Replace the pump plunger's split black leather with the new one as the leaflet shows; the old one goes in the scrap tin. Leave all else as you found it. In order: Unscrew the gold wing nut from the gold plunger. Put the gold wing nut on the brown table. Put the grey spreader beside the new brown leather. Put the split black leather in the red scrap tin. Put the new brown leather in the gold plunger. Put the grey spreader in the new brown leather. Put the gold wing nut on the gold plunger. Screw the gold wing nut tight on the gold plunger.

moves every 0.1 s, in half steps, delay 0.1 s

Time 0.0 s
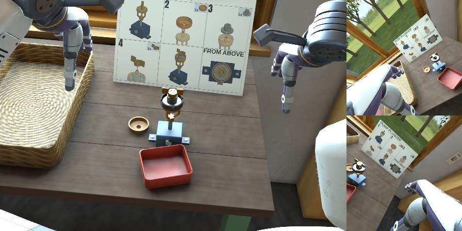C543 R563617398500600500504500600096t515488623i521606624m504606625r487607622l472604602e642592362 L464599386500600500496500400096t515512623i521394624m504394625r487393622l472396602e417600313

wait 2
Li501500500r500511501l500502501
Li502500500m501500500r500542494l502524507
Li502500500m502500500r502563467l506554496
Lr503551448l507561468
Ll505539455
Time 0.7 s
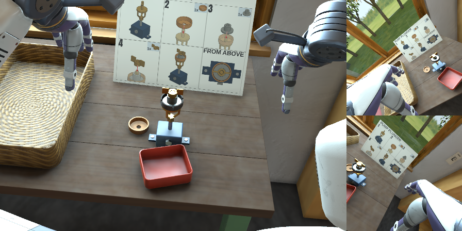C543 R563617399500600500504500600096t515488623i521606624m504606625r487607622l472604602e642592362 L464599386500600500496500400096t515512623i523395624m505394625r488450603l476437606e417600313

Ll501511465
Ll500499484
Lt500499500i501501500m500501500r500499495l500499494
L511510510500504500500t500488501i501515501m500512500
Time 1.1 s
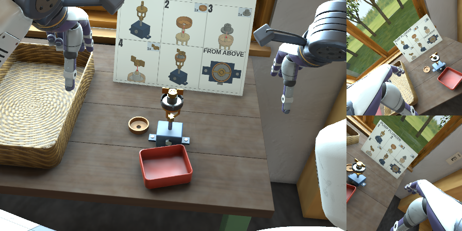C543 R563617399500600500504500600096t515488623i521606624m504606625r487607622l472604602e642592362 L464599386500600500496500400096t515512623i523395624m506394625r490461570l478461562e417600313

L529524530500512500500i500515501
L550540550500516500500t500486501i500513500m500512500
L564550564500518500500t500488500i500512500m500512500
L570556570500518500500t500487500i500511500m500512500
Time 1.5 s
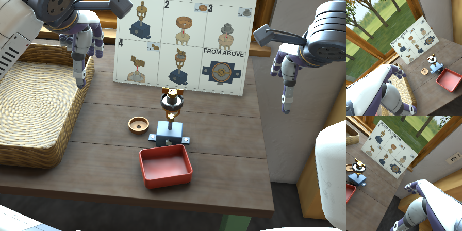C543 R563617398500600500504500600096t515488623i521606624m504606625r487607622l472604602e642592362 L470604393500600500488500401074t515498624i524411625m506407625r490460566l478461560e420601320

L572558571500518500500t500494500i500505500m500511500
L574560572500518500500t500495500i500503500m500505500
L572558571503518499500t500499500m501500500l500500499
L574558572503518499500t500491499i500506499m500502499r500500498l500500498e537510561
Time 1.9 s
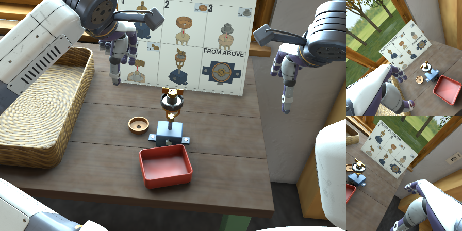C543 R563617398500600500504500600096t515488623i521606624m504606625r487607622l472604602e642592362 L485616407500600499475499403054t515488624i524420625m506419625r490460566l478461560e426603333

L571558573502518501500t500501500i500501500m500501500r500500499l501500500
L570556570502518501500t500492500i500504500m500506500r500500499l501500499
L565554567500518500500t500502500i500498500m500501500r500500501l500500501
L558546557501516498500i500498500
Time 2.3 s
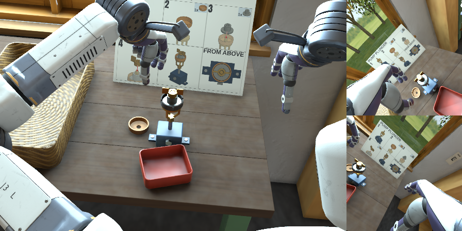C543 R563617399500600500504500600096t515488623i521606624m504606625r487607622l472604602e642592362 L499627421500600500463499407046t515483624i524423625m506422625r490460565l479461559e435606346

L545536544503516499500t500503500m500498500
L528524527503514499500
L512510513
hold
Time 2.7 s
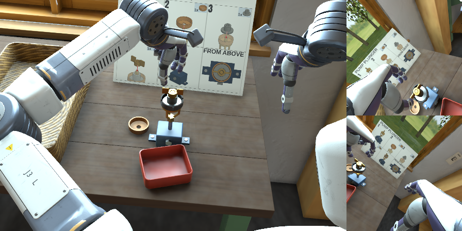C543 R563617399500600500504500600096t515488623i521606624m504606625r487607622l472604602e642592362 L507634430500600500454500411050t515486624i524421625m506421625r490460566l478461560e441608351

hold
L500502504
L511512538
L519526569
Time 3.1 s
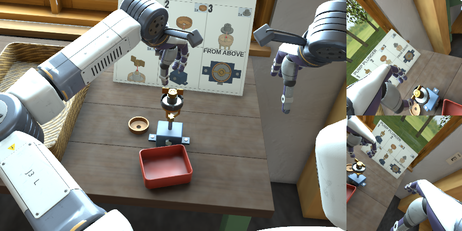C543 R563617398500600500504500600096t515488623i521606624m504606625r487607622l472604602e642592362 L508634432500600500454500411050t515486624i524421625m506421625r490460566l478461560e442609352

L517548559
L502560524e507520505
L479544488e477516481
L465514468e462502469
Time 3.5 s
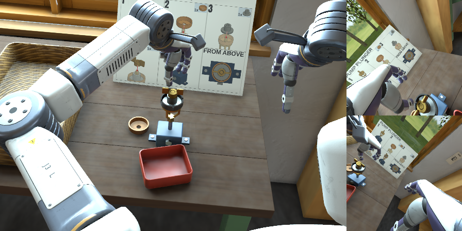C543 R563617399500600500504500600096t515488623i521606624m504606625r487607622l472604602e642592362 L509644439500600500454500411050t515486624i524421625m506421625r490460566l478461560e445612355

L481500448
L508500439
L539500451t500503500
L560500475
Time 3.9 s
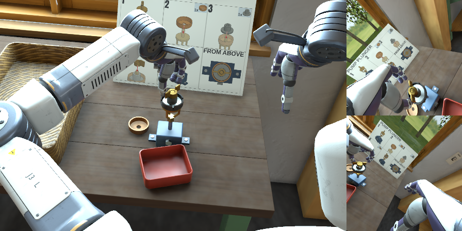C543 R563617399500600500504500600096t515488623i521606624m504606625r487607622l472604602e642592362 L508644429500600501454501411048t514484624i524421625m506421625r490460566l478461560e439612350

L566500512t502503500
L556500540
L522498561t504499500
L487498564
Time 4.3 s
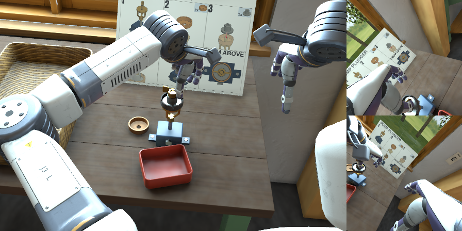C543 R563617398500600500504500600096t515488623i521606624m504606625r487607622l472604602e642592362 L519644434500600500453500412055t515490624i524421625m506421625r490460566l478461560e448612357

L453498547t502495500
L436500519t499494500
L433500484t497494500
L451500454t494498500e448496457
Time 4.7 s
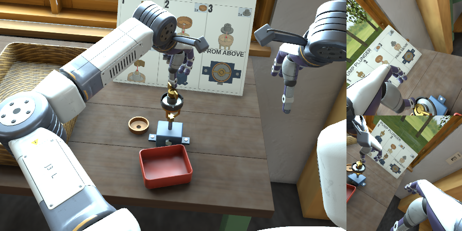C543 R563617399500600500504500600096t515488623i521606624m504606625r487607622l472604602e642592362 L509644439500600500454500411047t519482624i524421625m506421625r490460566l478461560e446613355

L486502435
L519500437t496504501
L550500457t498505501
L566500488t500505501
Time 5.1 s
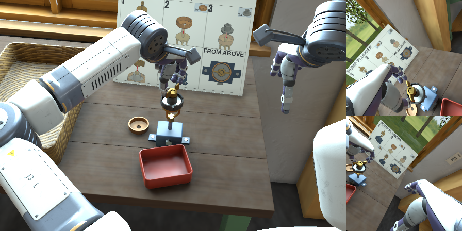C543 R563617398500600500504500600096t515488623i521606624m504606625r487607622l472604602e642592362 L510644428500600501454501411048t511483625i524421625m506421625r490460566l478461560e440612350

L561500527t503504500
L543500552t505502500
L506498564t505499500
L473498561t504495500
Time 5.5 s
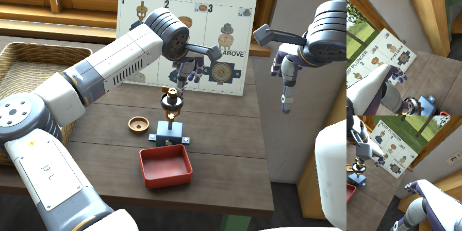C543 R563617398500600500504500600096t515488623i521606624m504606625r487607622l472604602e642592362 L518644436500600500453500412057t515492625i524421625m506421625r490460566l478461560e449612358

L445498535t501493500
L432500505t498493499e467496475
L439502469t496495499
L463502444t495499499
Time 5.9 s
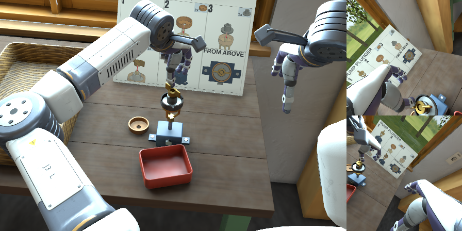C543 R563617399500600500504500600096t515488623i521606624m504606625r487607622l472604602e642592362 L507643438500600500454500411046t518481624i524421625m506421625r490460566l478461560e444612354

L501502434t496502500
L534500442t498505500
L559498473t500506501
L566498505
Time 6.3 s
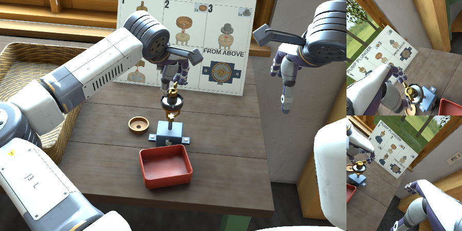C543 R563617398500600500504500600096t515488623i521606624m504606625r487607622l472604602e642592362 L511643428500600501454501411049t512484624i524421625m506421625r490460566l478461560e441612351

L554498539t503503501
L529500560
L492500563t504497500e532494524
L459500553t503495500e508490507
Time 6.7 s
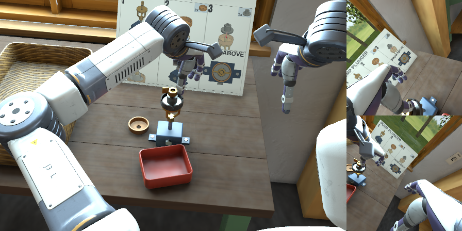C543 R563617398500600500504500600096t515488623i521606624m504606625r487607622l472604602e642592362 L518643437500600500453500411056t516491625i524421625m506421625r490460566l478461560e449612358

L437498521t500494500e480494486
L431500490t498494500
L450500456t496497500
L477502436t495501500
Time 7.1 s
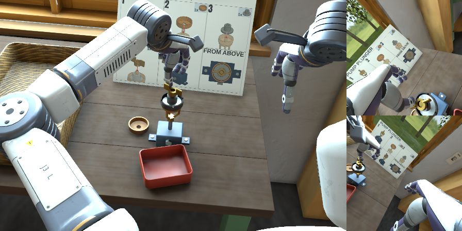C543 R563617399500600500504500600096t515488623i521606624m504606625r487607622l472604602e642592362 L507643437500600500454500411046t518481624i524421625m506421625r490460566l478461560e443612353

L517500436
L547500453t498505500
L564500487t500505500
L563500519t502505500
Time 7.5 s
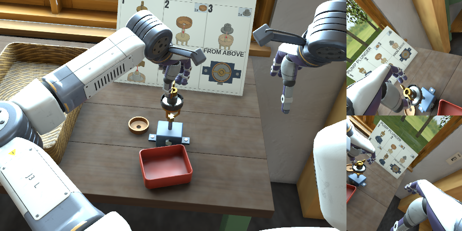C543 R563617398500600500504500600096t515488623i521606624m504606625r487607622l472604602e642592362 L513643428500600501454500411050t511485624i524421625m506421625r490460566l478461560e441612352

L544498548
L513498564t505499500
L476498559t504496500
L449498541t502494500e495496496
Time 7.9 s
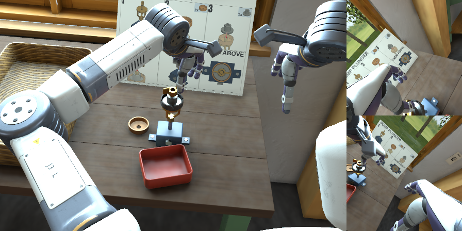C543 R563617398500600500504500600096t515488623i521606624m504606625r487607622l472604602e642592362 L517643438500600500454500411056t517491624i524421625m506421625r490460566l478461560e450612358

L434500506t499493500e470496478
L434500476t496494499e452494463
L460502447t494498499e449502458
L492502435t495502500
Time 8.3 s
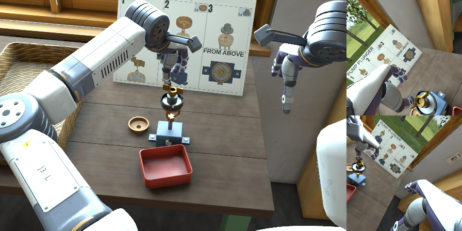C543 R563617399500600500504500600096t515488623i521606624m504606625r487607622l472604602e642593362 L506642436500600500454500411046t516481624i524421625m506421625r490460566l478461560e442611352

L531500443t498504500
L555500467t500503501
L555500495
L536502511
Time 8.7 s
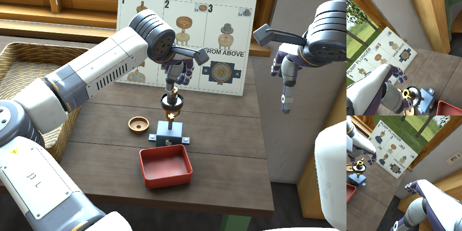C543 R563617398500600500504500600096t515488623i521606624m504606625r487607622l472604602e642592362 L514642428500600500454500411050t514485624i524421625m506421625r490460566l478461560e442612352

L486504503
L450506486
L449504481
L478502490500500500500
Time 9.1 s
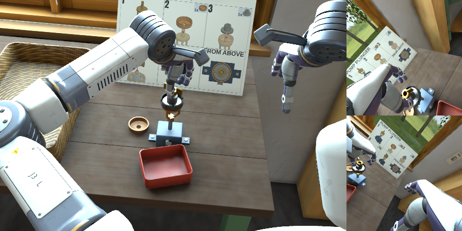C543 R563617398500600500504500600096t515488623i521606624m504606625r487607622l472604602e642592362 L508643427500600500454500411050t515485625i524421625m506421625r490460566l478461560e439613349

L498500499
hold
hold
hold
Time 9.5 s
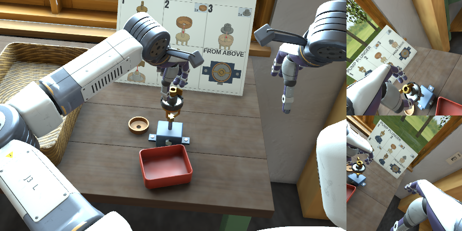C543 R563617399500600500504500600096t515488623i521606624m504606625r487607622l472604602e642592362 L508643427500600500454500411050t515485625i524421625m506421625r490460566l478461560e439613349

hold
L500500500
hold
hold
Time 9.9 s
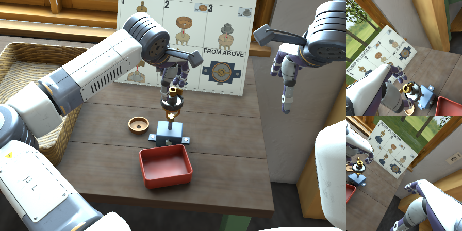C543 R563617399500600500504500600096t515488623i521606624m504606625r487607622l472604602e642592362 L508643427500600500454500411050t515485625i524421625m506421625r490460566l478461560e439613349

hold
Lt500495500i500505500m500505500
hold
Lt500495500i500505500m500505500
Lt500495500i500505500m500505500
Lt500496500i500505500m500505500
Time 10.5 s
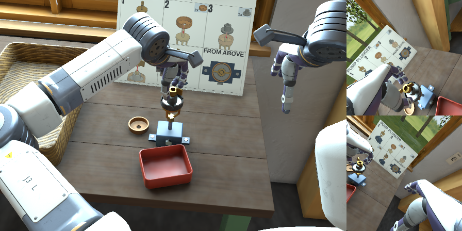C543 R563617399500600500504500600096t515488623i521606624m504606625r487607622l472604602e642592362 L508643427500600500454500411040t515480625i524426625m506426625r490460566l478461560e439613349

Lt500496500i500505500m500505500
Lt500495500i500505500m500505500
Lt500495500i500505500m500505500
Lt500495500i500505500m500505500
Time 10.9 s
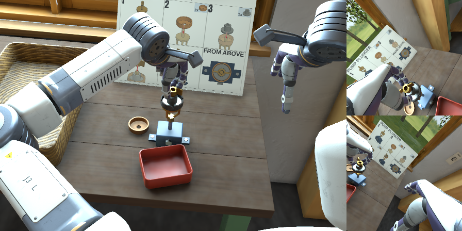C543 R563617399500600500504500600096t515488623i521606624m504606625r487607622l472604602e642592362 L508643427500600500454500411028t515475625i524432625m506433625r490460566l478461560e439613349

Lt500495500i500505500m500505500
Lt500495500i500505500m500505500
Lt500495500i500505500m500505500
Lt500499500i500501500m500501500
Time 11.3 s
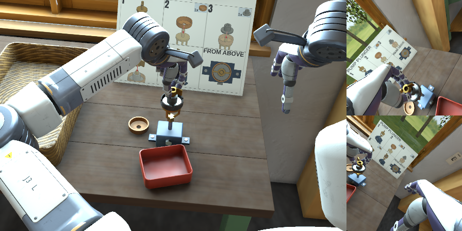C543 R563617399500600500504500600096t515488623i521606624m504606625r487607622l472604602e642592362 L508643427500600500454500411017t515470625i524438626m506438626r490460566l478461560e439613349

Lt501494498i499502499m500502499r500500499l501500499
Lt501490497i499504498m500503498r500500497l501500497
hold
Li499505498m500505498r500500497l501500497
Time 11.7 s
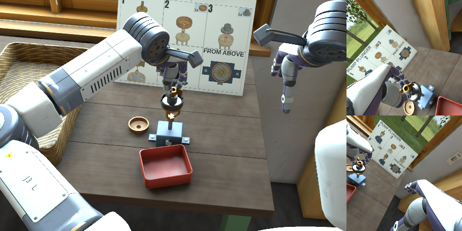C543 R563617399500600500504500600096t515488623i521606624m504606625r487607622l472604602e642592362 L508643427500600500454500411016t515469624i524438625m506439625r490460564l479461557e439613349

Li499505499r500500497l501500497
L500484500
L500460500m500504499r500500497l500500498
L483454489r500500497l500500498e487474489
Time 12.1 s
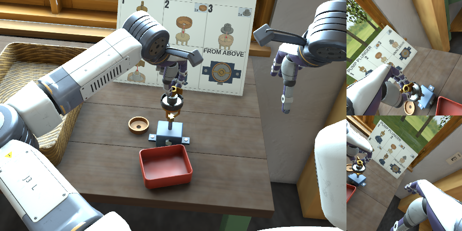C543 R563617399500600500504500600096t515488623i521606624m504606625r487607622l472604602e642592362 L508640427500600500454500411016t515469624i524438625m506439625r491460561l479461555e439612349

L452478468e463484461
L426514452r499499498l500499498
L416544446
L419566449
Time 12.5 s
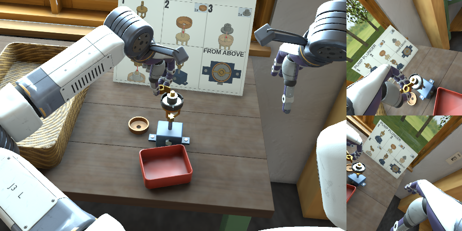C543 R563617398500600500504500600096t515488623i521606624m504606625r487607622l472604602e642592362 L496641419500600500454500411016t515469624i524438626m506439625r490459558l479460552e430611338

L426578452r500499499l500499499
L434584454
L433588456
L438590460r500499499l500499499
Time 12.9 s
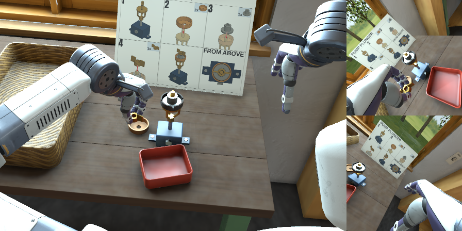C543 R563617399500600500504500600096t515488623i521606624m504606625r487607622l472604602e642592362 L482657410500600500454500411016t515469624i524438626m506439625r490459557l478459551e421615323

L442594462
L449596466
L459592472
L473580481
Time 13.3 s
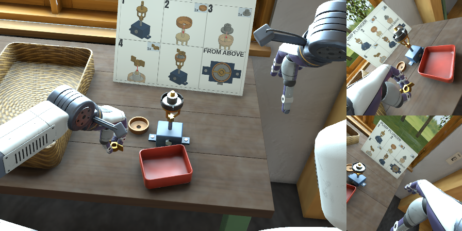C543 R563617398500600500504500600096t515488623i521606624m504606625r487607622l472604602e642592362 L472676403500600500454500411016t515469624i524438626m506439625r490458556l478458551e417616312

L486570491
L496546499
L500524500
hold
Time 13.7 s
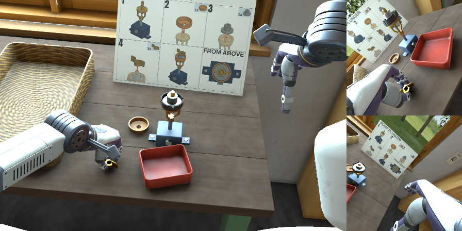C543 R563617399500600500504500600096t515488623i521606624m504606625r487607622l472604602e642592362 L470686402500600500454500411016t515469624i524438626m506439625r490458556l478458551e417618312

hold
L500498500t500493498i500504499m500503498r500499500
Lt500498500i500501500m500501500
L500496500t500501500i500499500m500499500r500501500
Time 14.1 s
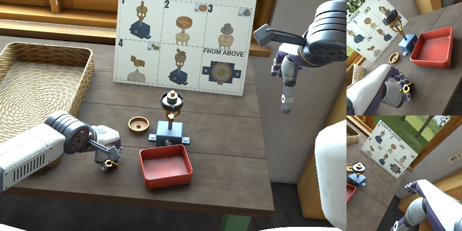C543 R563617399500600500504500600096t515488623i521606624m504606625r487607622l472604602e642592362 L470686402500600500454500411016t515469625i524438626m507439625r490457556l478458551e417618312

L500492500t500503500i499497500m500497500r500501500
L500476500t500503500i500496500m500496500
L503454503i500497500
L514430509t500501500m500498500r500501502l500501502
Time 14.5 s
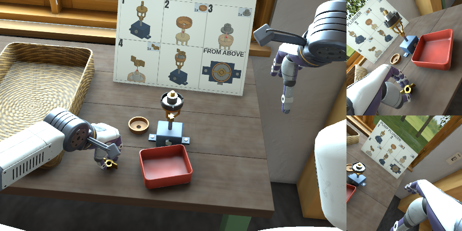C543 R563617399500600500504500600096t515488623i521606624m504606625r487607622l472604602e642592362 L470681402500600500454500411023t515473625i524434626m507435626r490458556l478458551e417617311

L528412517r500501504l501502505e505484521
L542402526l500501504
L550402533r500501506
L556404538l501502503
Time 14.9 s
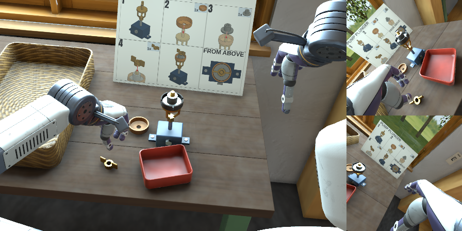C543 R563617398500600500504500600096t515488623i521606624m504606625r487607622l472604602e642592362 L477663406500600500454500411024t515473625i524434626m507434625r490460561l478460555e419615317

L560408539r500500504l501502503
L563414542r500500502l501501503
L569420544r500500502
L577428552e550482584
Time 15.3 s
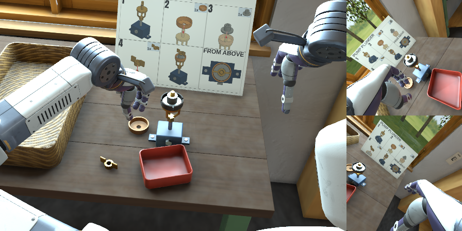C543 R563617398500600500504500600096t515488623i521606624m504606625r487607622l472604602e642592362 L490645415500600500454500411024t515473625i524434626m507434625r490460565l479462558e425613332

L583444554l500500501e558478585
L583474554
L576504549
L548532532
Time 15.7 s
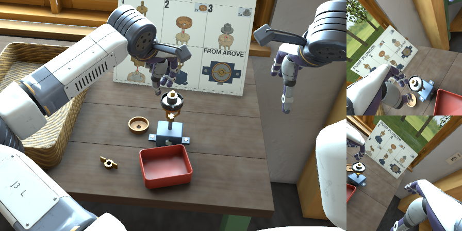C543 R563617399500600500504500600096t515488623i521606624m504606625r487607622l472604602e642592362 L506639425500600500454500411024t515473625i524434626m507434625r490460566l479462559e437611347

L519546513
L500544500
L499534497
L501518498
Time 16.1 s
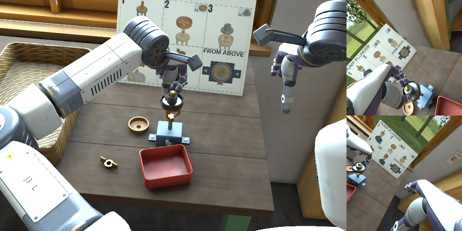C543 R563617398500600500504500600096t515488623i521606624m504606625r487607622l472604602e642592362 L508647427500600500454500411024t515473625i524434626m507434625r490460566l479462559e438614349

hold
hold
hold
Lt500494500i500506500m500505500
hold
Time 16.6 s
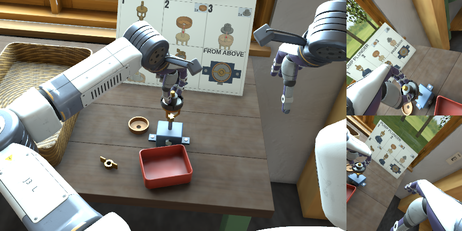C543 R563617398500600500504500600096t515488623i521606624m504606625r487607622l472604602e642592362 L508648427500600500454500411022t515472625i524434626m507435626r490460566l479462559e438615348

Lt500494500i500507500m500506500
Lt500495499i499503499m500502499
Lt501491497i499504498m499503498r500499498l500499499
Lt501486495i498506497m499505496r500500497l501500497
L500498500t501487496i499506498m500506497l501500497
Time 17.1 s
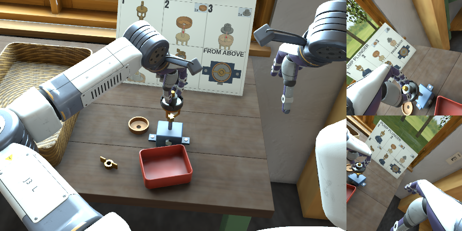C543 R563617399500600500504500600096t515488623i521606624m504606625r487607622l472604602e642592362 L508648427500600500454500411019t515470625i524437626m506437626r490459565l479461558e438615348

L499484502t501487496i499508498m500506498r500500497l501499497
L499466502r500500497l500500497
L500444500t501488497l500500498
L495434496r499500497l500500498
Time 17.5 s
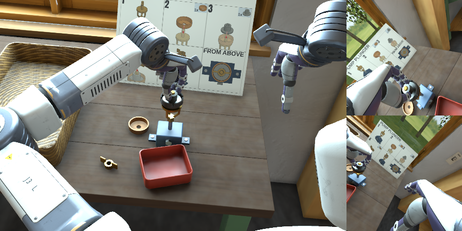C543 R563617399500600500504500600096t515488623i521606624m504606625r487607622l472604602e642592362 L508644427500600500454500411017t515469624i525437626m506437625r491460561l479461555e439613349

L466452481e478474479
L434488465r500499497l500499498
L412528461
L411552469
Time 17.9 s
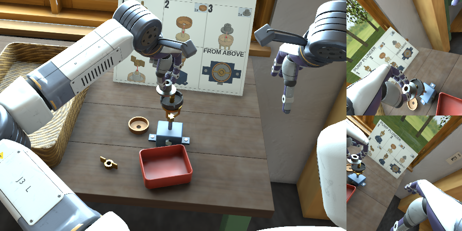C543 R563617399500600500504500600096t515488623i521606624m504606625r487607622l472604602e642592362 L500637423500600500454500411017t515470625i524437626m506437625r490459558l479460552e432610341

L415570482r500499499l500499499
L420576492
L426580498
L427584503t502487496r499499499l500499499
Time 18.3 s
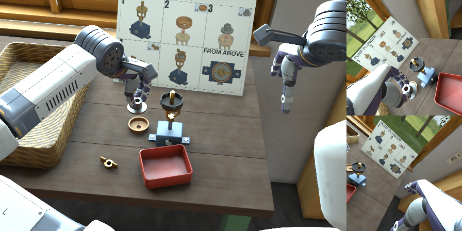C543 R563617399500600500504500600096t515488623i521606624m504606625r487607622l472604602e642592362 L483651419500600500454500411017t515470625i524437626m506437625r490458557l478459551e424615330

L431588509
L438590513
L448588515
L460580515e502512501
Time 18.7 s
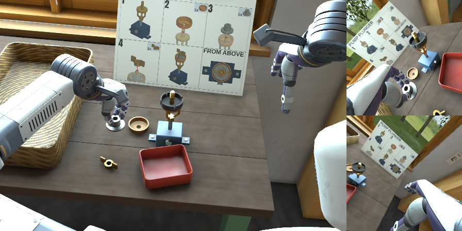C543 R563617399500600500504500600096t515488623i521606624m504606625r487607622l472604602e642592362 L470669421500600500454500411017t515469624i525437626m506437625r490458556l478458550e423620326

L479568509e504510506
L492556504e505514504
L500534500
hold
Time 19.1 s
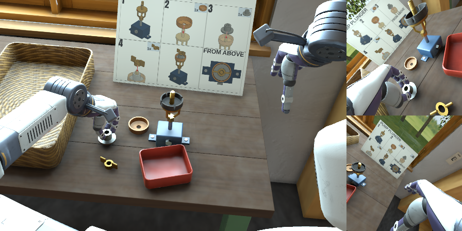C543 R563617399500600500504500600096t515488623i521606624m504606625r487607622l472604602e642592362 L466682423500600500454500411017t515469624i525437626m506437625r490458556l478458550e424622327

hold
hold
hold
hold
hold
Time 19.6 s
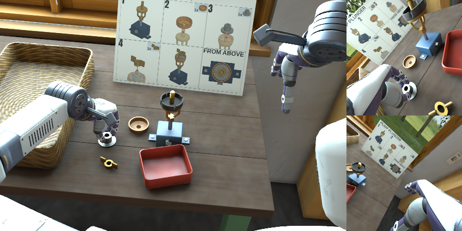C543 R563617399500600500504500600096t515488623i521606624m504606625r487607622l472604602e642592362 L466683423500600500454500411017t515469624i524437626m506437625r490458556l478458550e424622327

L502500501
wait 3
Lt501494499i499504499m500503499
L501498498t500501500i500501500m500501500
L501496498t500502500i500498500m500498500
L500492500t500504500i500496500m500495500
L499476502t500509500i500489500m500489500r500501502l500501501
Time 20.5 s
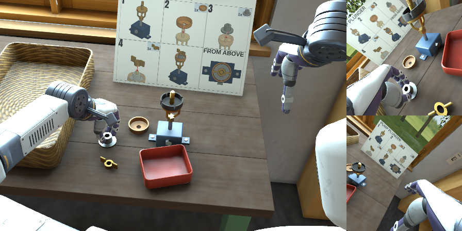C543 R563617399500600500504500600096t515488623i521606624m504606625r487607622l472604602e642592362 L466682423500600500454500411021t515472625i525436626m506436625r490458556l478458550e424622327

L502456501t500521499i499479499m500479500r501503503l501502505
L515436501t500519500i499480500m500480500r500501506l500501504
L531424503m500487500r500501504l501502504
L549418505i500496500r500500503l500501504
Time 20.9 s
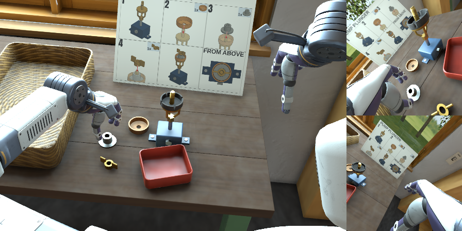C543 R563617398500600500504500600096t515488623i521606624m504606625r487607622l472604602e642592362 L468672423500600500454500411062t515491625i524414626m506415626r490460561l478460555e423619327

L557418506r500500502l501501504
L564420506r500500502
L568422506r500500502e522478540
L572428507r500500502l500500501e525476543
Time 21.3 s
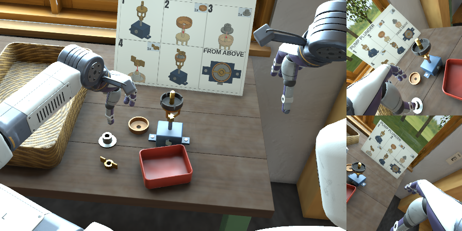C543 R563617399500600500504500600096t515488623i521606624m504606625r487607622l472604602e642592362 L479656424500600500454500411066t515494625i524413626m506413626r490460564l479461559e427616333

L576432507r500500502e530476547
L580440508
L586444508
L586464508
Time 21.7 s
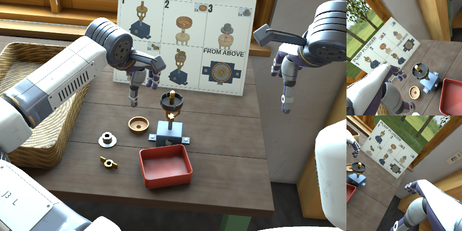C543 R563617399500600500504500600096t515488623i521606624m504606625r487607622l472604602e642592362 L495643426500600500454500411067t515494625i524413626m506413626r490460566l479461559e433612343

L583488507
L556526505
L523556502
L500562500
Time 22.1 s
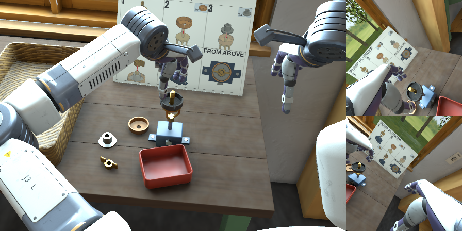C543 R563617399500600500504500600096t515488623i521606624m504606625r487607622l472604602e642592362 L508643427500600500454500411067t515494625i524413626m506413626r490460566l479461559e439613349

L497548501e496514494
L500524500
hold
hold
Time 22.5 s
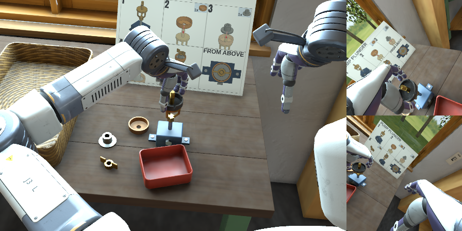C543 R563617399500600500504500600096t515488623i521606624m504606625r487607622l472604602e642592362 L508651427500600500454500411067t515494625i524413626m506413626r490460566l479461559e438615348

hold
L497500501
Lt500497500i500504500m500505500
L500500500
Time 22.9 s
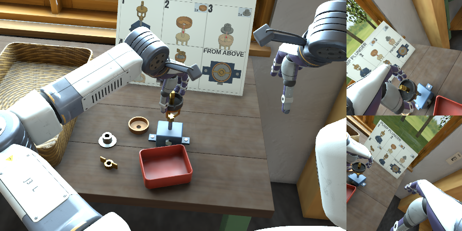C543 R563617399500600500504500600096t515488623i521606624m504606625r487607622l472604602e642592362 L508651427500600500454500411066t515494625i524413626m506413626r490460566l479461559e438615348

Lt500497500i500504500m500505500
Lt500497500i500504500m500505500
Lt500497500i500505500m500506500
Lt500497500m500506500
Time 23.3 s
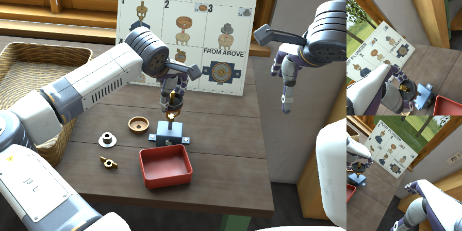C543 R563617399500600500504500600096t515488623i521606624m504606625r487607622l472604602e642592362 L508651427500600500454500411057t515490625i524419626m506419626r490460566l479461559e438615348

Lt500497500i500501500m500500499
Lt500499499i500501499m500502499
Lt500495500i499503500m500504499r500500499l500500499
Lt500491499i499506499m500507499r500500497l501500497
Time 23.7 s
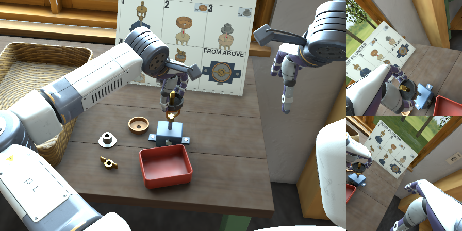C543 R563617399500600500504500600096t515488623i521606624m504606625r487607622l472604602e642592362 L508651427500600500454500411054t515489624i524420625m506421625r490460566l479461559e438615348

L500492500t501489500i499507500
L500476500t501488499i500507499m500508499r500500497l501499497
L500452500r500500497l501499497
L500430500
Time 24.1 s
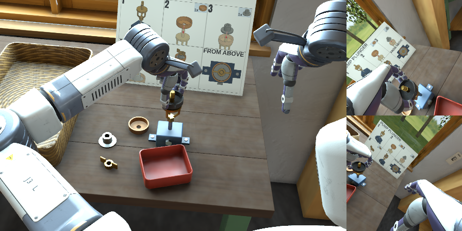C543 R563617399500600500504500600096t515488623i521606624m504606625r487607622l472604602e642592362 L508647427500600500454500411052t515488625i524421625m506422626r490460562l479460556e438614349

L498434476500504500500r500500497l500500498
L496464437500510500500
L490506405500514500500t500488499r500499497l500500498
L489538398500516500500e449510436
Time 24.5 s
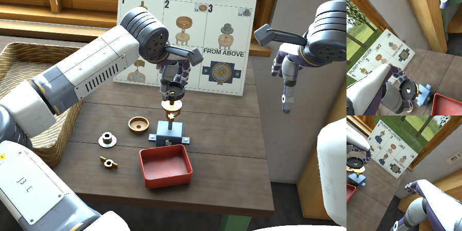C543 R563617399500600500504500600096t515488623i521606624m504606625r487607622l472604602e642592362 L508639417500600501449501414052t515488625i524422625m506422626r490460559l479460553e434612344

L491566407498518499500e453516436
L495586421498518499500r499499499l500499499e462522441
L496598441498518499500e471526451
L496600460500518500500e482528463
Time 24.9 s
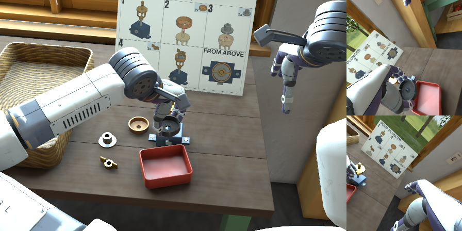C543 R563617398500600500504500600096t515488623i521606624m504606625r487607622l472604602e642592362 L506655401500600501439500421052t515488625i524422625m506422626r490459557l479459552e426616332

L496594475500518500500r500499499l500499499e491526478
L499580487500516500500e496520488
L500554496498512499500
L500524500
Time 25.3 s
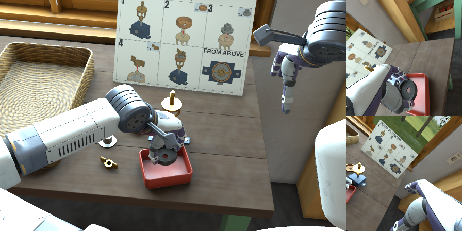C543 R563617399500600500504500600096t515488623i521606624m504606625r487607622l472604602e642592362 L506671397500600500431500428052t515488625i524422625m506422626r490458556l478458551e424620329

L502506501500502500500
hold
hold
L497516501500496500500
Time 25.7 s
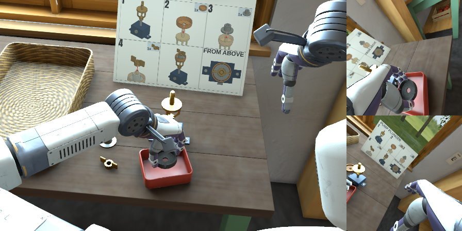C543 R563617398500600500504500600096t515488623i521606624m504606625r487607622l472604602e642592362 L506671397500600500430500429052t515488625i524422625m506422626r490458556l478458551e424620329

L497534503500494500500
L497552503
L499554502500498500500
L500546500
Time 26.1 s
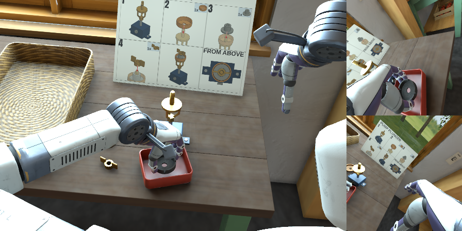C543 R563617399500600500504500600096t515488623i521606624m504606625r487607622l472604602e642592362 L505680398500600500432500427052t515488625i524422625m506422626r490458556l478458551e425623329

L500528500
L500514500
hold
hold
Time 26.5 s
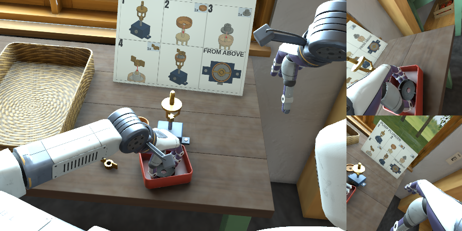C543 R563617398500600500504500600096t515488623i521606624m504606625r487607622l472604602e642592362 L505684398500600500432500427052t515488625i524422625m506422626r490458556l478458551e425624329

hold
L500498500t500494500i499503500m500503499
Lt501500500i500501500m500501500
L500496500t500502500i500498500m500498500
L500494500t500504500i500496500m500496500
L500482500t500506500i500491500m500490500r500501502l500501501
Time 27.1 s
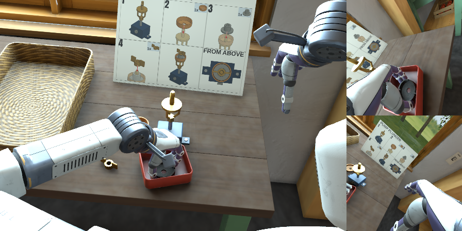C543 R563617399500600500504500600096t515488623i521606624m504606625r487607622l472604602e642592362 L506683398500600500432500427056t515491625i524420625m506420626r490458556l478458551e425624329

L500468500t500505500r500503503l501503503
L500450500t500501500m500495500r500501506l501502505
L494440500500498500500i500499500l500501503
L457450506500494500500r500501503l500500502
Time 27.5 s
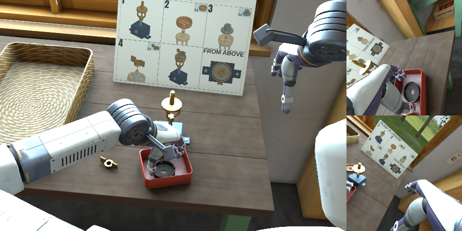C543 R563617399500600500504500600096t515488623i521606624m504606625r487607622l472604602e642592362 L505675398500600500432500426068t515495625i524412625m506412626r490460562l479461555e424621329

L419470511500490500500r500500502l500500502
L397492524498488499500r500500502
L396504539500488500500r500499503
L411512561500488500500r500500502l501500502e499494497
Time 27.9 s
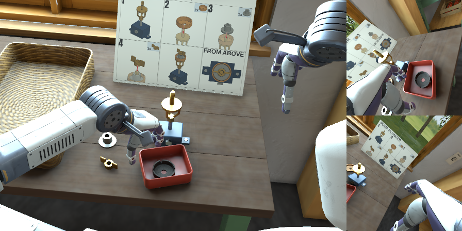C543 R563617398500600500504500600096t515488623i521606624m504606625r487607622l472604602e642592362 L487671402500600500438500422067t515494625i524413625m506412626r490460564l478461557e420618320

L432514581500488500500r500500502e512504526
L464512598500488500500l500500502e528512557
L493514606500486500500l500500501e541520575
L522510604502486501500e550516584
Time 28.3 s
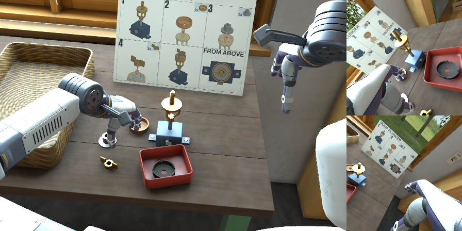C543 R563617398500600500504500600096t515488623i521606624m504606625r487607622l472604602e642592362 L479674420501600500445500417067t515494625i524413625m506412626r490460566l479461559e425620329

L536508592501488503500
L541504575501488503500
L538502554502488501500
L523500530502492501500
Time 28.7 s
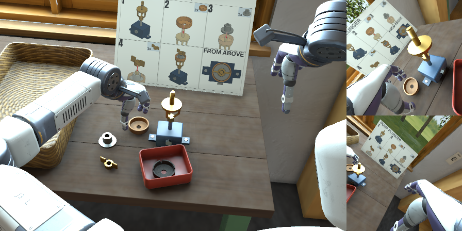C543 R563617399500600500504500600096t515488623i521606624m504606625r487607622l472604602e642592362 L485675436500600500452500412067t515494625i524413625m506412626r490460566l479461559e434622343

L510500512
hold
hold
hold
L498520499
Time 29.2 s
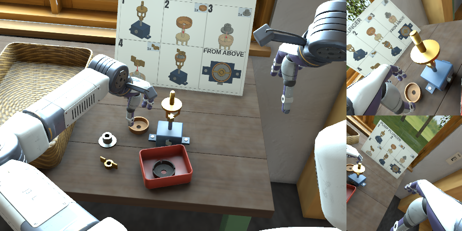C543 R563617398500600500504500600096t515488623i521606624m504606625r487607622l472604602e642592362 L487675437500600500453500412067t515494625i524413625m506412626r490460566l479461559e436622344

L496538500
L497548501
L499542502
L500530500
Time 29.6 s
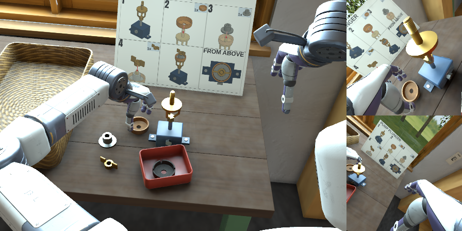C543 R563617399500600500504500600096t515488623i521606624m504606625r487607622l472604602e642592362 L486682438500600500453500412067t515494625i524413625m506412626r490460566l479461559e436626344

L500518500
L500510500
hold
hold
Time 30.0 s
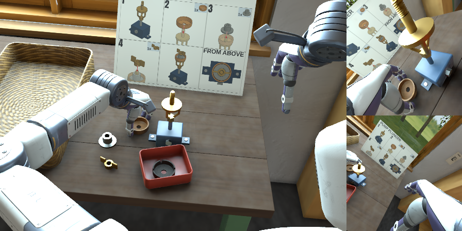C543 R563617398500600500504500600096t515488623i521606624m504606625r487607622l472604602e642592362 L486686438500600500453500412067t515494625i524413625m506412626r490460566l479461559e437627344

hold
Lt500496500i500505500m500505500
hold
Li500505500m500505500
Lt499497500i500505500m500505500
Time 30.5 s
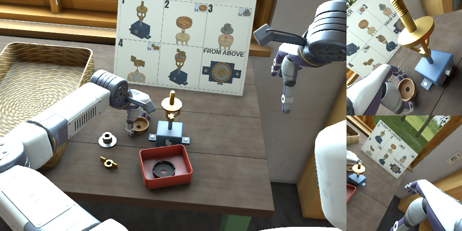C543 R563617399500600500504500600096t515488623i521606624m504606625r487607622l472604602e642592362 L486686438500600500453500412059t516491625i524417625m506417626r490460566l479461559e437627344

Lt499496500i500505500m500506500
Li500505500m500506500
Lt500501500i499500500m500502500
Lt501496500i499501500m500502499r500500499
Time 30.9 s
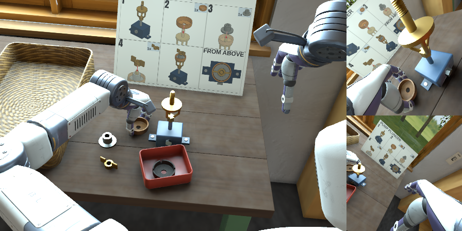C543 R563617399500600500504500600096t515488623i521606624m504606625r487607622l472604602e642592362 L486686438500600500453500412054t515490625i524421626m506422626r490460566l479461559e437627344

Lt501491499i499503499m500503498r500500497l500499498
Lt501488499i500505499m500504498l501500497
L500496500i500506499m500505499r500500497l501500497
L500476500t500490499m500506499r500500497l501499498
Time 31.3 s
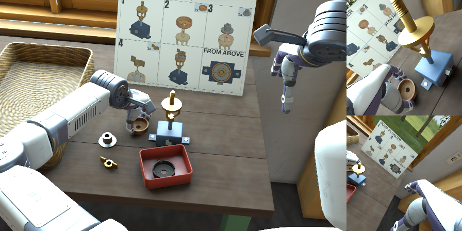C543 R563617399500600500504500600096t515488623i521606624m504606625r487607622l472604602e642592362 L486686438500600500453500412052t515488624i524421625m506422625r490460564l479461557e437627344

L501450498r500500497l501500498
L499424491r500500497l500500498
L497410484e483462489
L500400477r500499497l500500498e483458489
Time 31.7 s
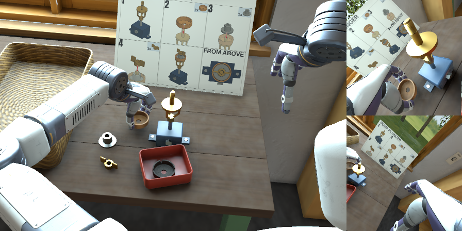C543 R563617399500600500504500600096t515488623i521606624m504606625r487607622l472604602e642592362 L486675437500600500453500412052t515489624i524422625m506422625r490460560l479460554e434622343

L505398474e483460487
L515400471r500499498l500499498e488464491
L527400472e494464498
L544410473r499499498
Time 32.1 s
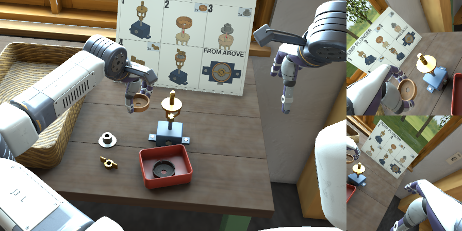C543 R563617399500600500504500600096t515488623i521606624m504606625r487607622l472604602e642592362 L488654431500600501453500412052t515489624i524422625m506422625r490459558l479460552e432614341

L558422476
L570442483r499499499l500499499
L574464491
L565488496
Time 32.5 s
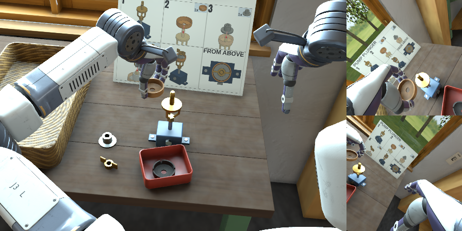C543 R563617398500600500504500600096t515488623i521606624m504606625r487607622l472604602e642592362 L500640427500600500453500412052t515489624i524422625m506422625r490458556l478459551e436610346

L551500500
L530504500
hold
hold
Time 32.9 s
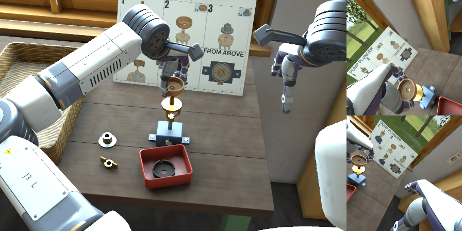C543 R563617399500600500504500600096t515488623i521606624m504606625r487607622l472604602e642592362 L509640427500600500453500412052t515489624i524422625m506422625r490458556l478458551e439610350

hold
L499504502
L499510504
L499512502
L500512500
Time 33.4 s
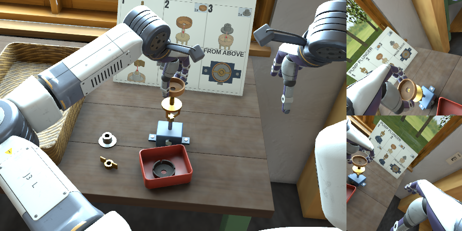C543 R563617399500600500504500600096t515488623i521606624m504606625r487607622l472604602e642592362 L508641427500600500453500412052t515489624i524422625m506422625r490458556l478458551e439611349

L500512500
L500512500
L500508500
hold
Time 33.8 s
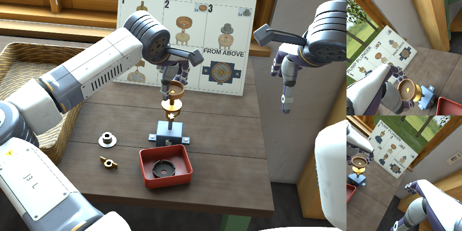C543 R563617399500600500504500600096t515488623i521606624m504606625r487607622l472604602e642592362 L508643427500600500453500412052t515489624i524422625m506422625r490458556l478458551e439612349

hold
L500500500
hold
L500508500
L500524500
L500536500
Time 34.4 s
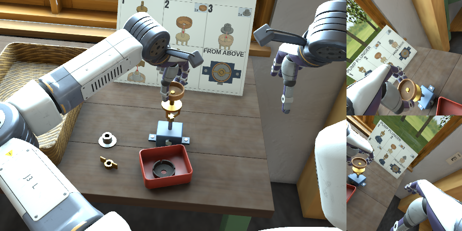C543 R563617398500600500504500600096t515488623i521606624m504606625r487607622l472604602e642592362 L508644427500600500453500412052t515489624i524422625m506422625r490458556l478458551e439612349

L500536500e497506497
L500528500
L500518500
L500512500
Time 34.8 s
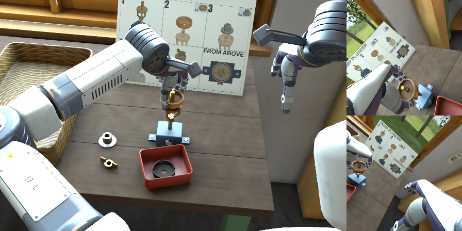C543 R563617399500600500504500600096t515488623i521606624m504606625r487607622l472604602e642593362 L508651427500600500453500412052t515489624i524422625m506422625r490458556l478458551e438614349

hold
hold
hold
L500498500t500492500i499504500m500504500r500499500
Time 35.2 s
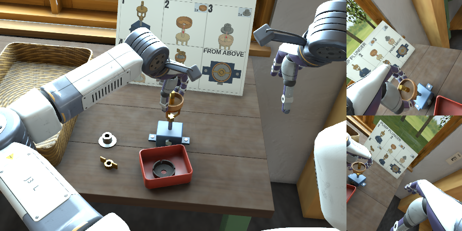C543 R563617399500600500504500600096t515488623i521606624m504606625r487607622l472604602e642593362 L508652427500600500453500412052t515489624i524422625m506422625r490458556l478458551e438614348

Lt500497500i500501500m500501500
L500496500t500501500i500499500m500499500r500501500
L500494500t500503500i500497500m500497500r500501500
L500480500t500505500i500495500m500495500
L500464500t500507500i500491500m500491500r500500503l500501504
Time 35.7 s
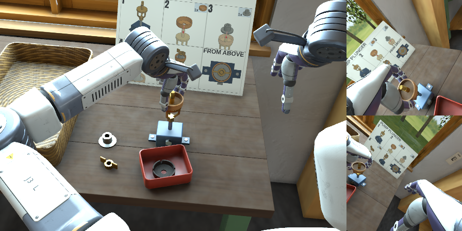C543 R563617399500600500504500600096t515488623i521606624m504606625r487607622l472604602e641593362 L508651427500600500453500412057t515491624i524419625m506420625r490459556l478458551e438614349

L500442500t500503500i500493500r500501503l500501503
L495436502r500501507l501502506
L469466510l501501503
L437512520l500500503
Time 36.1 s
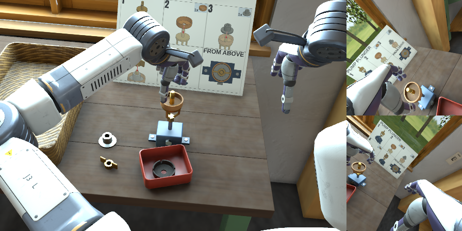C543 R563617398500600500504500600096t515488623i521606624m504606625r487607622l472604602e641593362 L508640428500600500453500412069t515495624i524412625m506412625r490460562l478460556e438610349

L418548521r500500502l500500502
L416562514r500500502
L418568504r500500502e468516460
L420568496l501500501
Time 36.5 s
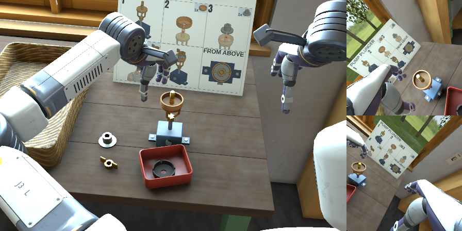C543 R563617399500600500504500600096t515488623i521606624m504606625r487607622l472604602e642592362 L492649431500600500453500412068t515495624i524412625m506412625r490460565l478461559e433614342

L421568488
L421570482
L425564477
L433556473
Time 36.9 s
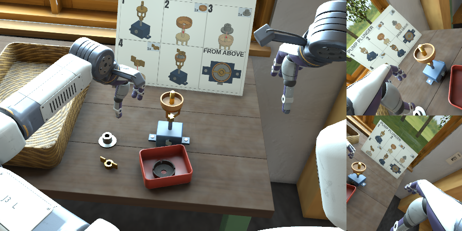C543 R563617399500600500504500600096t515488623i521606624m504606625r487607622l472604602e642592362 L476663428500600500453500412068t515495624i524412625m506412625r490460566l479461559e427618333

L446546472
L460534477
L478520485
hold
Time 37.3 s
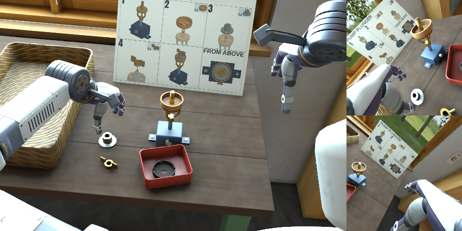C543 R563617398500600500504500600096t515488623i521606624m504606625r487607622l472604602e642592362 L466672423500600500453500412068t515495624i524412625m506412625r490460566l479461559e423619327

hold
hold
L501512498t500488500i500513500m500512500
L501524496
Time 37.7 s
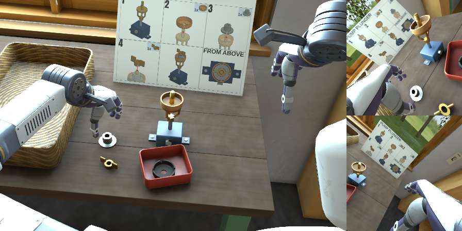C543 R563617399500600500504500600096t515488623i521606624m504606625r487607622l472604602e642592362 L466672423500600500453500412068t515495624i524412625m506412625r490460566l479461559e423619326

L499532497t500489500i500512500m500512500
L500532500t500491500
L500530500t500498500i500505500m500505500
L501528498t500497500m500504500
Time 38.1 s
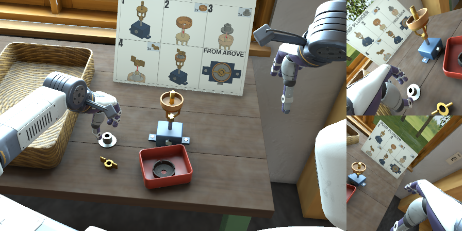C543 R563617399500600500504500600096t515488623i521606624m504606625r487607622l472604602e642592362 L466678423500600500453500412040t515481625i524426625m506426625r490460566l479461559e423621327

L500522500t500499500i500501500m500501500
L500518500t500494499i500502500m500503499r500500499l500500499
Lt500498500i500501500m500502500r501500500l500501500
L500504500t500494499i500503500m500504499r500500499l500500499
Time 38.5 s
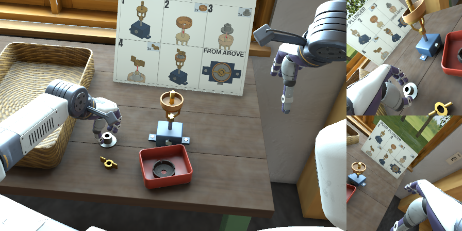C543 R563617399500600500504500600096t515488623i521606624m504606625r487607622l472604602e642592362 L466682423500600500453500412033t515477624i524429625m506429625r490460565l479461559e424622327

Lt500501500i500499500m500499500r500500501l500500501
Lt500501500i500499500
hold
Lt500496500i500505500m500504500
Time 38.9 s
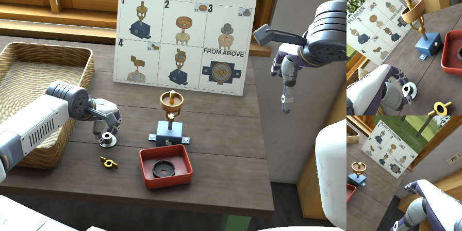C543 R563617398500600500504500600096t515488623i521606624m504606625r487607622l472604602e642592362 L466682423500600500453500412033t515477624i524429625m506429625r490460566l479461560e424622327

Li500505500
Li500505500
Lt500497500i500505500m500504500
Lt500497500i500505500m500504500
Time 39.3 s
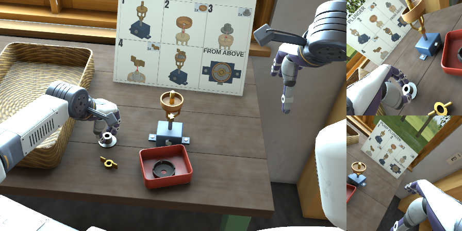C543 R563617399500600500504500600096t515488623i521606624m504606625r487607622l472604602e642592362 L466682423500600500453500412023t515473624i524435625m506434625r490460566l479461560e424622327

Lt500497500i500505500m500504500
Lt500502500i499500500m500504500
Lt500499500i499502500m501500500
Lt501494499i499504499m500501499r500500499l500500499
Lt501490498i500505499m500502499r500500497l501500497
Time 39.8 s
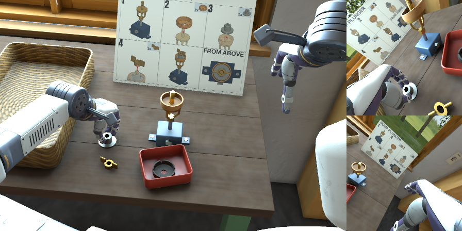C543 R563617399500600500504500600096t515488623i521606624m504606625r487607622l472604602e642592362 L466682423500600500453500412020t515472624i524437626m506437625r490460566l478461560e424622327

L500488500
L500464500i499505498m500503499r500500497
L508434501i499506498r500500497l501500498
L525412503l500500498e500474506
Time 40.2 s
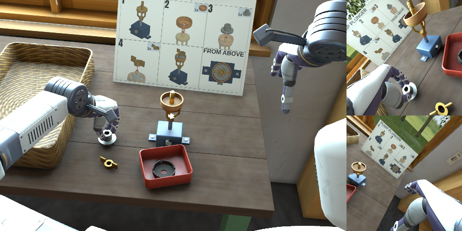C543 R563617399500600500504500600096t515488623i521606624m504606625r487607622l472604602e642592362 L466676423500600500453500411019t515471624i524438626m506437625r490460562l479461556e423620326

L543398505t501491498m500504499r500500497l500500498e505470517
L556396505t501489497i499506498r500500497l500500498e511472528
L564400506t501488497i499507498m500505498l500499498e515474533
L572404507r500499497l500499498
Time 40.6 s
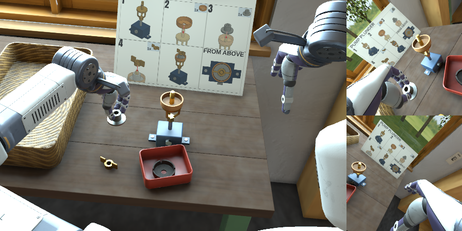C543 R563617399500600500504500600096t515488623i521606624m504606625r487607622l472604602e642592362 L477656424500600500453500412018t515471624i524438625m506438625r490460559l479460554e425615331

L580412508l500499498
L588418509
L593432509
L595452509r499499499l500499499
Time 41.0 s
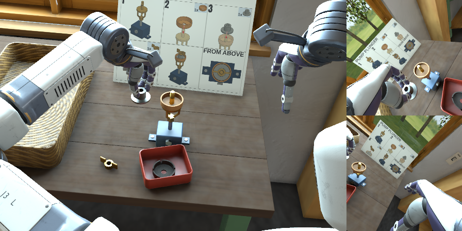C543 R563617399500600500504500600096t515488623i521606624m504606625r487607622l472604602e641593362 L493640425500600500453500412018t515471624i525438625m506438625r490459557l478459552e432610341

L586472508
L569490508
L545498504r500498499
L521502501
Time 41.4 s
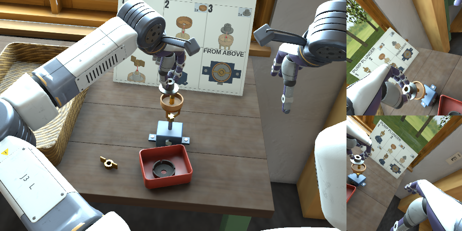C543 R563617399500600500504500600096t515488623i521606624m504606625r487607622l472604602e641593362 L508637427500600500453500412018t515471624i525438625m506438625r490458556l478458551e439609350

hold
hold
hold
L499504502
L499508502
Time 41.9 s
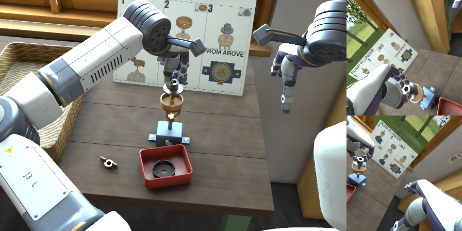C543 R563617399500600500504500600096t515488623i521606624m504606625r487607622l472604602e641593362 L508637427500600500453500412018t515471624i525438625m506438625r490457556l478458551e439609350

L499510502
L500510500
L500512500
L500512500
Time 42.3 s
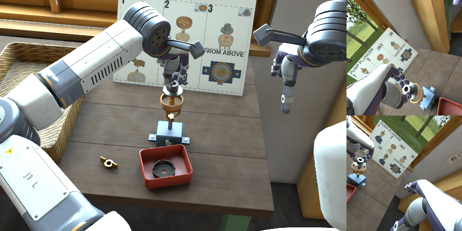C543 R563617399500600500504500600096t515488623i521606624m504606625r487607622l472604602e641593362 L508639427500600500453500412018t515471624i525438625m506438625r490457556l478458551e439610350

hold
hold
L500500500
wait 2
L500512500
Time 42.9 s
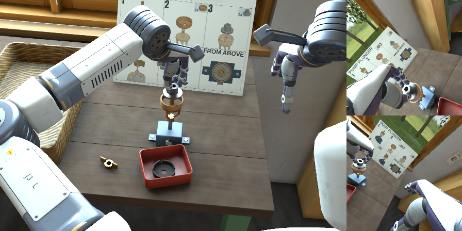C543 R563617399500600500504500600096t515488623i521606624m504606625r487607622l472604602e641593362 L508640427500600500453500412018t515471624i525438625m506438625r490457556l478458551e439611350

L500526500e497502497
L498534499
L501528498
L501524498
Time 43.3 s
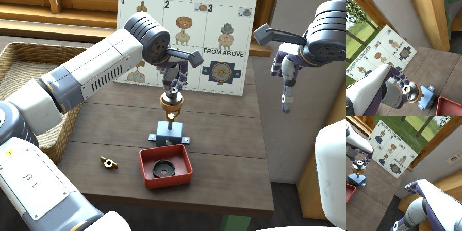C543 R563617399500600500504500600096t515488623i521606624m504606625r487607622l472604602e642592362 L508645427500600500453500412018t515471624i525438625m506438625r490457556l478458551e438612349

L500516500t502488497
hold
hold
Lt502491498i498505499m500503499
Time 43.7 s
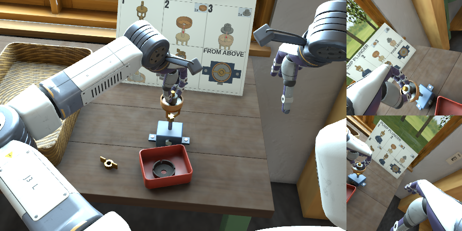C543 R563617398500600500504500600096t515488623i521606624m504606625r487607622l472604602e642592362 L508648427500600500453500412018t515471624i525438625m506438625r490457556l478458551e438613349

L500500500t500497500i499502500m500501500
L500498500t500501500i500499500m500499500
L500492500t500503500i501497500m500497500
L500466500t500505500i500495500m500495500
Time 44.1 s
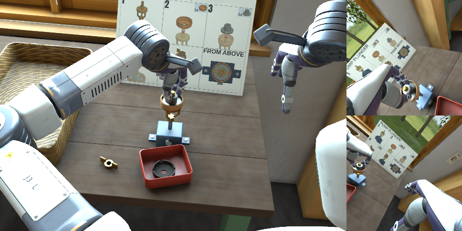C543 R563617399500600500504500600096t515488623i521606624m504606625r487607622l472604602e642592362 L508648427500600500453500412020t515472625i525437626m506437625r490457556l478458551e438613349

L495438496
L468442478t500501500i500496500m500497500r500501502l500501501
L435470457i500498500r500502506l501502505
L414514445i499499499m500499500r500502504l500501504
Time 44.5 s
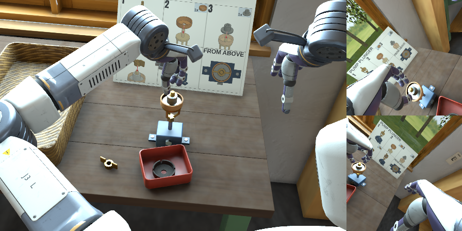C543 R564617399500600500504500600096t515488623i521606624m504606625r487607622l472604602e642592362 L505638424500600500453500412029t515476625i525432626m506432625r490457557l478459551e434610344

L412544444r500503504l500501503
L419568447r500502504l500500502
L424578451
L432586454l501500502
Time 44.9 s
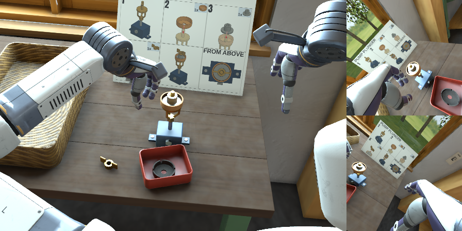C543 R563617398500600500504500600096t515488623i521606624m504606625r487607622l472604602e642592362 L488647414500600500453500412029t515475625i524431625m506432625r490461563l478460556e423613327

L437588458r500500502
L442590462l500500502
L448588468r500499501l500500502
L458578474r500499501
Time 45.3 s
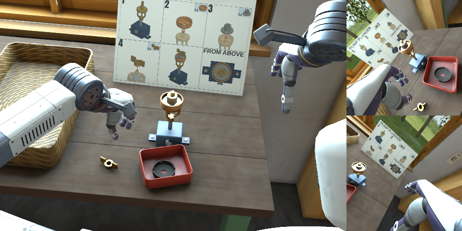C543 R563617398500600500504500600096t515488623i521606624m504606625r487607622l472604602e642592362 L475665405500600500453500412029t515475625i524431625m506432625r490461565l478460558e418615314

L471560481
L483534489
hold
hold
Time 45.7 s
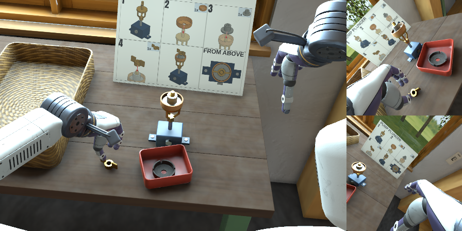C543 R563617398500600500504500600096t515488623i521606624m504606625r487607622l472604602e642592362 L470675402500600500453500412029t515475625i524431625m506432625r490460566l478460559e417615311

hold
L501518498
L501538498
L501548498
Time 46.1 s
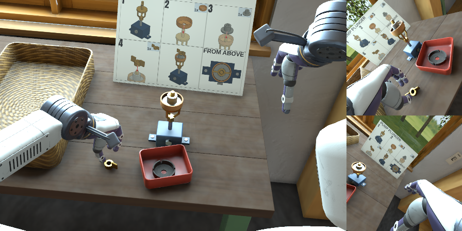C543 R563617398500600500504500600096t515488623i521606624m504606625r487607622l472604602e642592362 L470679402500600500453500412029t515475625i524431625m506432625r490460566l478460559e417616311

L500542500e502502507
L500532500
L500520500
hold
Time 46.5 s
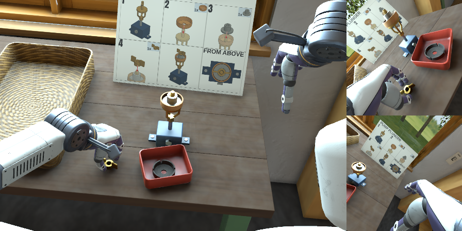C543 R563617399500600500504500600096t515488623i521606624m504606625r487607622l472604602e642592362 L470685402500600500453500412029t515475625i524431625m506432625r490460566l478460559e417617312

hold
L500500500
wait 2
Lt500494500i500504500m500505500
hold
Lt500494500m500505500
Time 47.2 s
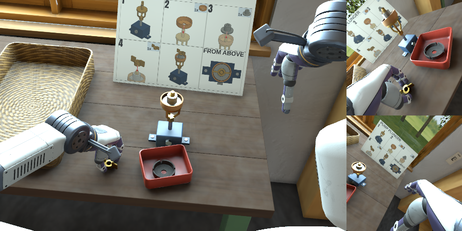C543 R563617399500600500504500600096t515488623i521606624m504606625r487607622l472604602e642592362 L470686402500600500453500412022t515471625i524434625m506435625r490460566l478460559e417617312

Lt500495500i500504500m500505500
Lt500497500m500505500
Lt500500499i500504501m500499500
Lt500496499i499500500m500502499
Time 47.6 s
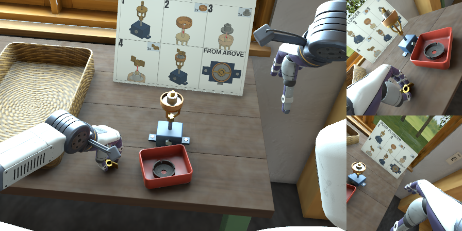C543 R563617399500600500504500600096t515488623i521606624m504606625r487607622l472604602e642592362 L470686402500600500453500412018t515470625i524437626m506438626r490460566l478460559e417617312

Lt500491497i500501499m500503498r500500498l501500499
Lt500490498i500502499m500505499r500500497l501500497
Lt500493498m500504499
L500488500r500500497
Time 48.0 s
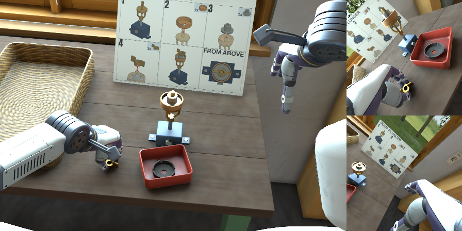C543 R563617398500600500504500600096t515488623i521606624m504606625r487607622l472604602e642592362 L470686402500600500453500412016t515468624i524437626m506437626r490460563l479460557e417617312

L500464500i499503499r500500497l500500498
L507438505t500493498l500500498
L519418513r500500497l500500498
L533412521r500499498l500499498
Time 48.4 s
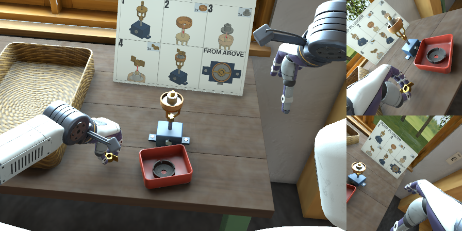C543 R563617398500600500504500600096t515488623i521606624m504606625r487607622l472604602e642592362 L471675402500600500453500411016t515468624i523437625m506437626r490460560l479460555e417615312

L543410529
L550412533m500505498r500499499l500499499
L555414535t500492498r500499499l500499499
L558420538r499499498
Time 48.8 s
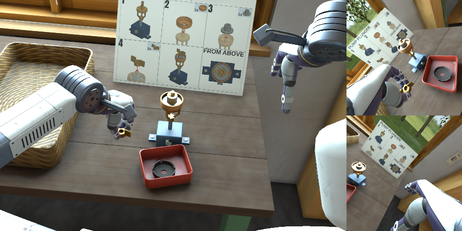C543 R563617399500600500504500600096t515488623i521606624m504606625r487607622l472604602e642592362 L481658409500600500453500412016t515468624i523437625m507438626r490459559l478459553e420614321

L561424542l500500499e532486569
L567434544r500499499e539480574
L572440548i500504499r500499499
L574454548
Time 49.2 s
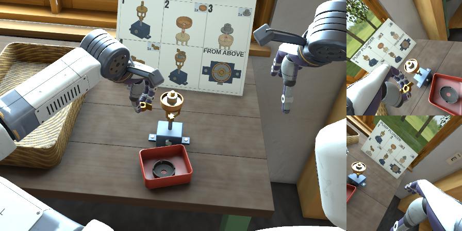C543 R563617398500600500504500600096t515488623i521606624m504606625r487607622l472604602e642592362 L494644417500600500453500412016t515468624i524437625m507438626r490458557l478459552e428611336

L573468546t501491498l500499499
L562486540r500499499
L548496532
L531502520
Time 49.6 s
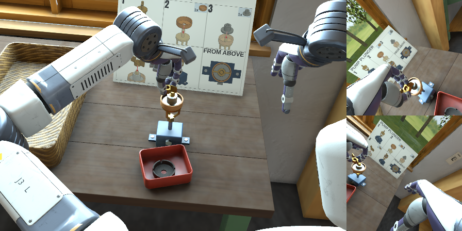C543 R563617399500600500504500600096t515488623i521606624m504606625r487607622l472604602e642592362 L506640426500600500453500412016t516468624i524437625m507438626r490457556l478458551e437610348

L516502510
hold
hold
hold
L499504497
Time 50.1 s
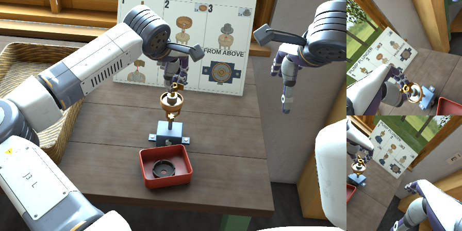C543 R563617398500600500504500600096t515488623i521606624m504606625r487607622l472604602e642592362 L508640427500600500453500412016t516468624i524437625m507438626r490457556l478458551e439610350

L497508497
L497512497
L498512499
L500510500
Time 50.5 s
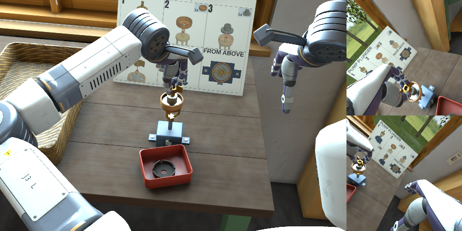C543 R563617398500600500504500600096t515488623i521606624m504606625r487607622l472604602e642592362 L508642426500600500453500412016t516468625i524437625m507438626r490457556l478458551e438611349

L500508500
L500506500
hold
hold
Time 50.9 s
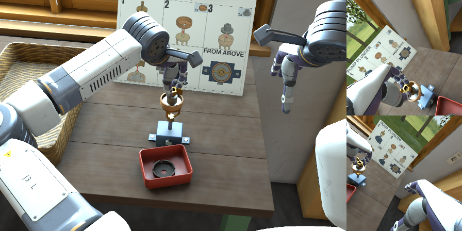C543 R563617398500600500504500600096t515488623i521606624m504606625r487607622l472604602e642592362 L508643427500600500453500412016t516468625i524437625m507438625r490457556l478458551e438612349

hold
hold
L500502500
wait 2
Lt500496499i499502499m500503499
Lt500501500i500501500m500501500
Lt500502500i500498500m500498500
L498502499t500504500i500496500m500495500
Lt500511500i500489500m500489500r500501502l500501501
Lt500516500i500484500m500484500r500500504l501502505
Li500489500m500488500r500501504l500501503
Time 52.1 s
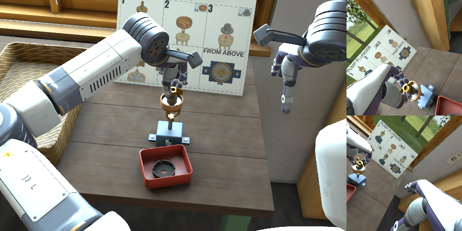C543 R563617399500600500504500600096t515488623i521606624m504606625r487607622l472604602e642592362 L508644426500600500453500412032t516476625i524429625m507430626r490457557l478458552e438612349

Lr500503504l501502505
Lr500502504l501501504
Lr500501505
Lt499500500
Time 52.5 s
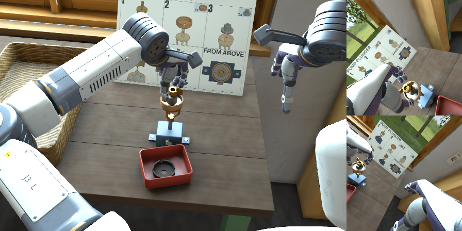C543 R563617399500600500504500600096t515488623i521606624m504606625r487607622l472604602e642592362 L508643426500600500453500412051t516486625i524421625m507420626r490460563l479461558e438612349

Ll500500501
L497498509r500500501
L488496527l500500501
L487494548
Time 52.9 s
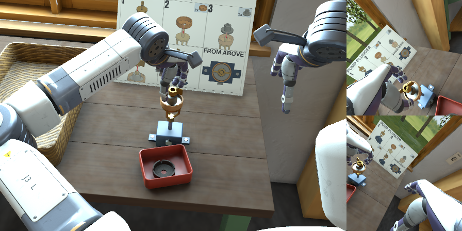C543 R563617398500600500504500600096t515488623i521606624m504606625r487607622l472604602e642592362 L507643428500600500453500412051t515486625i524421625m507420626r490460566l479461559e439612349

L494498562
L517500559
L543500546e546490538
L559500520
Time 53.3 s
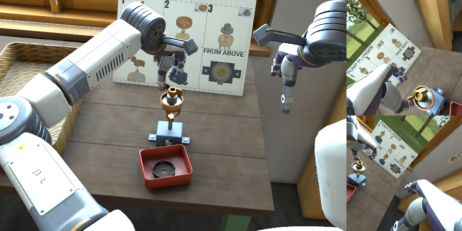C543 R563617398500600500504500600096t515488623i521606624m504606625r487607622l472604602e642592362 L508643439500600499453500412053t515489625i524421625m507420626r490460566l479461560e447611356

L562500489t501495500
L547500460
L522500440t504495500
L489502436500498500500t505498500
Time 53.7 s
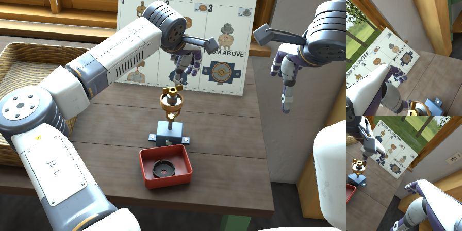C543 R563617399500600500504500600096t515488623i521606624m504606625r487607622l472604602e641593362 L518643436500600500453500412048t512483624i524421625m507420626r490460566l479461560e448611357

L457502448t504501500
L440502478t503504500
L436502513t501505500
L453502542t499505500
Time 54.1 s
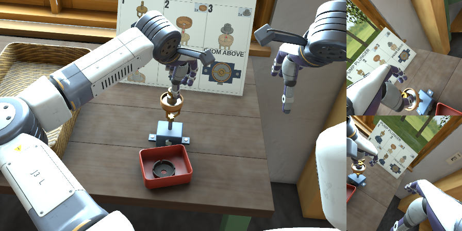C543 R563617398500600500504500600096t515488623i521606624m504606625r487607622l472604602e642593362 L510643428500600500454500411046t519482624i524421625m507420626r490460566l479461560e440612350

L478500560t496505500
L511500562t495503500e539494533
L542500549t495500500e548492539
L561500520t496497500e541494532
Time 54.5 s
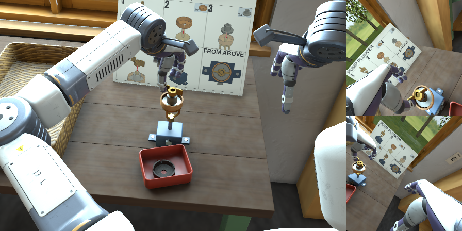C543 R563617398500600500504500600096t515488623i521606624m504606625r487607622l472604602e642592362 L508643439500600499454499411055t517491624i524421625m507420626r490460566l479461560e446611356

L564502487t498494500e524498517
L547500460t500493500
L522500440t504494500
L491502437t505497500
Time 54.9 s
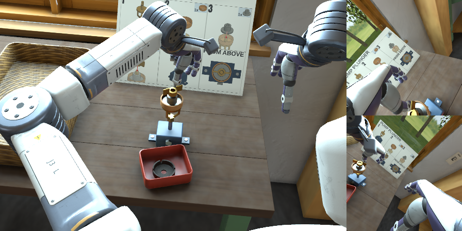C543 R563617399500600500504500600096t515488623i521606624m504606625r487607622l472604602e642592362 L518643436500600500454500411049t510484624i524421625m507420626r490460566l479461560e448611357

L460502447t506501500
L440502478t504503500
L436502513t502505500
L453502542t499505500
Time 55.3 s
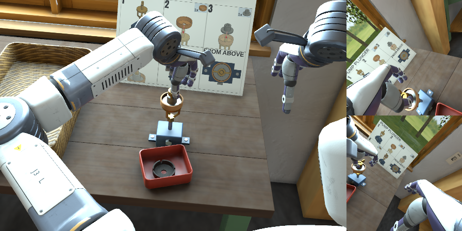C543 R563617398500600500504500600096t515488623i521606624m504606625r487607622l472604602e642592362 L510643428500600500454500411046t518482624i524421625m507420626r490460566l479461560e440612350

L480502561t497505501
L512502560t496503501
L542500547t495500500e546492538
L558500521t496496500e540490532
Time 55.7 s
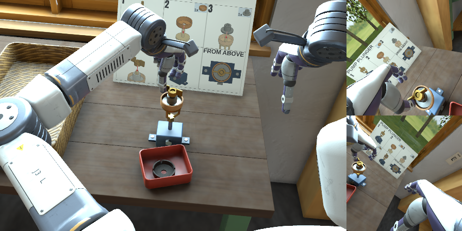C543 R563617398500600500504500600096t515488623i521606624m504606625r487607622l472604602e642592362 L508644438500600499454499411056t517491625i524421625m507420626r490460566l479461560e446611356

L564500489t498494500
L549500460t501493500
L525500439t504493500
L490502435t506497500
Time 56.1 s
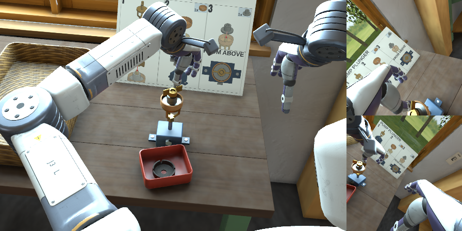C543 R563617399500600500504500600096t515488623i521606624m504606625r487607622l472604602e642592362 L518644436500600500454500411049t510484624i524421625m507420626r490460566l479461560e448611357

L457502448
L440502478t504503500
L436502513t501505500
L453502542
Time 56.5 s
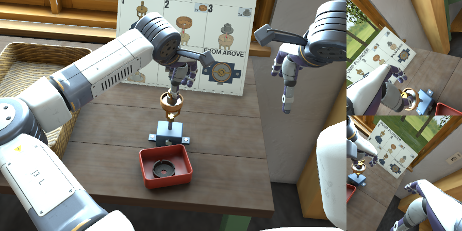C543 R563617398500600500504500600096t515488623i521606624m504606625r487607622l472604602e642592362 L510644428500600500454500411046t518481624i524421625m507420626r490460566l479461560e440612350

L477502562t497505500e522492521
L514500561t496503500e539494533
L542500547t496500500e546492538
L559502520t496497500e541500532
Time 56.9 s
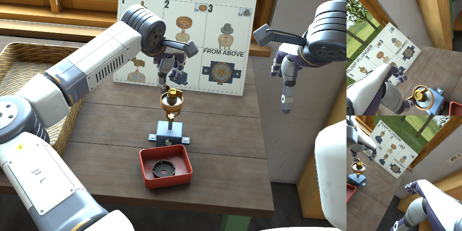C543 R563617398500600500504500600096t515488623i521606624m504606625r487607622l472604602e642592362 L508644438500600500454500411055t516491624i524421625m507420626r490460566l479461560e446611356

L562500489t498495500e524502517
L549498460t501494500
L525500439t504494501
L491502437t506497501
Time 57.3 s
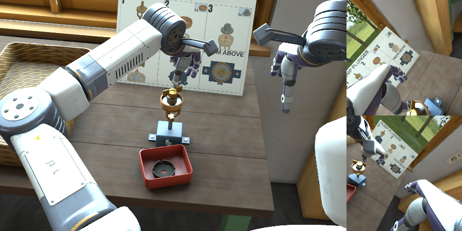C543 R563617399500600500504500600096t515488623i521606624m504606625r487607622l472604602e642592362 L518644436500600500454500411049t510484624i524421625m507420626r490460566l479461560e448611357

L459502449t506501501
L440502478t504503500
L436502513t502505500
L452502538t499505500e495494496
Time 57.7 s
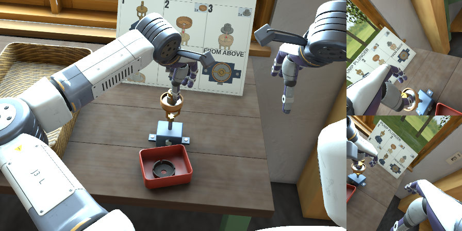C543 R563617398500600500504500600096t515488623i521606624m504606625r487607622l472604602e642592362 L510644428500600500454500411046t519482625i524421625m507420626r490460566l479461560e440612350

L476502549t497505500
L499500544t495503500
L512500536t495500500
L516498525t495497500
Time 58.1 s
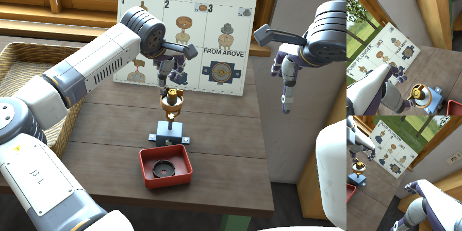C543 R563617398500600500504500600096t515488623i521606624m504606625r487607622l472604602e642592362 L506645436500600500454500411055t518490625i524421625m507420626r490460566l479461560e443611354

L515498516
L513500511t497493499
Lt498490499
Lt499488499
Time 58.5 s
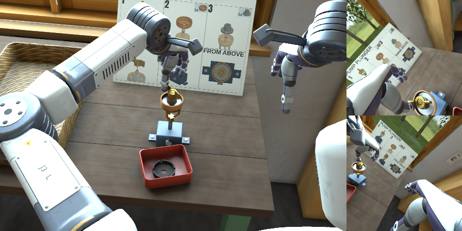C543 R563617398500600500504500600096t515488623i521606624m504606625r487607622l472604602e642592362 L509644439500600500454500411059t514494624i524421625m507420626r490460566l479461560e446611356

Lt500486499
Lt500485499
Lt501484499
Lt502484499
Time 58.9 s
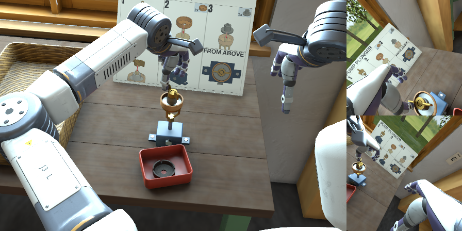C543 R563617398500600500504500600096t515488623i521606624m504606625r487607622l472604602e642592362 L509645439500600500454500411056t513491624i524421625m507420626r490460566l479461560e446611356

Lt502484499
Lt503484499
L501498498t503494501i500490500m500491500
L490496486t503502501i500485500m500485499
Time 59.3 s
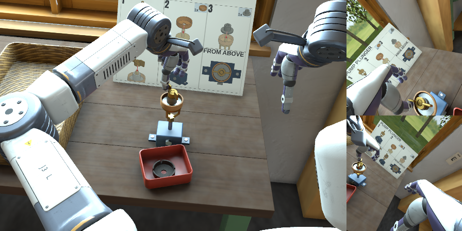C543 R563617398500600500504500600096t515488623i521606624m504606625r487607622l472604602e642592362 L509645439500600500454500411053t513489624i524421625m507420626r490460566l479461560e446611355

L483486477t503505501m500487500
L486466476t502508501
L492442482t500510500
L498420489t499508499
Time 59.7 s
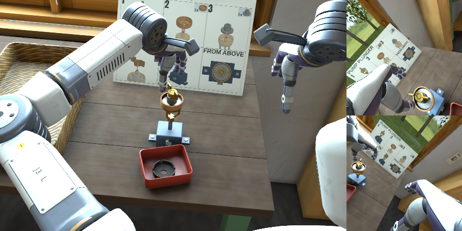C543 R563617399500600500504500600096t515488623i521606624m504606625r487607622l472604602e642592362 L506640435500600500454500411073t516494626i524406625m507406626r490460566l479461560e442609353

L496412488
L492412482e498456495
L486424474e493462491
L484444473
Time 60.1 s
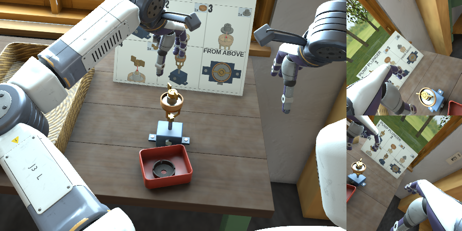C543 R563617399500600500504500600096t515488623i521606624m504606625r487607622l472604602e642593362 L505623432500600500454500411080t515500624i524406625m507406626r490460566l479461560e442602352

L489464479
L493486489
hold
hold
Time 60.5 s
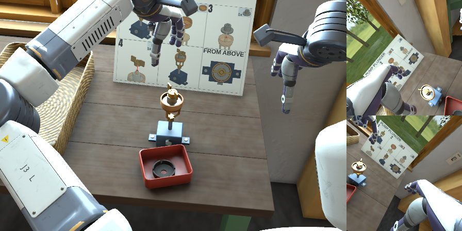C543 R563617398500600500504500600096t515488623i521606624m504606625r487607622l472604602e642592362 L503617428500600500454500411080t515501624i524406625m507406626r490460566l479461560e441600350

hold
hold
hold
hold
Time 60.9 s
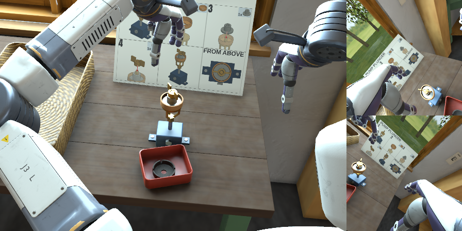C543 R563617398500600500504500600096t515488623i521606624m504606625r487607622l472604602e642592362 L503617428500600500454500411080t515501624i524406625m507406626r490460566l479461560e441600351

hold
hold
hold
hold
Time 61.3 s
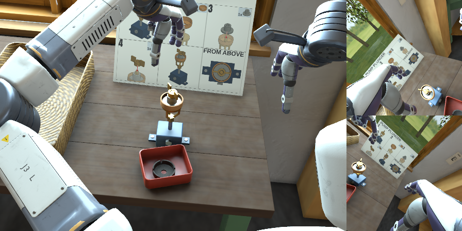C543 R563617399500600500504500600096t515488623i521606624m504606625r487607622l472604602e642592362 L503617429500600500454500411080t515501624i524406625m507406626r490460566l479461560e441600351

done
